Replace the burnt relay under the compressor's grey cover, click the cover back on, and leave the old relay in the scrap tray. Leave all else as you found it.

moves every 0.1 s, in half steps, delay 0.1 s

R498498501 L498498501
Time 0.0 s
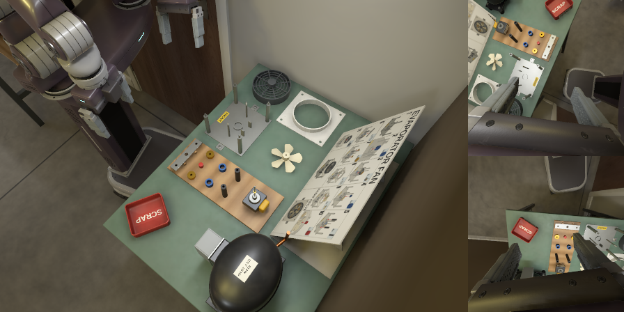C561 R424653365500600501538499593094e378561403 L458654425501590456411521540094e417560487

B503501495
B510502482
R503500501 L503500501 B519504465
B527505449
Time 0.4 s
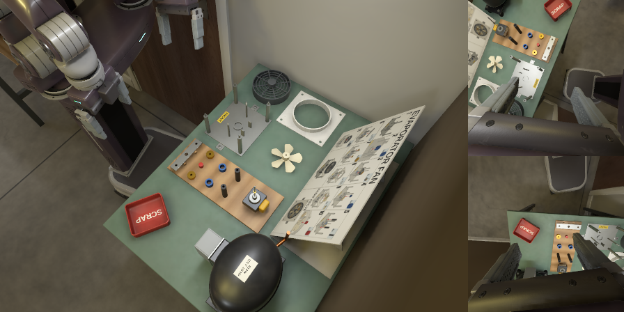C561 R422652364500600501540499592094e378561403 L458653423501590456411521541094e419560486

B534506437
B537506432
B537507433
B533506439
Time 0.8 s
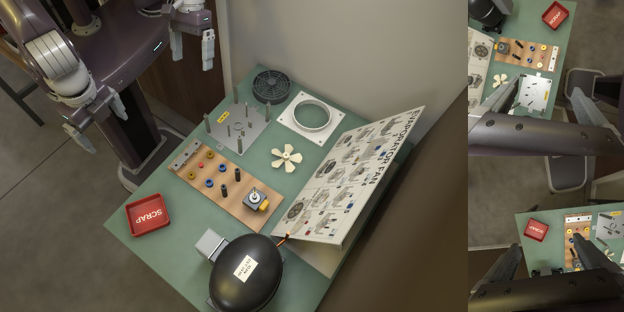C561 R420653353500600501557499582094e382561400 L466654404492590457421520558094e436560475

B527505449
B519503464
B509502482
hold
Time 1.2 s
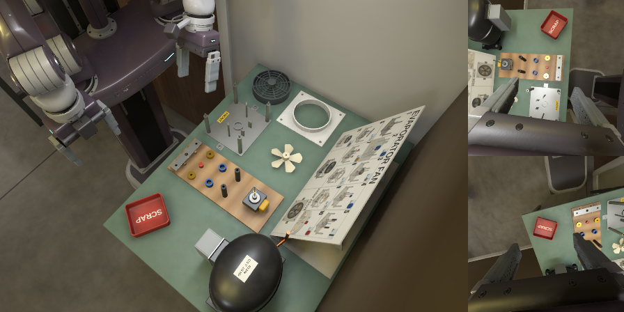C561 R416653345500600501567499574094e385561398 L469654390486590459429520568094e450560464

hold
hold
hold
hold
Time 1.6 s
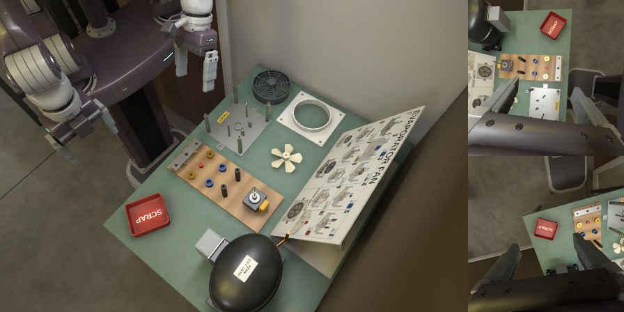C561 R415652346500600501567499574094e385561398 L468653391486590458429521568094e451560463

hold
hold
hold
hold
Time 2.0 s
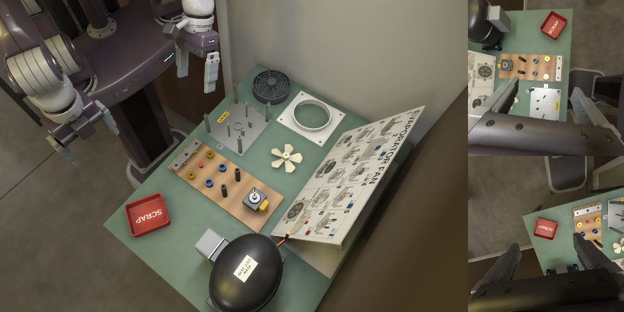C561 R415653346500600501567499574094e385561397 L468654390486590458429520568094e451560463

R501504502 L501504502
R501516502e500518500 L501516502e500518500
R500532500e498536501 L500532500e499536503
R498544501e500546500 L498544501e500546500
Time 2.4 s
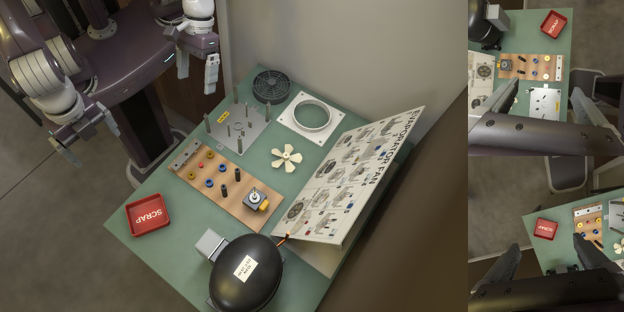C561 R415654346500600501567499574094e385562397 L469655390486590458429521568094e451561463

R499552503e502544495 L498552501e504544494
R499550503e503542497 L499550503e502544495
R501544502e500544500 L501544502e500544500
R500542500e500544500 L501542502e500544500
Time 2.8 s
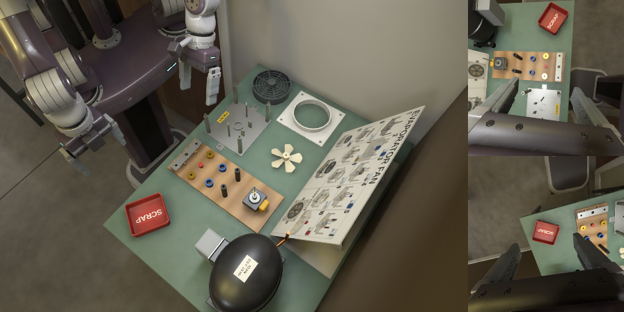C561 R415666346500600501567499574094e386571397 L468667390486590458429521568094e451571462

R501540502e500544500 L499542503e500542500
R499542503e500542500 L499544503e500542500
R500538500e498542501 L501540502e500542500
R500538500e500542500 L501538502e500542500
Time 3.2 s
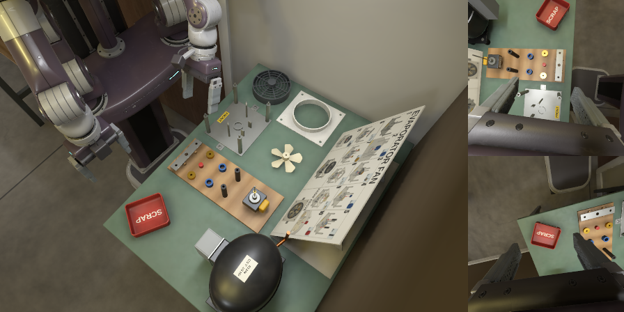C561 R415675346500600501567499574094e386580397 L468676390486590458429521568094e451580462

R501540502e500542500 L501540502e500542500
R499536503e499540503 L500536500e499542503
R499526503e496540506 L498526501e495540509
R498512501e498524505 L498512501e497524508
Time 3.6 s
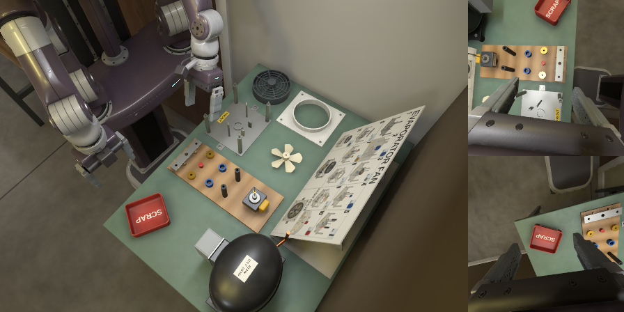C561 R415682346500600501567499574094e386589397 L469683390486590458429521568094e451589462

hold
hold
R501500502 L501500502
hold
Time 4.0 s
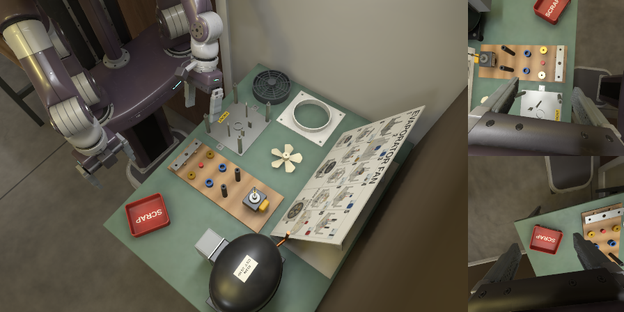C561 R415684346500600501567499574094e385592397 L468685390486590458429521568094e451592463

L501500502
L512502502500496500500
L525504503499490503497
L549506503498480505500
L570510506497470508497
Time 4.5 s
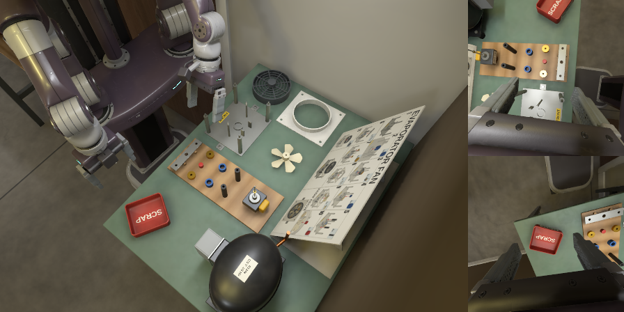C561 R415684346500600501567499574094e385592397 L471685390487590458427520565091e451592462

L583512507497466508500
L587514507497464508500
L589514506496462506500
L591514505494462507495
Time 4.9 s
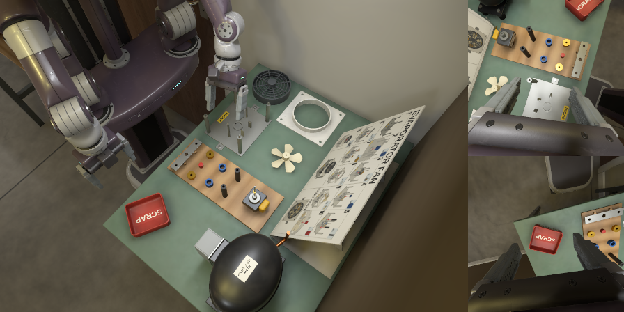C561 R415684346500600501567499574094e385592397 L487688391491588453413516547088e457593459

L591514505493462505500
L592514507493462505497
L590512508493464505500
L592512507493462505497
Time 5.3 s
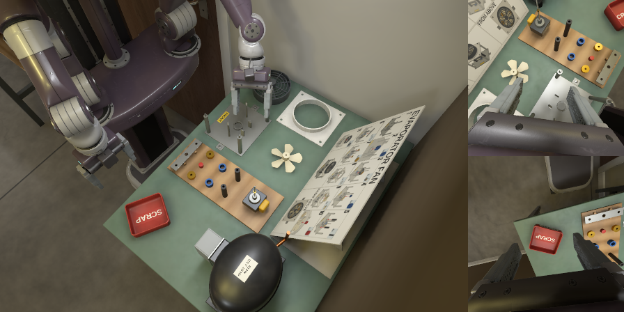C561 R415684346500600501567499574094e385592398 L506691392500586448403513522080e466596456

L591512505493462503500
L591514505493462503500
L592514507492462501500
L594512508490462502495
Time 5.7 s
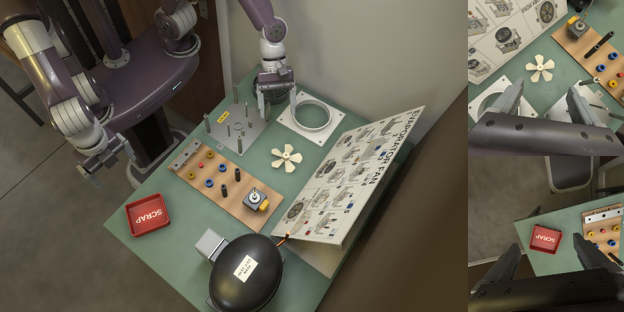C561 R415684346500600501567499574094e385592397 L525694393510583446401509495077e476600453

L594512508490462502500
L593512509491464499497
L594510508491462499500
L593510509491462499500
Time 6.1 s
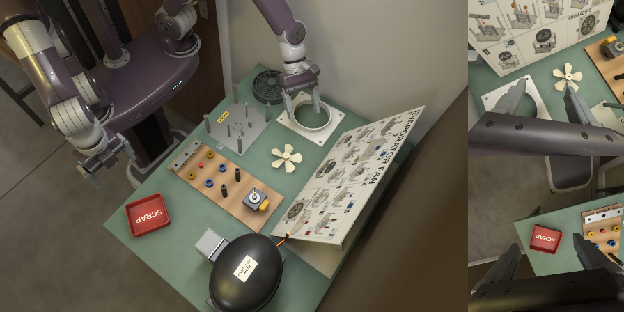C561 R416684346500600501567499574094e385592398 L545697395523580445405506469069e485605452

L593510509490462498500
L594512508490462498495
L594510508490462496500
L593510509491462495497
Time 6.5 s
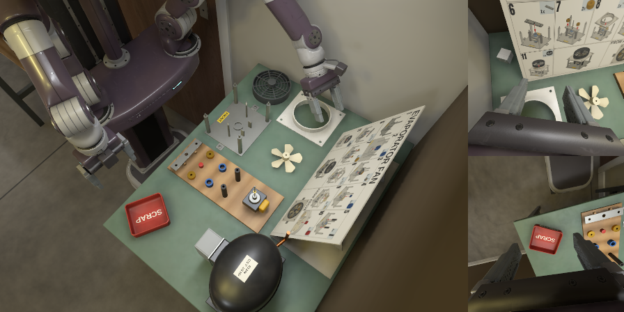C561 R415684346500600501567499574094e385592398 L564700396537577448417503445064e494612450

L593508509491464495500
L588508509491466495500
L570506507493472494500
L547502504496480495500
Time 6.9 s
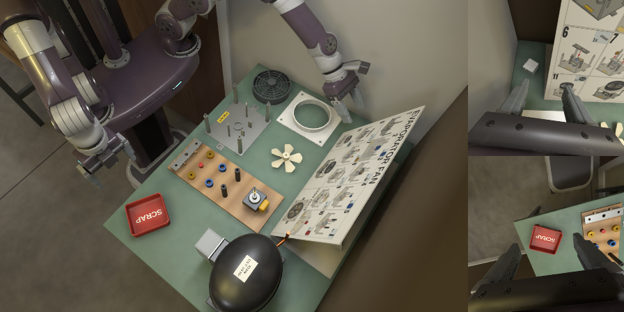C561 R415684346500600501567499574094e385592398 L581702398550573453431501428061e502620448

L522498502
L506494500499496498500
hold
hold
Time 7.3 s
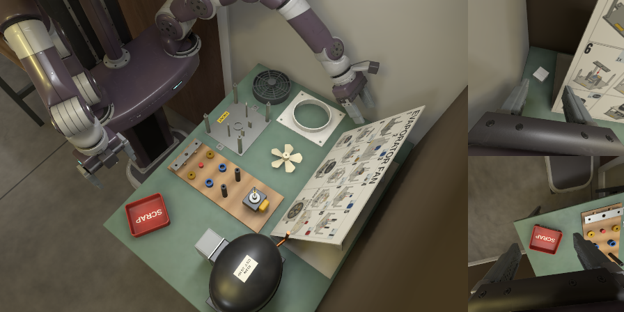C561 R416684346500600501567499574094e385592398 L590703399556571458440500420061e505623447

hold
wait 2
L496496502
hold
hold
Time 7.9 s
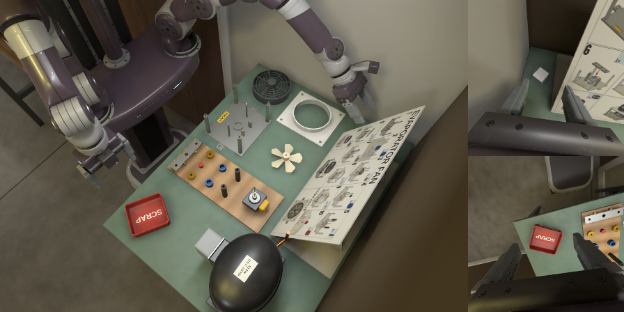C561 R416684346500600501567499574094e385592398 L590703399557571458440500420061e504623447

hold
L502502510
L508506518500502500500
L509508522
L508512520498502501500
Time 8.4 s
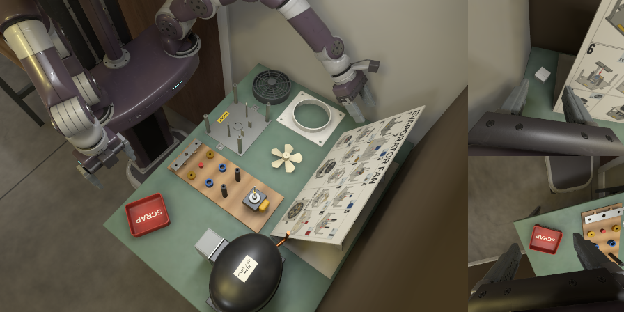C561 R415684346500600501567499574094e385592398 L590703400557571458440500420061e505624448

L510518513
L510526502
L519532488
L529540477
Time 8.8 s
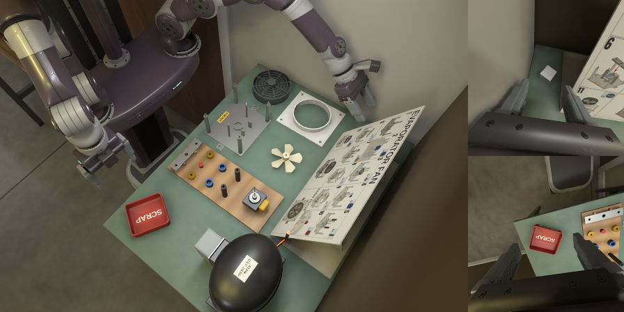C561 R415684346500600501567499574094e385592398 L593707403556571457439499421061e508627449

L536546472
L537546469
L534540473
L531536476
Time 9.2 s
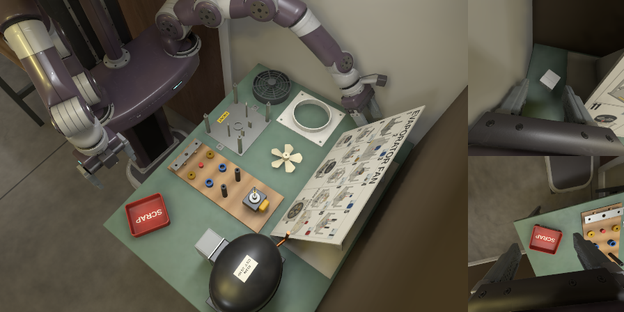C561 R416684346500600501567499574094e385592398 L600717398555571457439499421061e514639445

L525528481
L517520484
L511510491
L505504496
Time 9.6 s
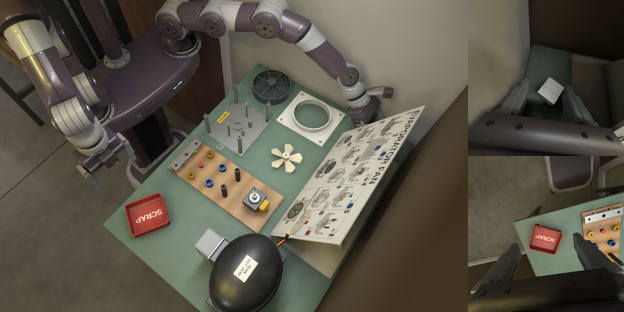C561 R416684346500600501567499574094e385592398 L605724393555571457439499421061e517650443

hold
hold
L498498501
L498498501500500500497
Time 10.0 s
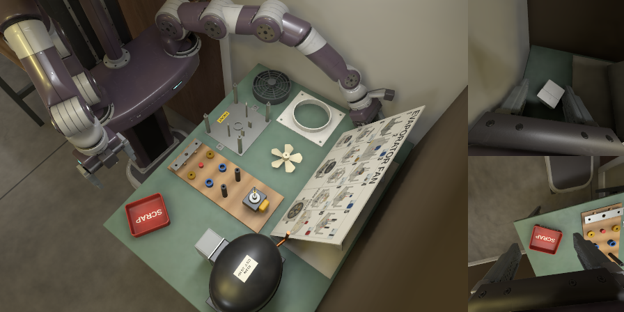C561 R415684346500600501567499574094e385592398 L606725393556571457439499421061e517652442

L498498501500500500497
L498498501500500500497
hold
L498496501500500500497
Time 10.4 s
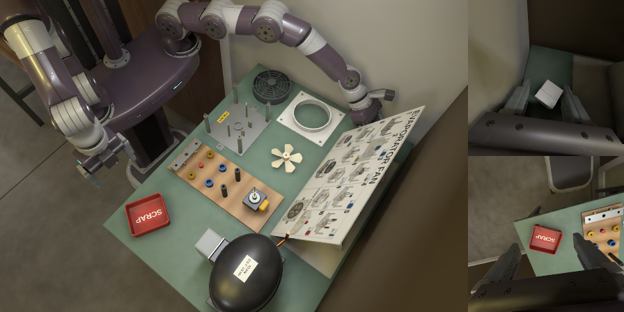C561 R416684346500600501567499574094e385592398 L606725393556571457439499421055e517652442

hold
L498498501500500500497
hold
L496498502500500500497
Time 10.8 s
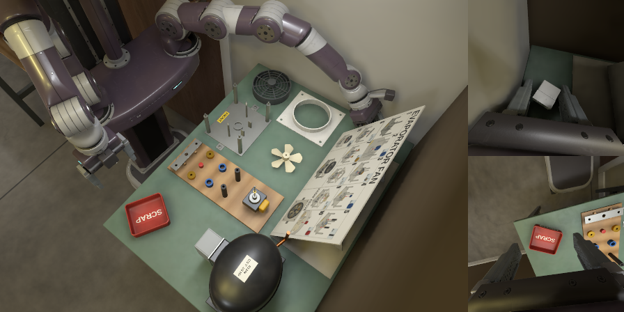C561 R416684346500600501567499574094e385592398 L606725393556571457439499421049e517652442

hold
L498496501499500498497
hold
L498498501500500500497
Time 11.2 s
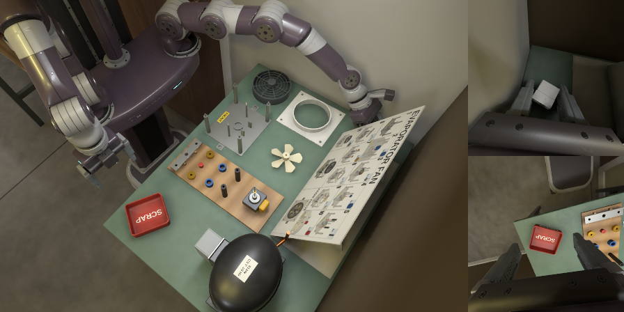C561 R416684346500600501567499574094e385592398 L606725393556571457439499421043e517652442

hold
L496498502500500500497
hold
L498498501500500500497
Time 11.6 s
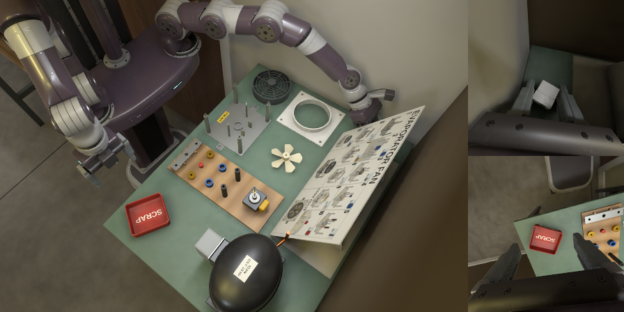C561 R416684346500600501567499574094e385592398 L606725393556571457439499421041e517652442

L498498501500500500497
L498498501500500500497
L498498501500500500497
L498498501500500500497
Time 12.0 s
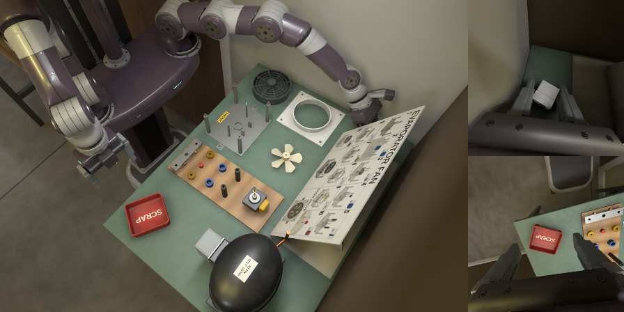C561 R416684346500600501567499574094e385592398 L606725393556571457439499421041e517652442

L498498501500500500497
L496498502500500500497
L496498502500500500497
L498498501500500500497
L498498501500500500497
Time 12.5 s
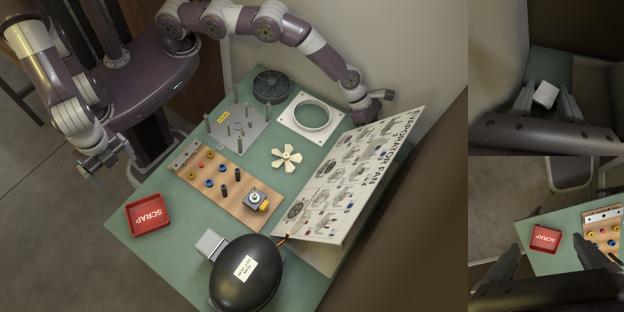C561 R416684346500600501567499574094e385592398 L606725393556571457439499421041e517652442

L498498501500500500497
L496496502500500500497
L492486506500500500497
L483474511500500500497
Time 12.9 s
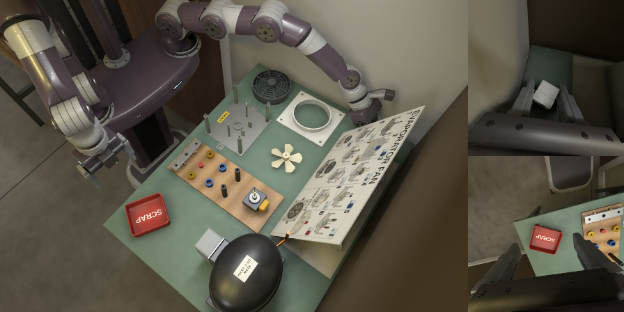C561 R416684346500600501567499574094e385592398 L606725393556571457439499421041e517652442

L468458522499500498497
L450448532500500500497
L442442537500500500497
L437444537500502500497
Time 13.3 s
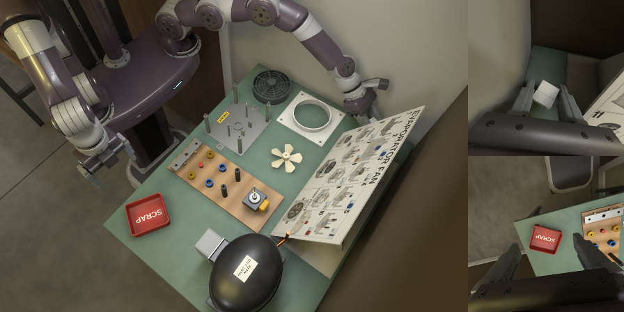C561 R416684346500600501567499574094e385592398 L599716397556571457439499420041e514640444

L432446530500504500497
L427448517501506502500
L416454492501512502497
L406462468501518502500
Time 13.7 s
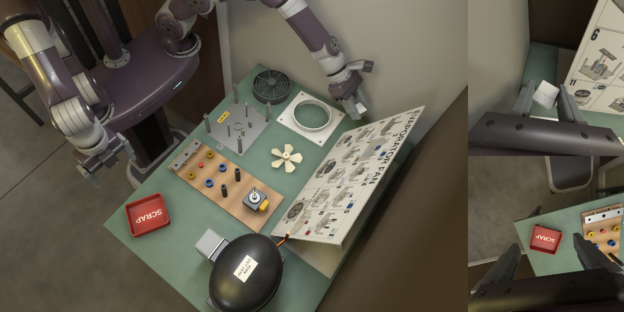C561 R416684346500600501567499574094e385592398 L586705402555570455437500422041e504624449

L400466453501522502500
L397470450500526500497
Re500502500 L395474451500528500497e452458494
L394476453501530502497
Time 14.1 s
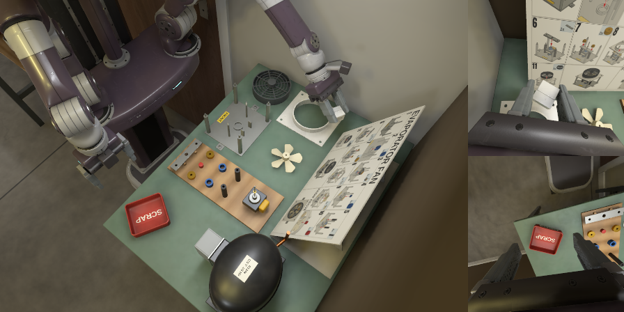C561 R415684346500600501567499574094e385592397 L566698393548570447426500433041e493614449

L392482454501532502497
L388486456501534502500
L386488456498538501500
L385490459498540501497
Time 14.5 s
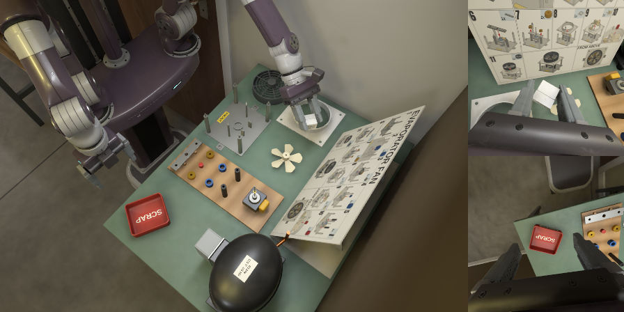C561 R415684346500600501567499574094e385592398 L546695385537571440414500448041e483607448

L386494461499540503500
L386496461501540502497
L387496463501540502497
L385496463499540503497
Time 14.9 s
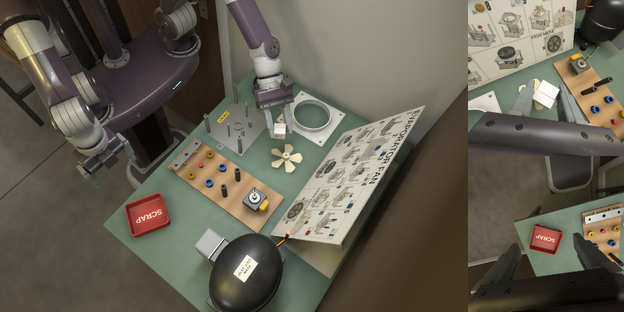C561 R415684346500600501567499574094e385592398 L524694376519571432404500473041e476604447

L385496463499540503497
L385496463498540501497
L387496463500542500497
L390502464501542502497
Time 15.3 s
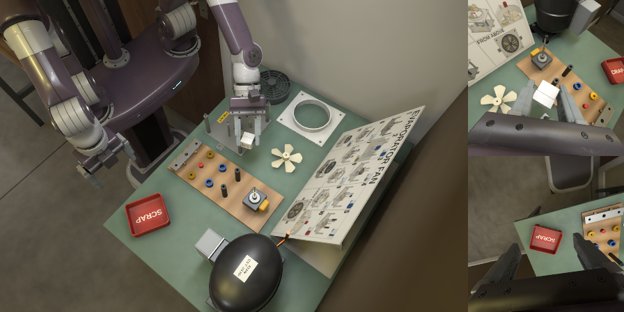C561 R415684346500600501567499574094e385592398 L497693368497571430400500504041e469602446

L394508460499542503497
L400516457499540503497
L406524452499540503497
L409534449500540500497
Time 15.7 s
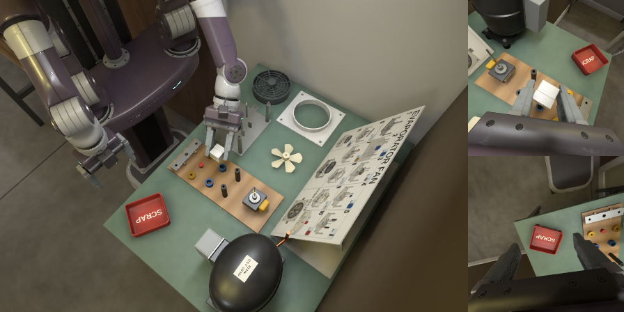C561 R415684346500600501567499574094e385592398 L476696359477571434405500532041e466604440

L419544445500540500500
L424550443498540501497
L430556441498540501500
L433560443498538501500
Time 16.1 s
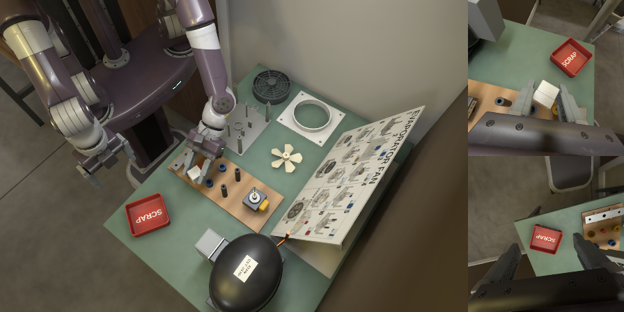C561 R415684346500600501567499574094e385592398 L460705347460571443418500557041e466612426

L447562455499528503500
L463562468498520501497
L478554483498510501497
L491542493498504501497
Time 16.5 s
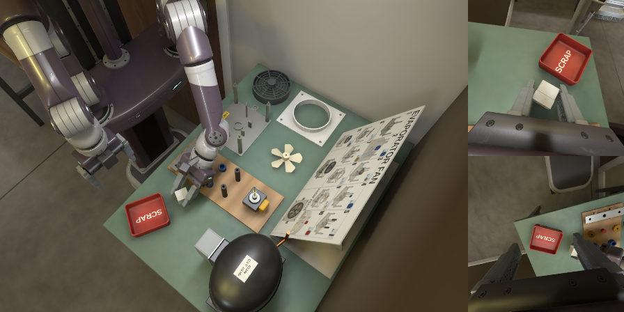C561 R415684346500600501567499574094e385592398 L450718338449571451430499572041e465625413

L497522499500500500497
L499506503500500500497
L499498503499500498497
L501498502499500498497
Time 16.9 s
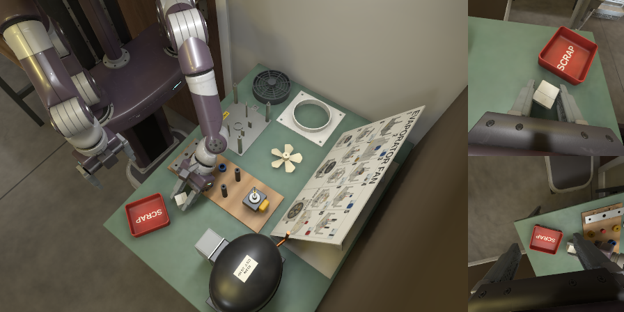C561 R415684346500600501567499574094e385592398 L449723338449571452431499572041e466630410

L501498502500500500497
L501498502498500501497
L499498503498500501497
L499498503500500500497
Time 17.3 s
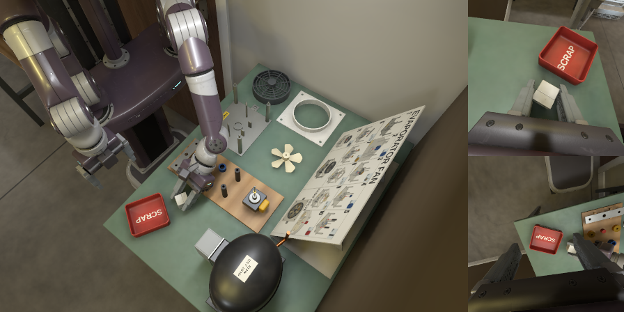C561 R415684346500600501567499574094e385592398 L450723338449571451431500572041e466630410

L499498503500500500497
L501498502500500500497
L501498502500500500497
L499502503500500500497
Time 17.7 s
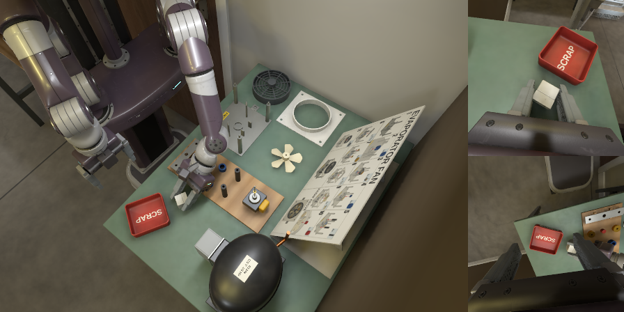C561 R415684346500600501567499574094e385592398 L450723338449571452431499572041e466630410

L499506503500500500497
L499510503500500500497
L501508502500500500497
L501506502500500500497
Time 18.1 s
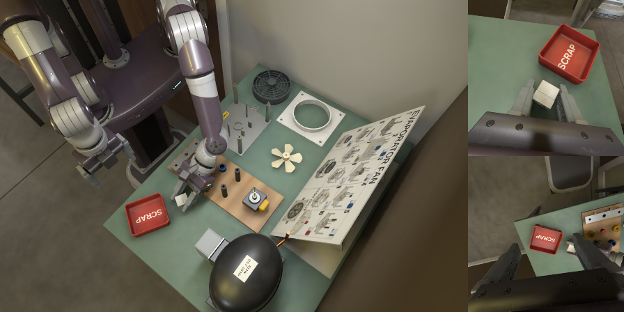C561 R415684346500600501567499574094e385592398 L449724338449571452431499572041e466631409

L500502504500500500497
L500500504500500500516
hold
hold
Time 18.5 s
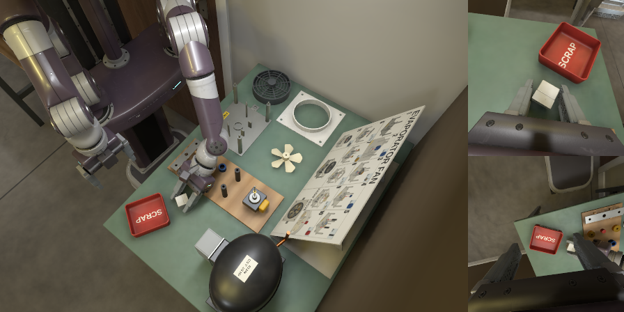C561 R415684346500600501567499574094e385592398 L449725338449571452431499572047e466632409

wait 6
L502498504
hold
hold
hold
R503498501499506498500 L503486507
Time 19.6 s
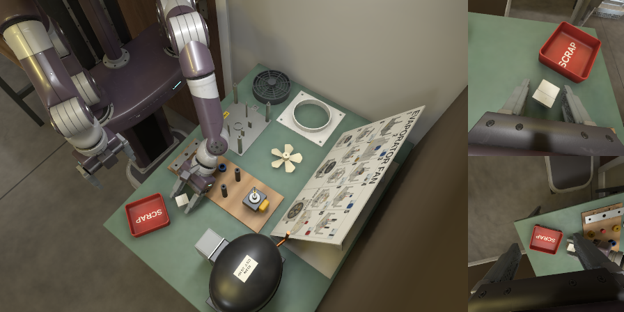C561 R415684346500600501567499574094e385592398 L450725338449571452431499572057e466632409

R507498497499514498500 L510470513
R513496495497524497500 L521446524
R518496490496532495500 L530428535500496500500
R521494489495536493500e505494491 L539422547501492497500e504464531
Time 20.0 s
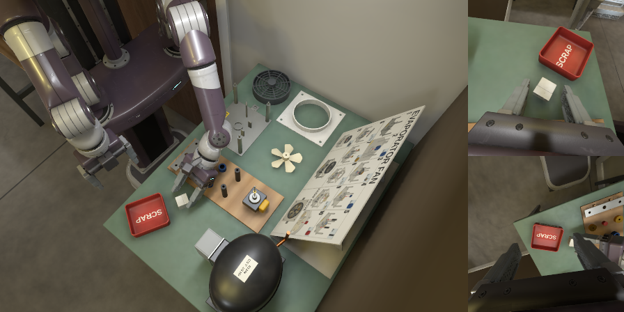C561 R417684344502600500576499565094e386592397 L453718341449571451430499572057e467627412

R521494487496538491500e504496494 L544424553503490497500e506432560
R521496487496538491500 L549426560502488495500
R521496487496538491497 L549430564505488496512
R523494488496540491500 L552434567505486496500
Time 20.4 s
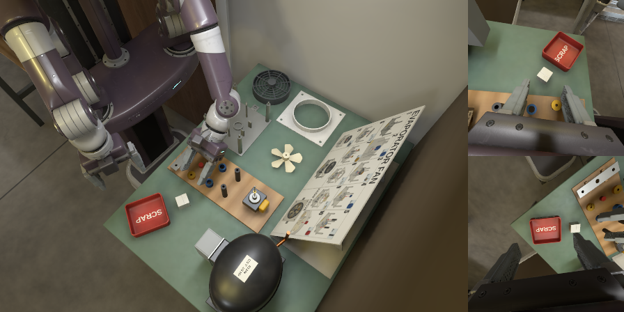C561 R422683341507600496591496542094e387592396 L462702352455573448425500566057e468613424

R521494489499538492500 L551438570505486496515
R521494487499538492500 L551446574505484496500
R521496487498538490500 L552452578507482497512
R521496487497538488500 L550458579507482497500
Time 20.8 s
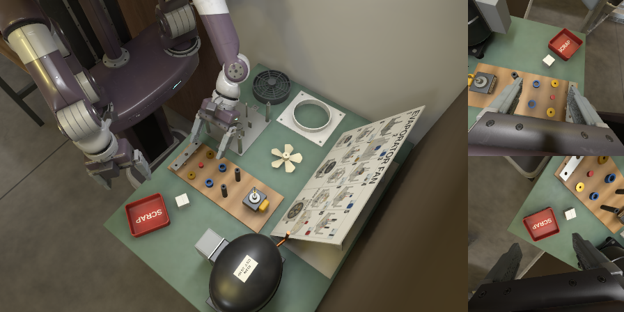C561 R426682338511599492598491515091e388592394 L473691366463575446418501557093e467603440

R521496487500538489500 L548464578507482497500
R521496487500538489500 L534476562506486498500
R522498486500538489500 L523486540504490498500
R522498484501538487500 L510494520
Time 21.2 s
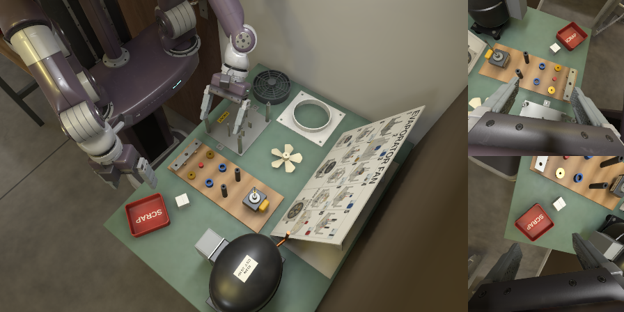C561 R430682335515598489598484491091e389592393 L481685379470578445412500548093e464597452

R520498485501538487497
R520498485502536488500
R521498487504536488500
R521498487503536486500
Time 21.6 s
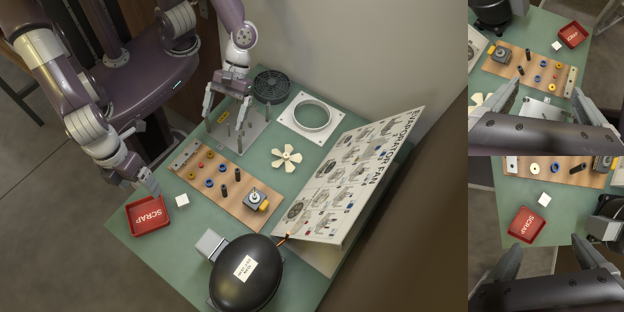C561 R435682332519597485590477464088e390593391 L483684382471578445411500546093e463596454

R521498487503538486500
R521498487503538486500 L499498503
R521498487504536488497
R521500487505536485497
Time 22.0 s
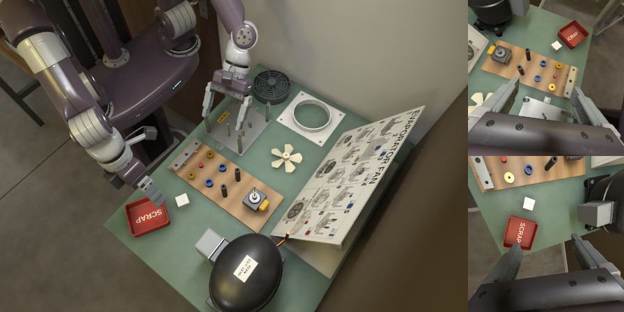C561 R440682328524595481572469438088e391593389 L483684382471578445411500546093e463596454

R521500487505536485500
R521500487505536485500
R521500487506536484500
R521500487506534484500
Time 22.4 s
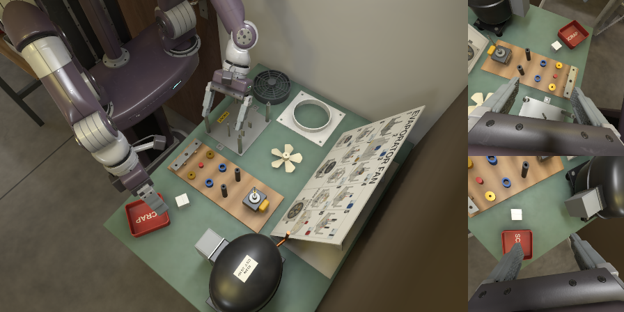C561 R444683325528593478550466420085e393594387 L483684382471578445411500546093e463596454

R521500487506534484500
R521500487506534484500
R521502487506536484500
R521502487506536482500
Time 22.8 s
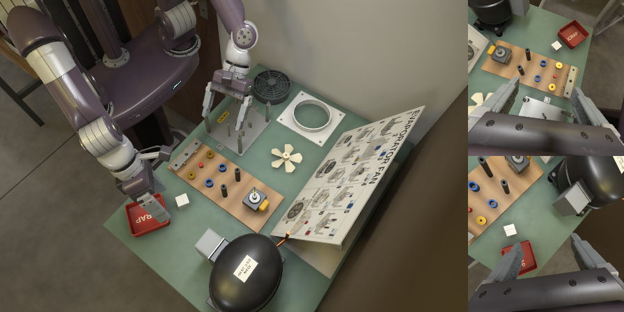C561 R449683322533591475524467409085e395595385 L483684382471578445411500546093e463596454

R521500487508534482497
R519500488509534481500
R519502488510534483500
R521502487508532484500
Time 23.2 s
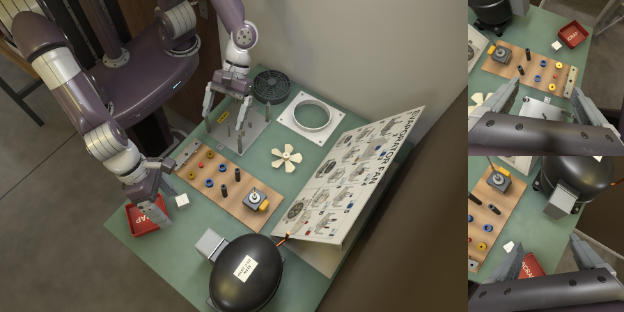C561 R453684319537588472495471404082e397595383 L483684382471578445411500546093e463596454

R521502487508532482500
R521502487509534481500
R521502487511534480500
R521502487511532480500
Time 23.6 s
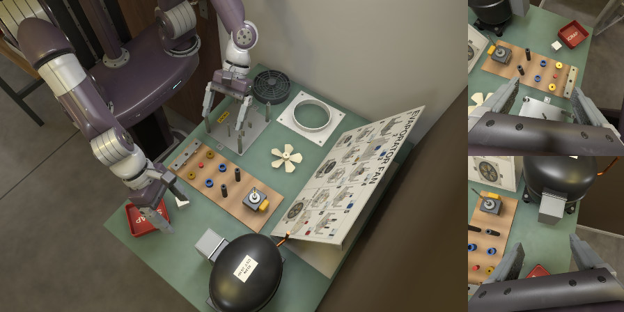C561 R458685315541586468469480407082e399597380 L483684382471578445411500546093e463596454

R521504487511532480500
R521504489511530480500
R520502490510528483500
R514502492509522485500
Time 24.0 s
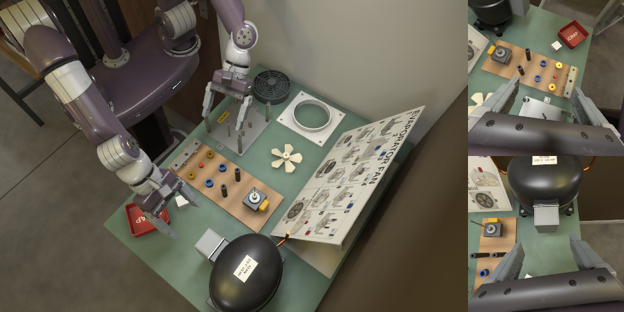C561 R462686312545582465446494416082e401598378 L483684382471578445411500546093e463596454

R508498494504516490500
R504498498502508495500
hold
hold
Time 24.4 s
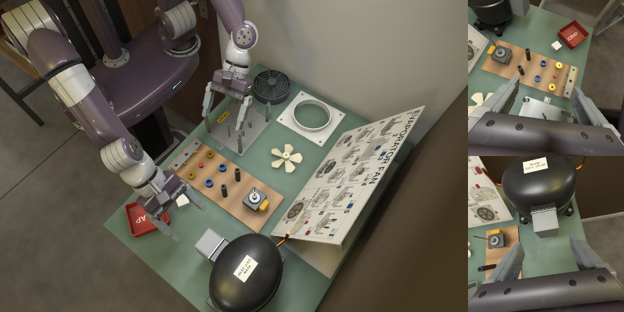C561 R464686311546581464438500421082e402599377 L483684382471578445411500546093e463596454

R498498501
R498500501500500500497
R503510497
R508524492499500498497
R517548484
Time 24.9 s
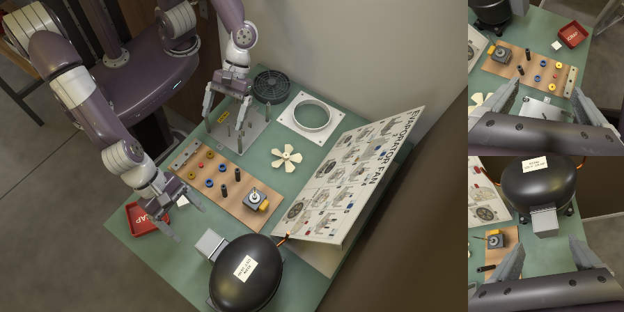C561 R465688311546581464438500421076e403599376 L483684382471578445411500546093e463596454

R525566477
R535568470
R541564468
R537550474
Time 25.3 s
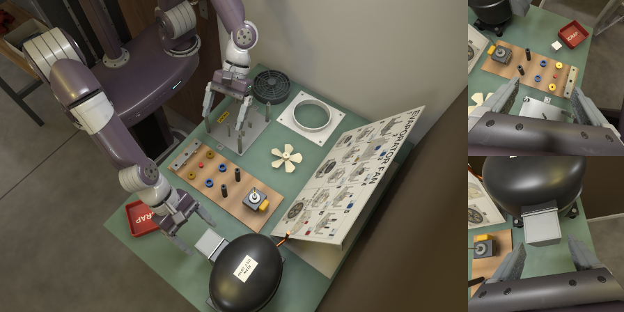C561 R469700306546581464438500421076e410607368 L483684382471578445411500546093e463596454

R529536481 L499498503
R518520490
R507506495
R502498499
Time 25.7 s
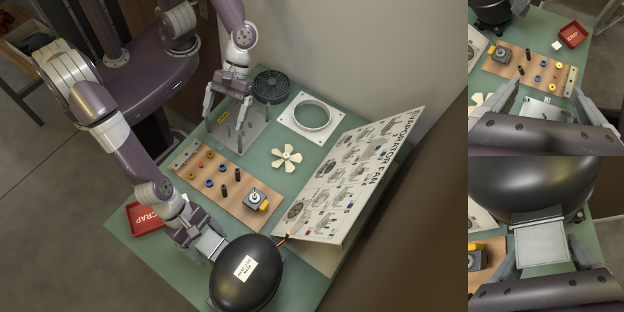C561 R475709301546581464438500421076e416615362 L483684382471578445411500546093e463596454

hold
hold
R498498501498500501468
hold
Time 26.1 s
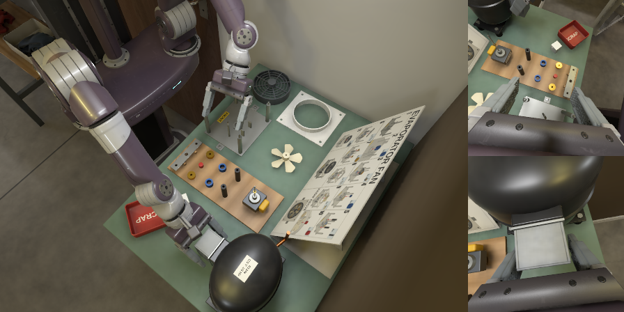C561 R476709301546581464438500421076e416616362 L483684382471578445411500546093e463596454

R499498503
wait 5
R497496503
hold
hold
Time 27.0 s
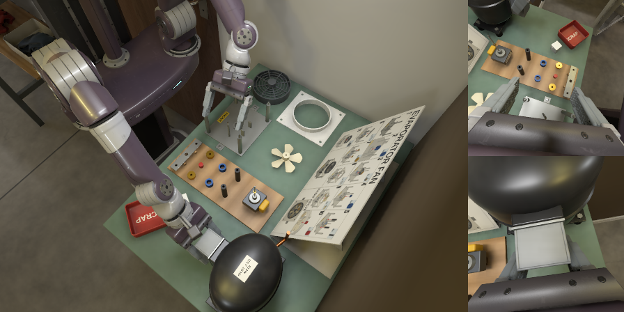C561 R476709301546581463438500421059e416615362 L483684382471578445411500546093e463596454

hold
R489496509
R481496517
R466496527
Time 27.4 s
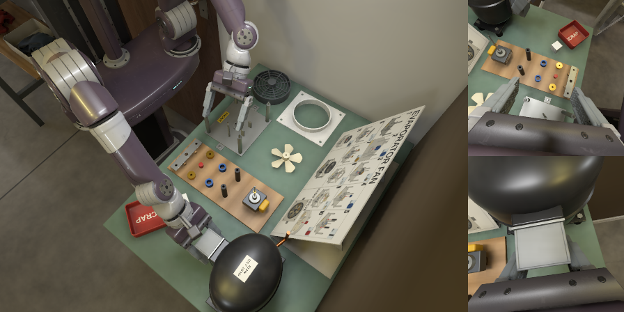C561 R475709301546581463438500421059e416615362 L483684381471578445411500546093e463596454

R459496532
R450502532
R444506528
R442514502
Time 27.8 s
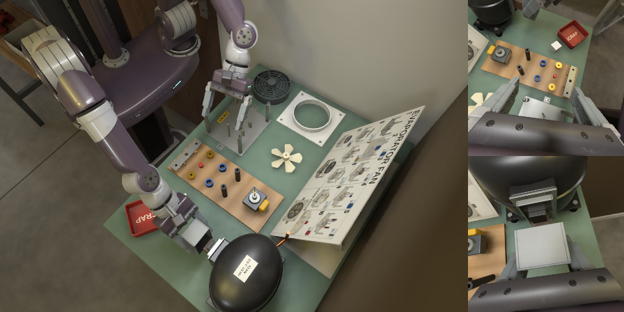C561 R467708307546581463438499422059e409614368 L482684382471578445411500546093e463596454

R444524474
R445532447
R450538438500500500500
R463542453
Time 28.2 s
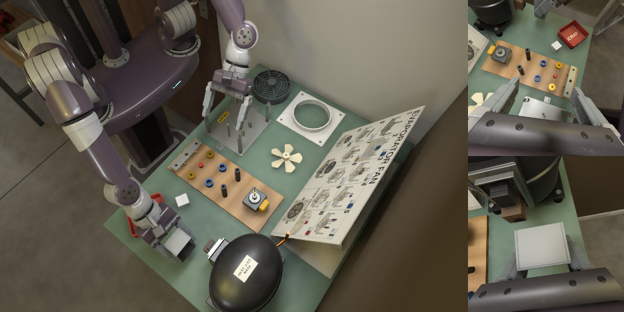C561 R455714301546581464438500421059e404618367 L483684382471578445411500546093e463596454

R478544474
R492538492
R498528501
R500516504
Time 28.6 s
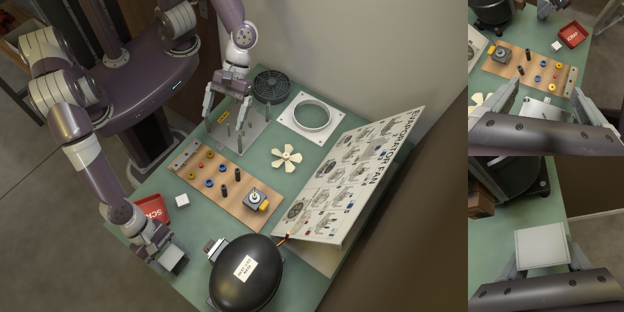C561 R451723296546581464438500421059e402627361 L483684382471578445411500546093e463596454

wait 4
R501498502
hold
hold
R500498500500500500516
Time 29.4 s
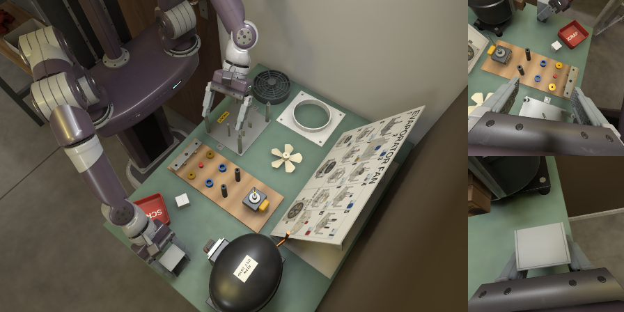C561 R451725296546581464438500421059e403629361 L483684382471578445411500546093e463596454

hold
hold
hold
R499494503
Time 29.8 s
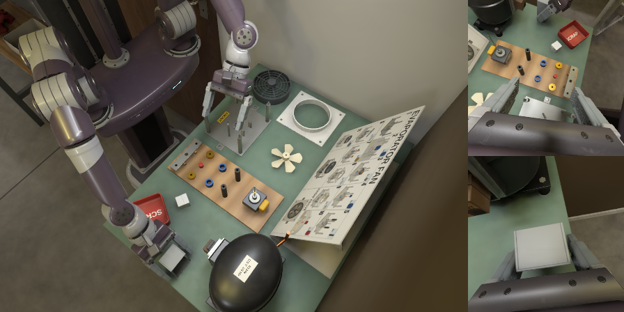C561 R451725296546581464438500421075e403629361 L483684382471578445411500546093e463596454

R498484505
R496468506
R492440508
R489418511
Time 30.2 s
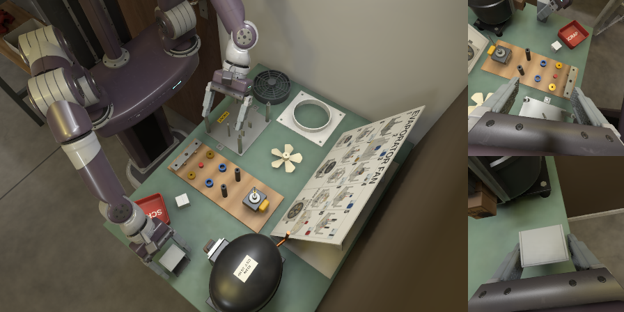C561 R451721297546581464438500421075e402626362 L483684382471578445411500546093e463596454

R493412514
R502420516500500500491
R524446522
R548472527500500500481
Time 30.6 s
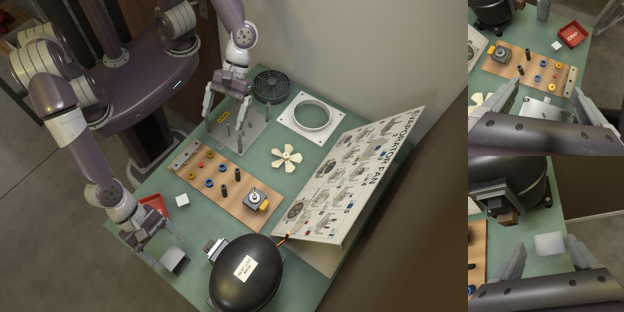C561 R451704299546581463438500421066e400613367 L482684382471578445411500546093e463596454

R570492532
R579502534500500500496
R564506529
R543504519
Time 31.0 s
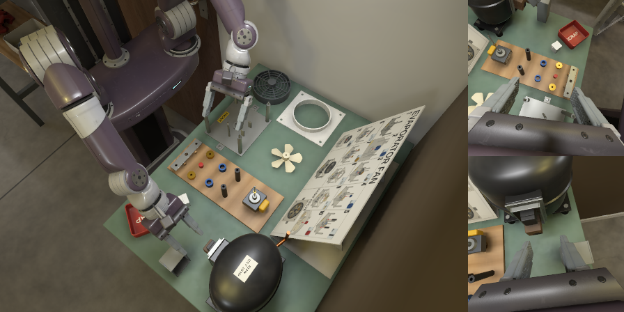C561 R463702304546581463438499422050e406610369 L483684382471578445411500546093e463596454

R519498509
hold
hold
hold
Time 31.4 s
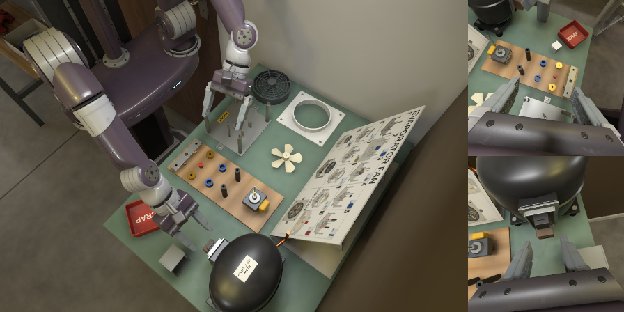C561 R469703307546581463438499422050e409610369 L483684382471578445411500546093e463596454

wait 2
R507508495
R517516489500498500497
R524522484
R525522483502500499500
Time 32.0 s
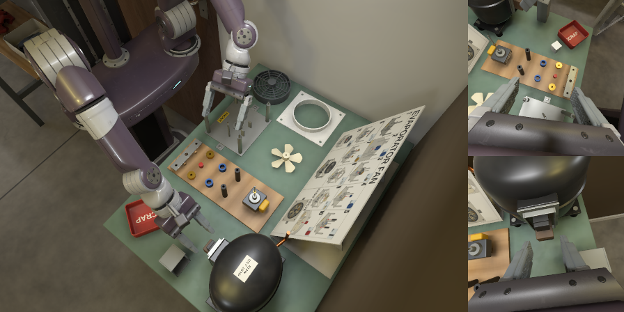C561 R470704306546581463438499421050e411612367 L483684382471578445411500546093e463596454

R517514489
R507504495
hold
hold
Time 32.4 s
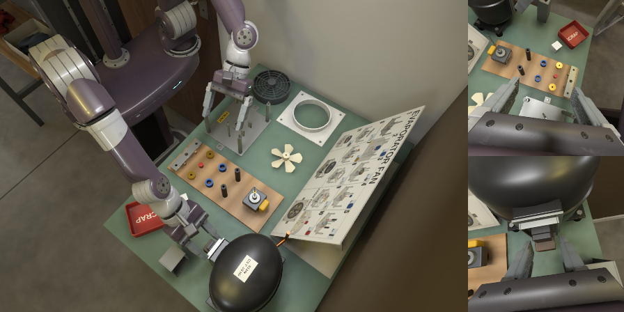C561 R474709302546581464439500421047e414615364 L483684381471578445411500546093e463596454

hold
R500498500500500500471
hold
hold
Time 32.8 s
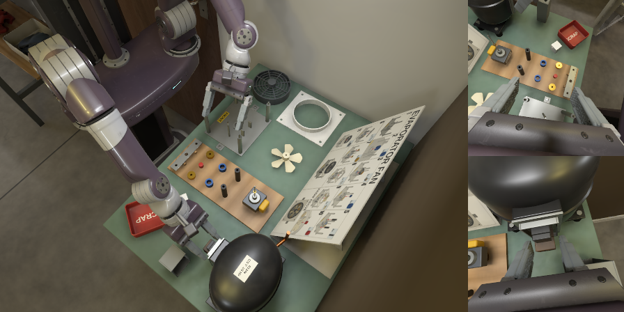C561 R474708302546581464439500421045e414615363 L483684382471578445411500546093e463596454

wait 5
R497498503
hold
hold
hold
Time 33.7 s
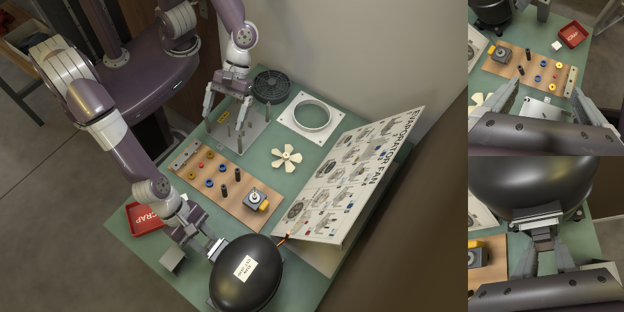C561 R474708302546581464438500421031e414615364 L483684382471578445411500546093e463596454

R489498509
R480498515
R471496523
R462498529
R444500543500496500500e453502543 Le502498499
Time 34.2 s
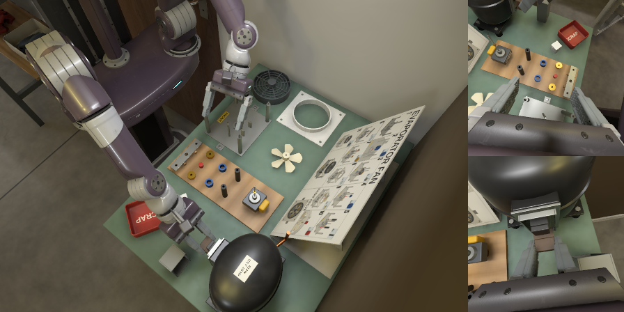C561 R472708304546581464438500421031e412615366 L483684382471578445411500546093e463596454

R428502552500490500500
R419504555500482500500
R416508553501472502500e446496536
R424510542501468502500e459492515
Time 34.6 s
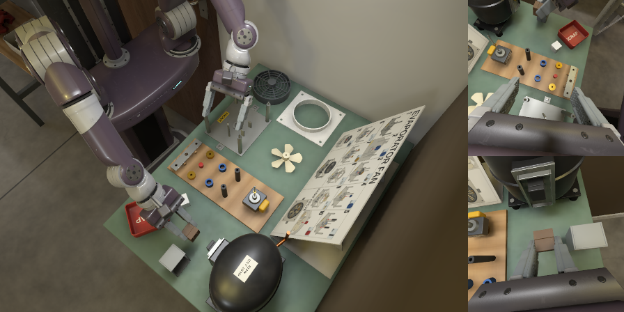C561 R457709314549580467444500417031e400616377 L483684382471578445411500546093e463596454

R434512534501466502500e468492500
R439512530501464502500e476490488 Le501500502
R441512529501462502500e481488480
R441510529500462500500e482486473 Le498502501
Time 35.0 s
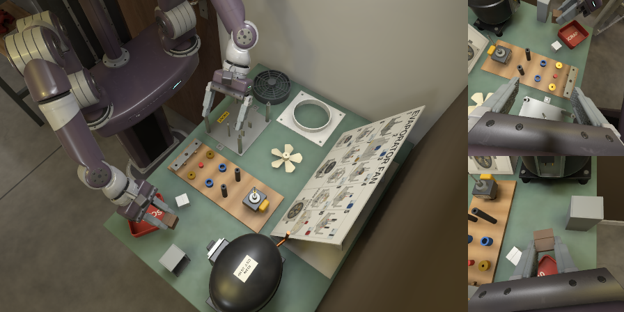C561 R443711322555581480465500406031e392614378 L483684382471578445411500546093e463596453

R441510529500464500500e481486471
R442512528501466502500e481490471 Le497504503
R447510524499468503500e484494472
R459508521501474502500e486496476 Le500502500
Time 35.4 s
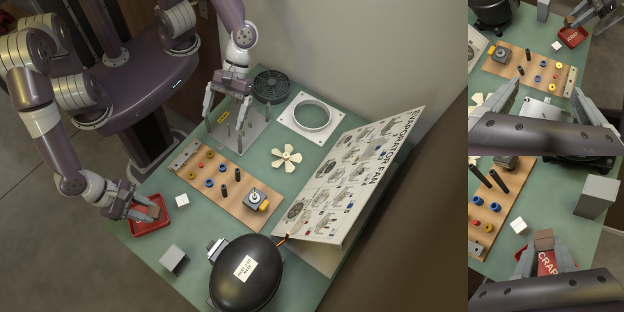C561 R432713328559581494490500400031e388612373 L483684382471578445411500546093e463595453

R473504513500482500500e490496480
R486502508
hold
R499498503
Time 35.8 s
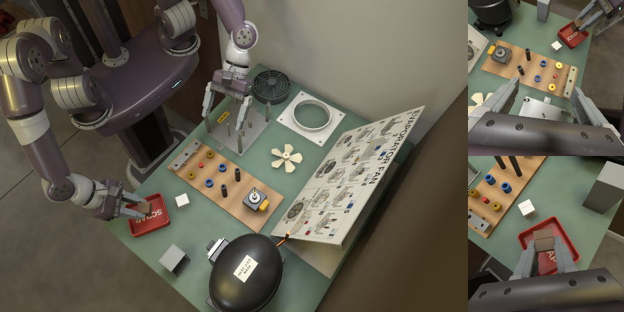C561 R426715331559581502504500400031e386611370 L483684381471578445411500546093e463596453

hold
R499498503500498500500
R499502503500494500500
R501506502500488500500
R501510502500478500500
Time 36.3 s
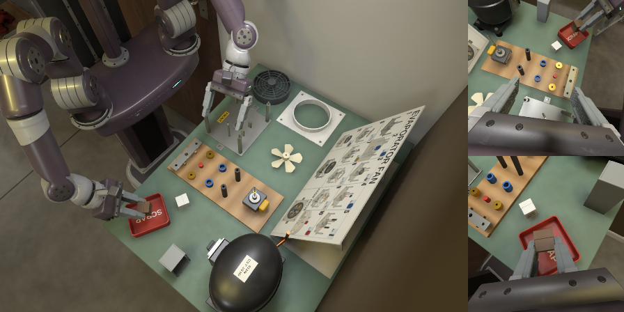C561 R426715331559581503505500400031e386612369 L483684382471578445411500546093e463596453

R501514502500470500500
R501522502500464500500
R502528504500464500500
R502536504500476500500
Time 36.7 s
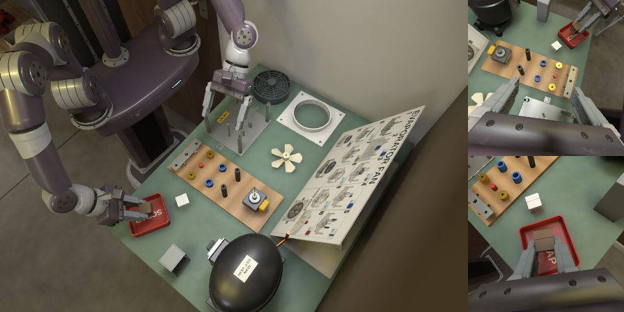C561 R426718331557581515525500403031e387615362 L483684382471578445411500546093e463596453

R501540502498490501500
R501528502
R499512503498500501515
hold
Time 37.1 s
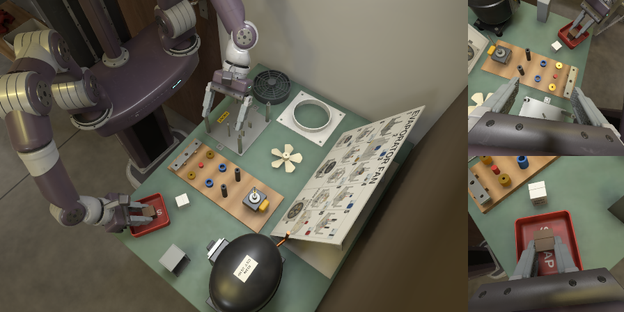C561 R426726331555581522536500407031e389621356 L483684381471578445411500546093e463596453

hold
hold
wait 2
R498486501
R496470502
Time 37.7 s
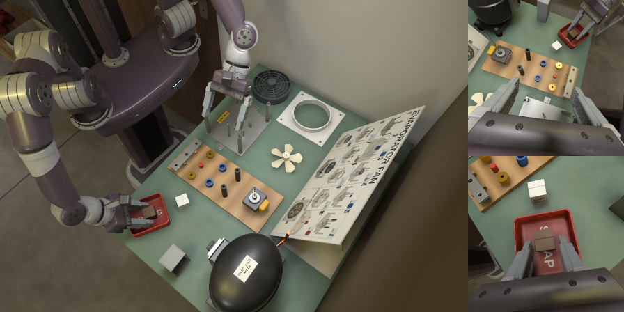C561 R426726331555581521536500407046e389621356 L483684381471578445411500546093e463596453

R494448502
R497434503
R507438506
R522454512
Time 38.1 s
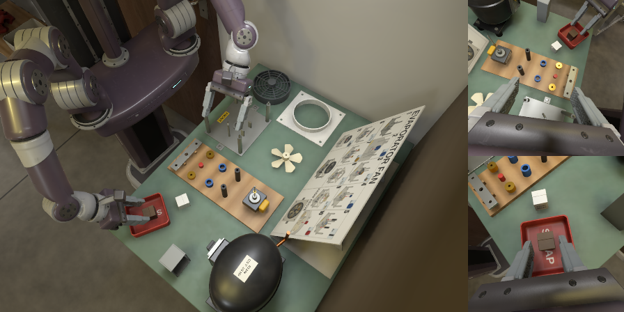C561 R426717331555581521536500407046e388615361 L483684381471578445411500546093e463596453

R548478521501498502500
R568496528499498503500
R578506532499500503500
R574508532499500503500
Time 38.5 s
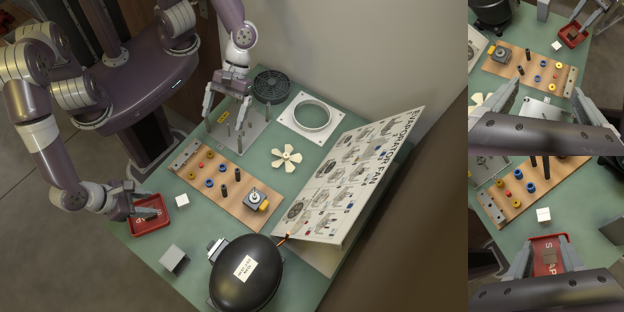C561 R433711334554582521537500407046e392611366 L482684382471579445411500546093e463596453

R556506524
R537504517
R516502508
hold
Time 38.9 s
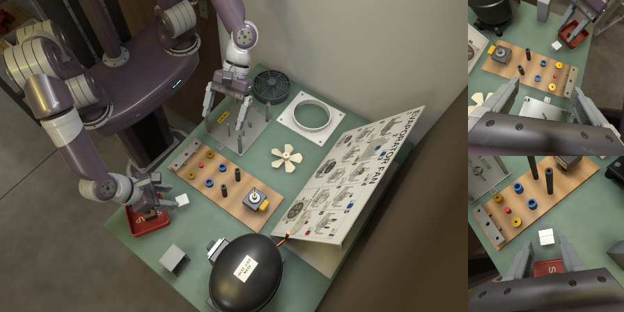C561 R447713339552583521537501407046e398612367 L483684382471578445411500546093e463596453

hold
R502508504500500500497
R503522503
R506540504497498499500
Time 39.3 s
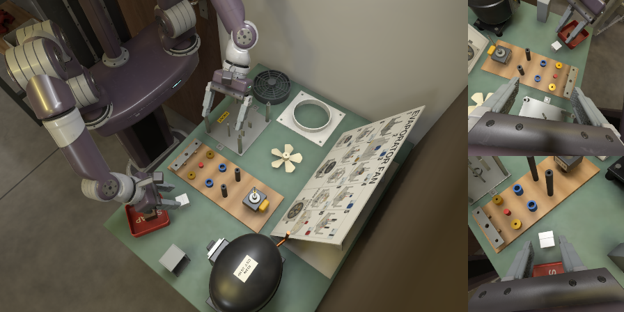C561 R447714340552583521537500407043e399612367 L483684382471578445411500546093e463596453

R508552503
R506552504
R503540503
R502522504
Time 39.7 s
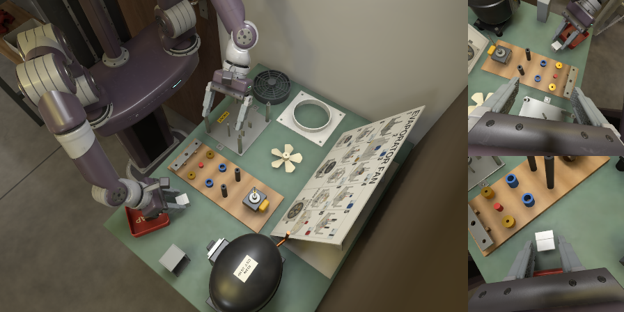C561 R449724340552583521538500407043e402619363 L483684382471578445411500546093e463596453

R499508503
hold
hold
hold
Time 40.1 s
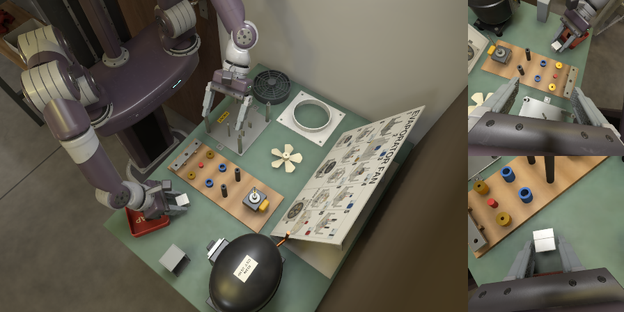C561 R449727340552583521538499407043e402621362 L483684382471578445411500546093e463595453

R501498502500500500475
hold
hold
hold
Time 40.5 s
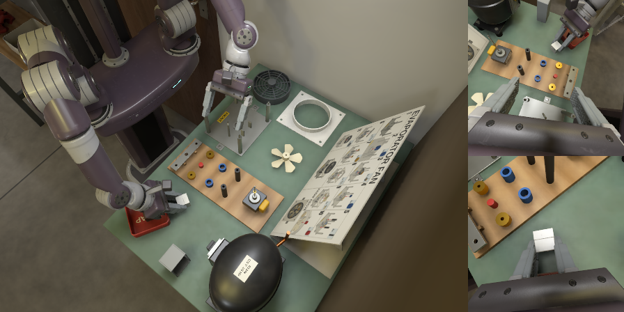C561 R449727340552583521538500407031e402621362 L483684382471578445411500546093e463596453

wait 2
R500482500500506500500
R501462497500512500500
R506440493500522500500
R508426488500530500500
R507430480502536499500
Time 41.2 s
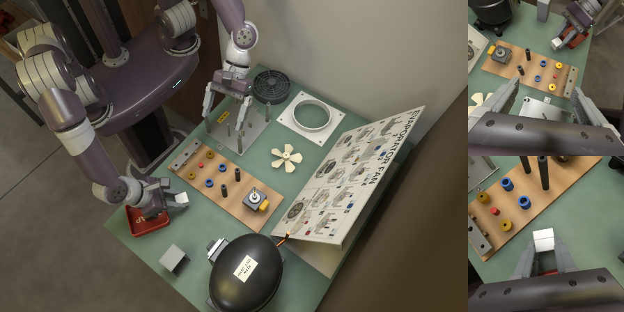C561 R450721339553583516529499404031e401616366 L483684382471578445411500546093e463595453

R506446474501538497500
R507464469499538498500
R504476468500538500500
R504482464500540500500
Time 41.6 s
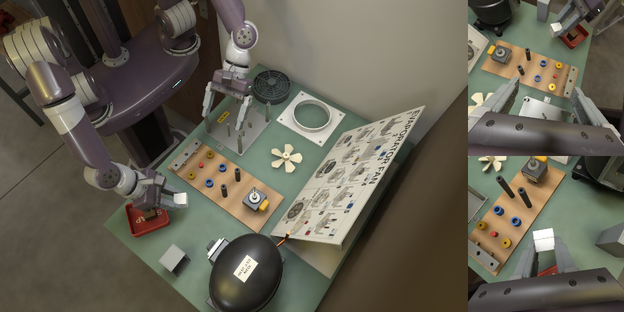C561 R451709334556583501503500400031e398609373 L483684382471578445411500546093e463596453

R504488464500540500500
R508492462498538501500
R513494458497538499500
R526496452499540498500
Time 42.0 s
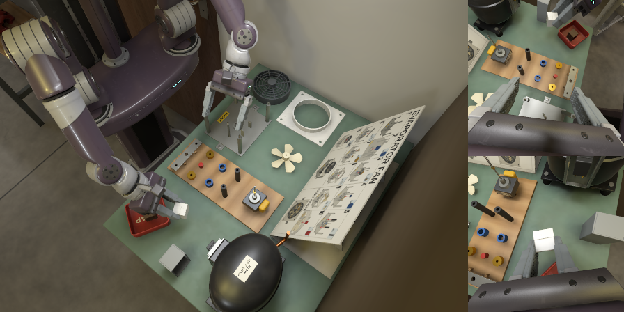C561 R452707326554583486475500403031e398607374 L483684382471578445411500546093e463596453

R537498448499538498500
R555500440500536500500
R565504438500532500500
R559504449497524499500
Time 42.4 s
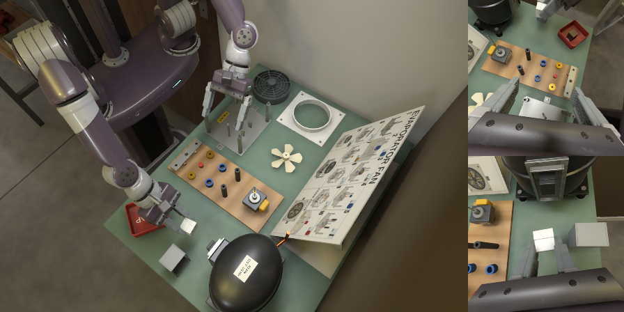C561 R460707315548583472449500414031e405608370 L483684382472578445411500546093e463596453

R543500467497514499500
R520496485497506499500
hold
R501496502
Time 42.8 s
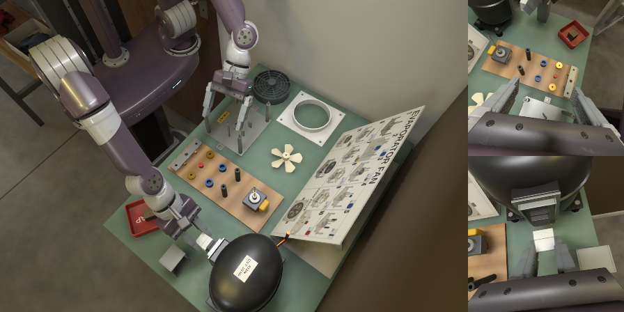C561 R469708306544583465439499421031e413610364 L483684382471578445411500546093e463595454

R501498502500500500500
hold
hold
R505498496
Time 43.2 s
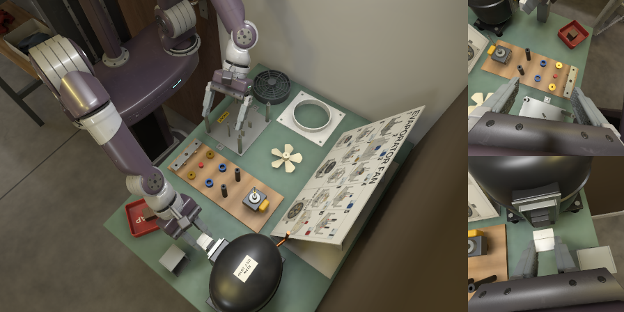C561 R469708306544583465439499421031e413610364 L483684382471578445411500546093e463595453

R509498490502502499500
R512500488
R514500488
R517498489
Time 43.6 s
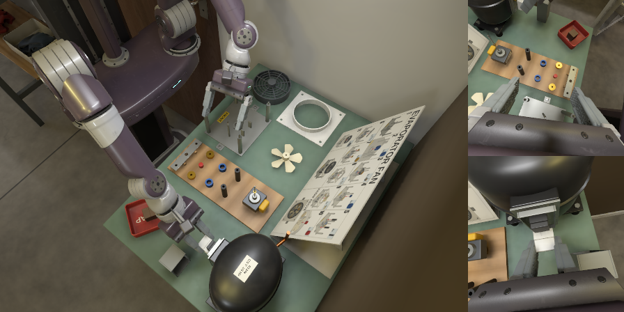C561 R471708305544583465438500421031e415611362 L483684382471578445411500546093e463595453

R517496489
R518500486
R516498487
R521498483
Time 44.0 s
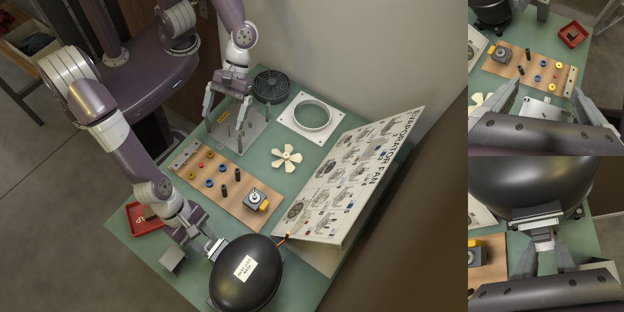C561 R474709302544583466438500421031e417612360 L482684382471578445411500546093e463595453

R526498478
hold
hold
R514498486
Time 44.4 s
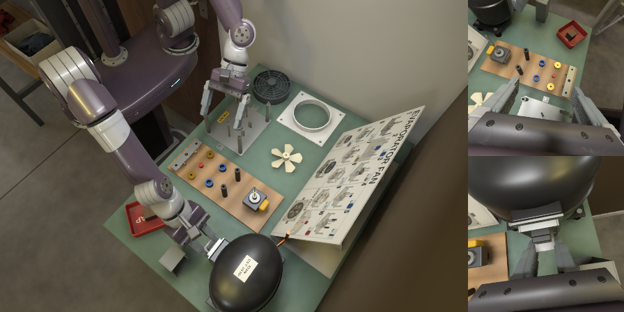C561 R474708302543584467438501421031e418613359 L481683383472578445411501546093e463596453

R506498493
R499498498
R494498502
R495498504
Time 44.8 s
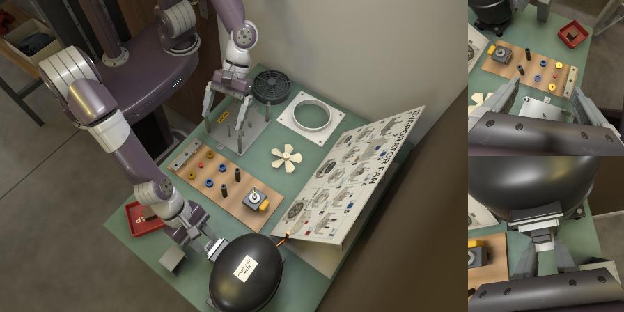C561 R474708302543584466438501421031e417611360 L483684382471578445411500546093e463596453

R495498504
hold
hold
hold
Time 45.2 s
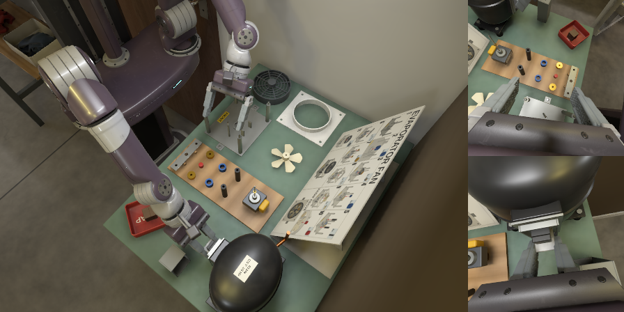C561 R474708302544583466438501421031e417611361 L483684381471578445411500546093e463595453

R496496502
R500496500498500501519
hold
hold
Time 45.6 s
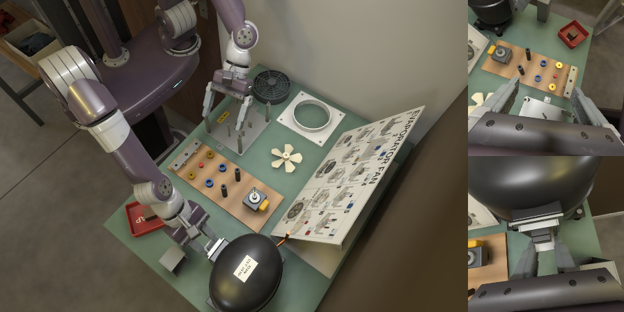C561 R474708302544583466438501421031e417611360 L483684382471578445411500546093e463595454

hold
R499496503
R488492512
R471486523500500500506
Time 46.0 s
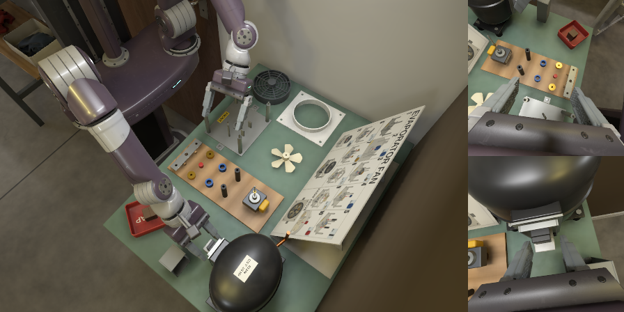C561 R474708302544583466438500421050e417611361 L483684382471578445411500546093e463595453

R453476533
R437468537499500498512
R426472520
R418480500500500500509
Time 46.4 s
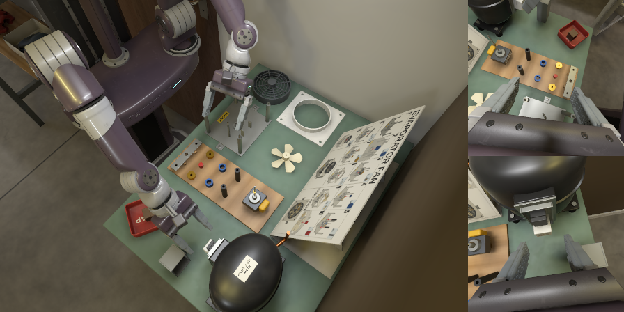C561 R467704307544583465438500422064e410606367 L483684382471578445411500546093e463595453

R412488481500498500500
R414492471498498501503
R431494475
R453494485
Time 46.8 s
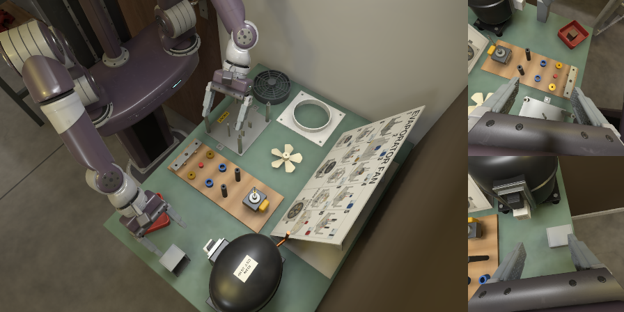C561 R449700305545582465439500421076e400604369 L483684382471578445411500546093e463596453

R476498495
hold
hold
hold
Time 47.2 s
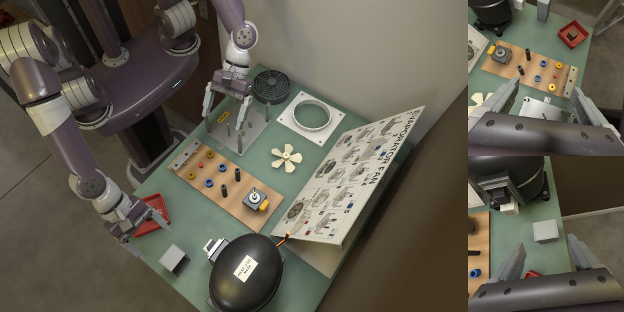C561 R442700303545582465439500421076e397603368 L483684382471578445411500546093e463596453

R504512498
R508526494499500498500
R517550489
R522568484
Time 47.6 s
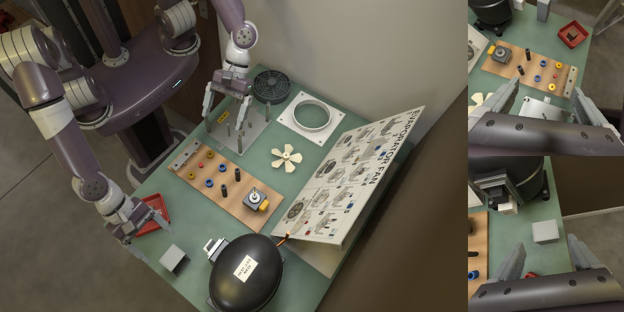C561 R443703302545582465439500421076e398605367 L483684382471578445411500546093e463596453

R523576482
R524574484
R522560486
R519546488
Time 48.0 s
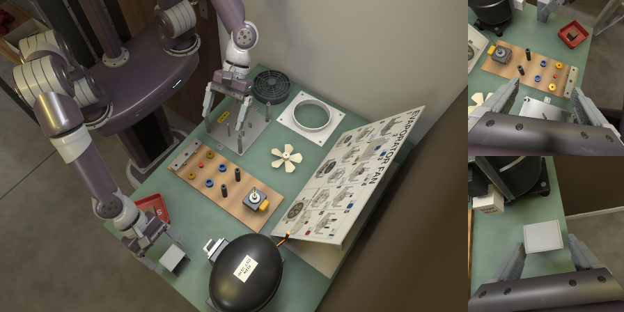C561 R448718298545582465439500421076e403617359 L483684381471578445411500546093e463595453

R511526491
hold
hold
R501496502
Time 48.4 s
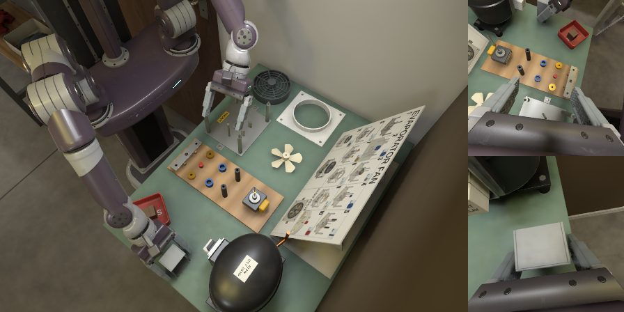C561 R451725296545582465439500421076e405624356 L483684382471578445411500546093e463595453

R501498502
R501500502499500498468
hold
hold
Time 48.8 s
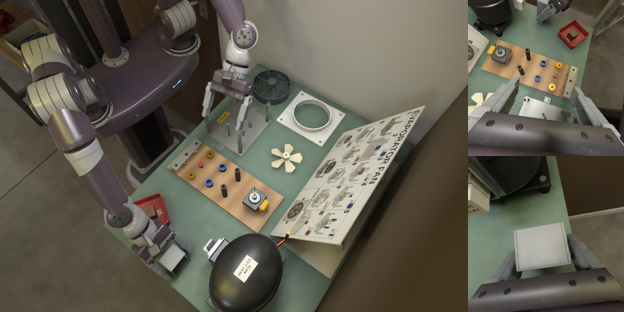C561 R451725296545582465439500421075e405624356 L483684382471578445411500546093e463595453

hold
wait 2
R499482503
R500466504
R506446515501500502500
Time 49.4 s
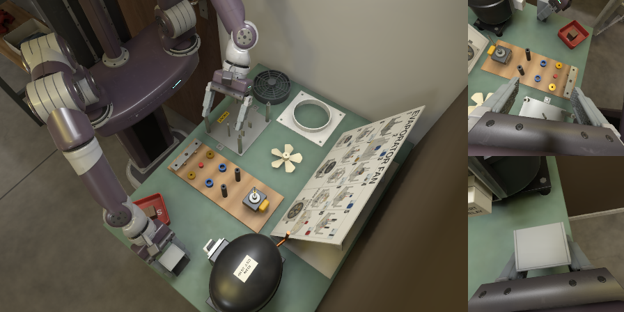C561 R451723296546582465439500421059e405623357 L483684381471578445411500546093e463595453

R516436528501498502500
R533442547503496503500
R545456561503494503500
R551472555503494503500
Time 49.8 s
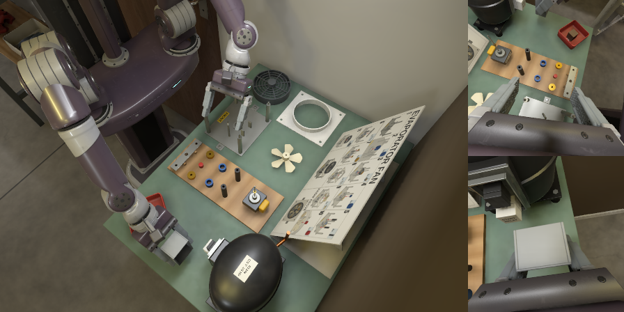C561 R456712303545583466440500420059e406613361 L482684382471578445411500546093e463595453

R551480533503494503500
R548488506503494503500
R545494483503494501500
R537498474503496501500
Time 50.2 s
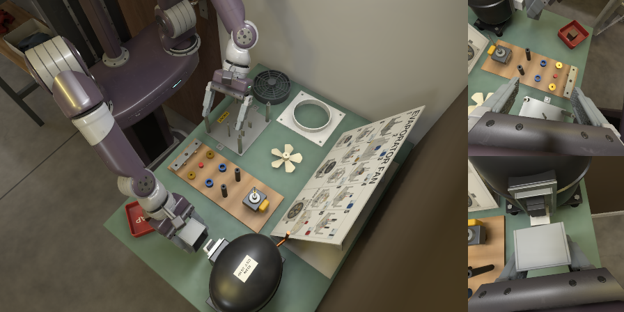C561 R466709307544585470443500418059e411608364 L483684382471578445411500546093e463595453

R528496478501496502500
R515494489
hold
R499496503
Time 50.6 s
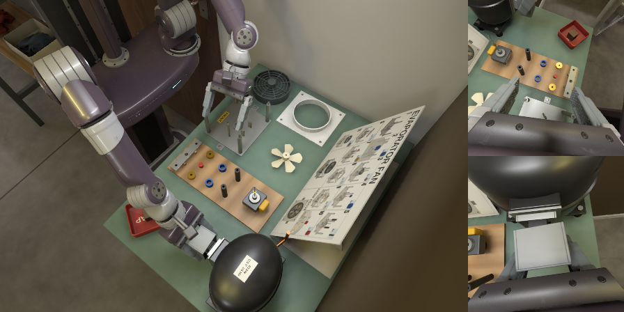C561 R471709303544585471445500416059e415611360 L483684382471578445411500546093e463595454

hold
R500498500
R505498496499500498500
R510500494
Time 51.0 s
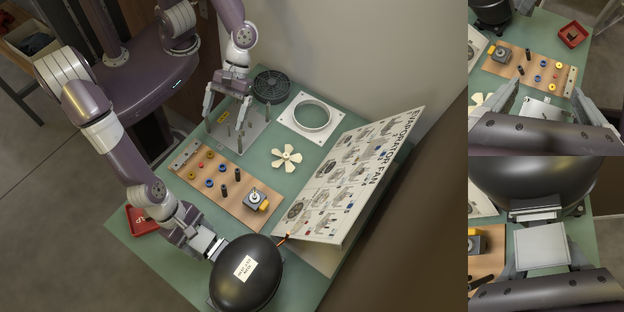C561 R471708303544585471445500416059e415611360 L483684382471578445411500546093e463595453

R512502497499500498500
R510502502
R507502501497504497500
R507500497496506495500
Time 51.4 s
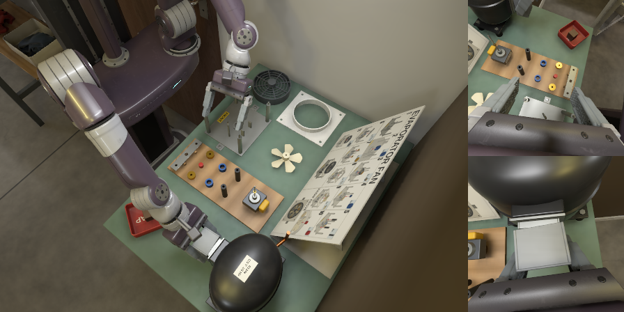C561 R474709302545584471445500416059e416612359 L483684382471578445411500546093e463595453

R509498496495510493500
R510496494495512493500
R512496493496510495500
R511498491
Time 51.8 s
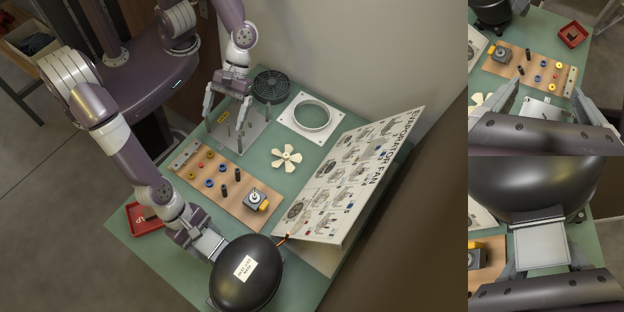C561 R475710301546582465439500421059e417613360 L483684382471578445411500546093e463595453

R515496489
R518496486
hold
hold
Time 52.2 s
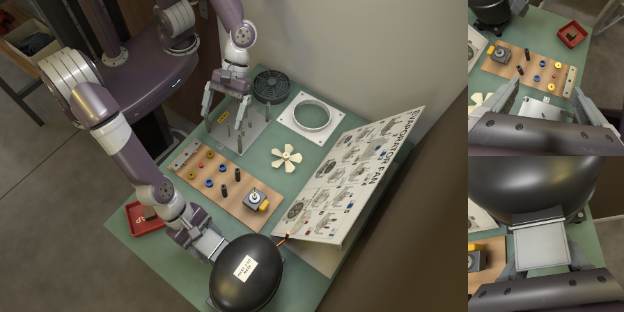C561 R476709301545582464438500421059e418614359 L482684382472578445411500546093e463596453

R510498492
R505498496
R500498500
R497498503
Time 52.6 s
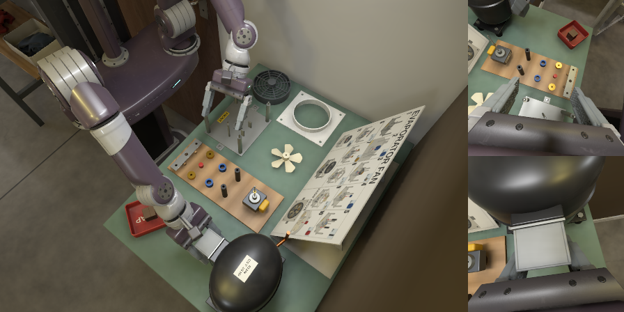C561 R476709301545582464438500421059e418613360 L483684382471578445411500546093e463596453

hold
hold
hold
hold
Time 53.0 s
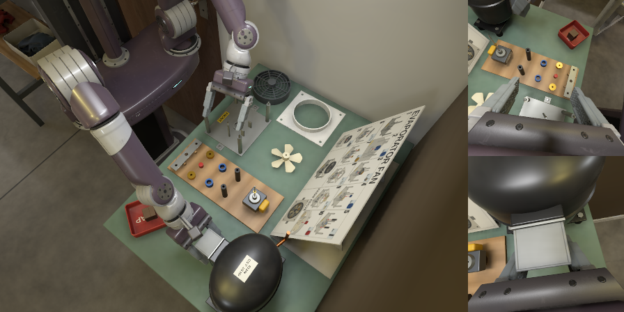C561 R476709301546582464438500421059e418613360 L483684382471578445411500546093e463595453

hold
R500496500
R502494499499500498521
hold
hold
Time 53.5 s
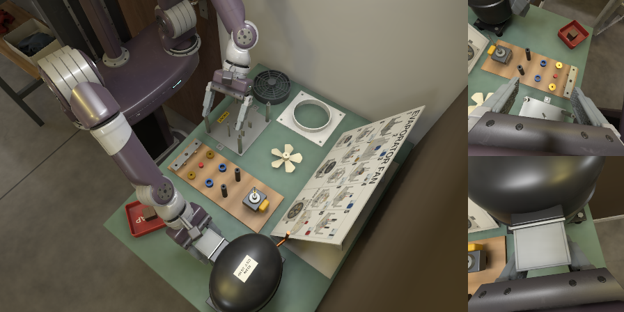C561 R476709301546582464438500421065e418613360 L483684382471578445411500546093e463595454

hold
R499496503
R488490512
R471478523500500500505
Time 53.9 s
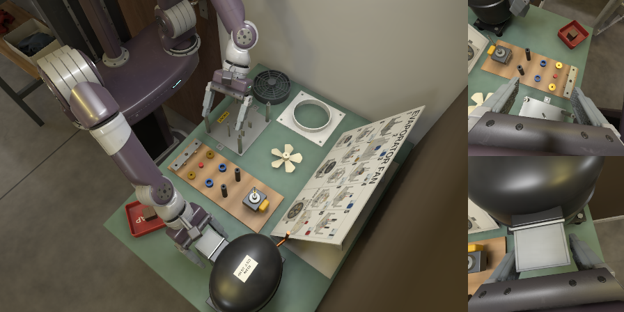C561 R476709301546581464438500421080e417613360 L483684382471578445411500546093e463595453

R453458537
R443438545500500500506
R445420545
R454416536501500502503
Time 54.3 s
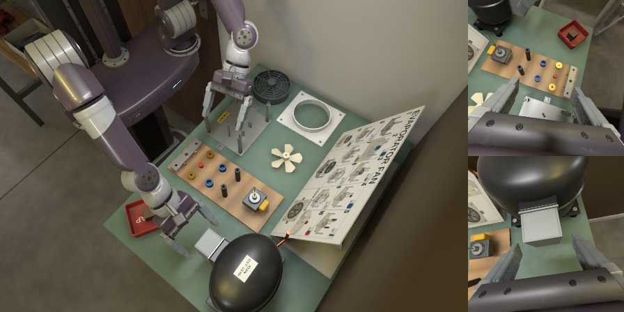C561 R468701307546581464438500421091e410605367 L483684382471578445411500546093e463595453

R467432525
R476456516
R489478509
hold
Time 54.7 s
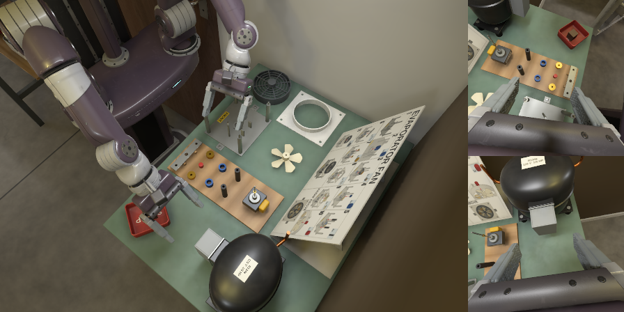C561 R461687312546581464438500421094e402596377 L483684382471578445411500546093e463596453

hold
hold
hold
hold
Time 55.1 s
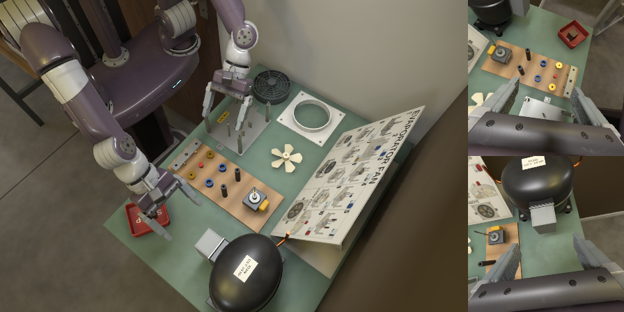C561 R461686313546581464438500421094e401595377 L483684382471578445411500546093e463595453

hold
hold
hold
hold
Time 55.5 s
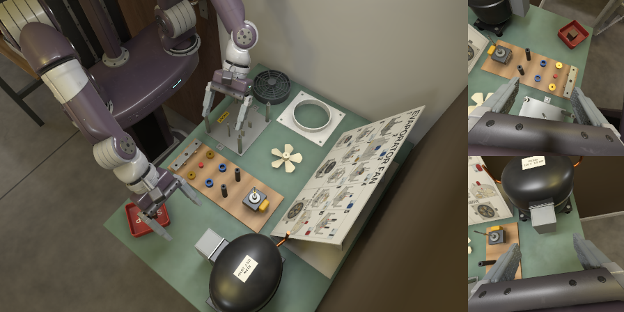C561 R461686313546581464438500421094e401595377 L483684382471578445411500546093e463595453

hold
hold
hold
hold
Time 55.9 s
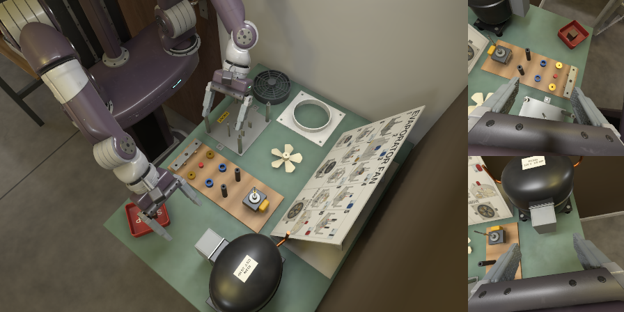C561 R461686313546581464438500421094e401595377 L483684382471578445411500546093e463595453

done
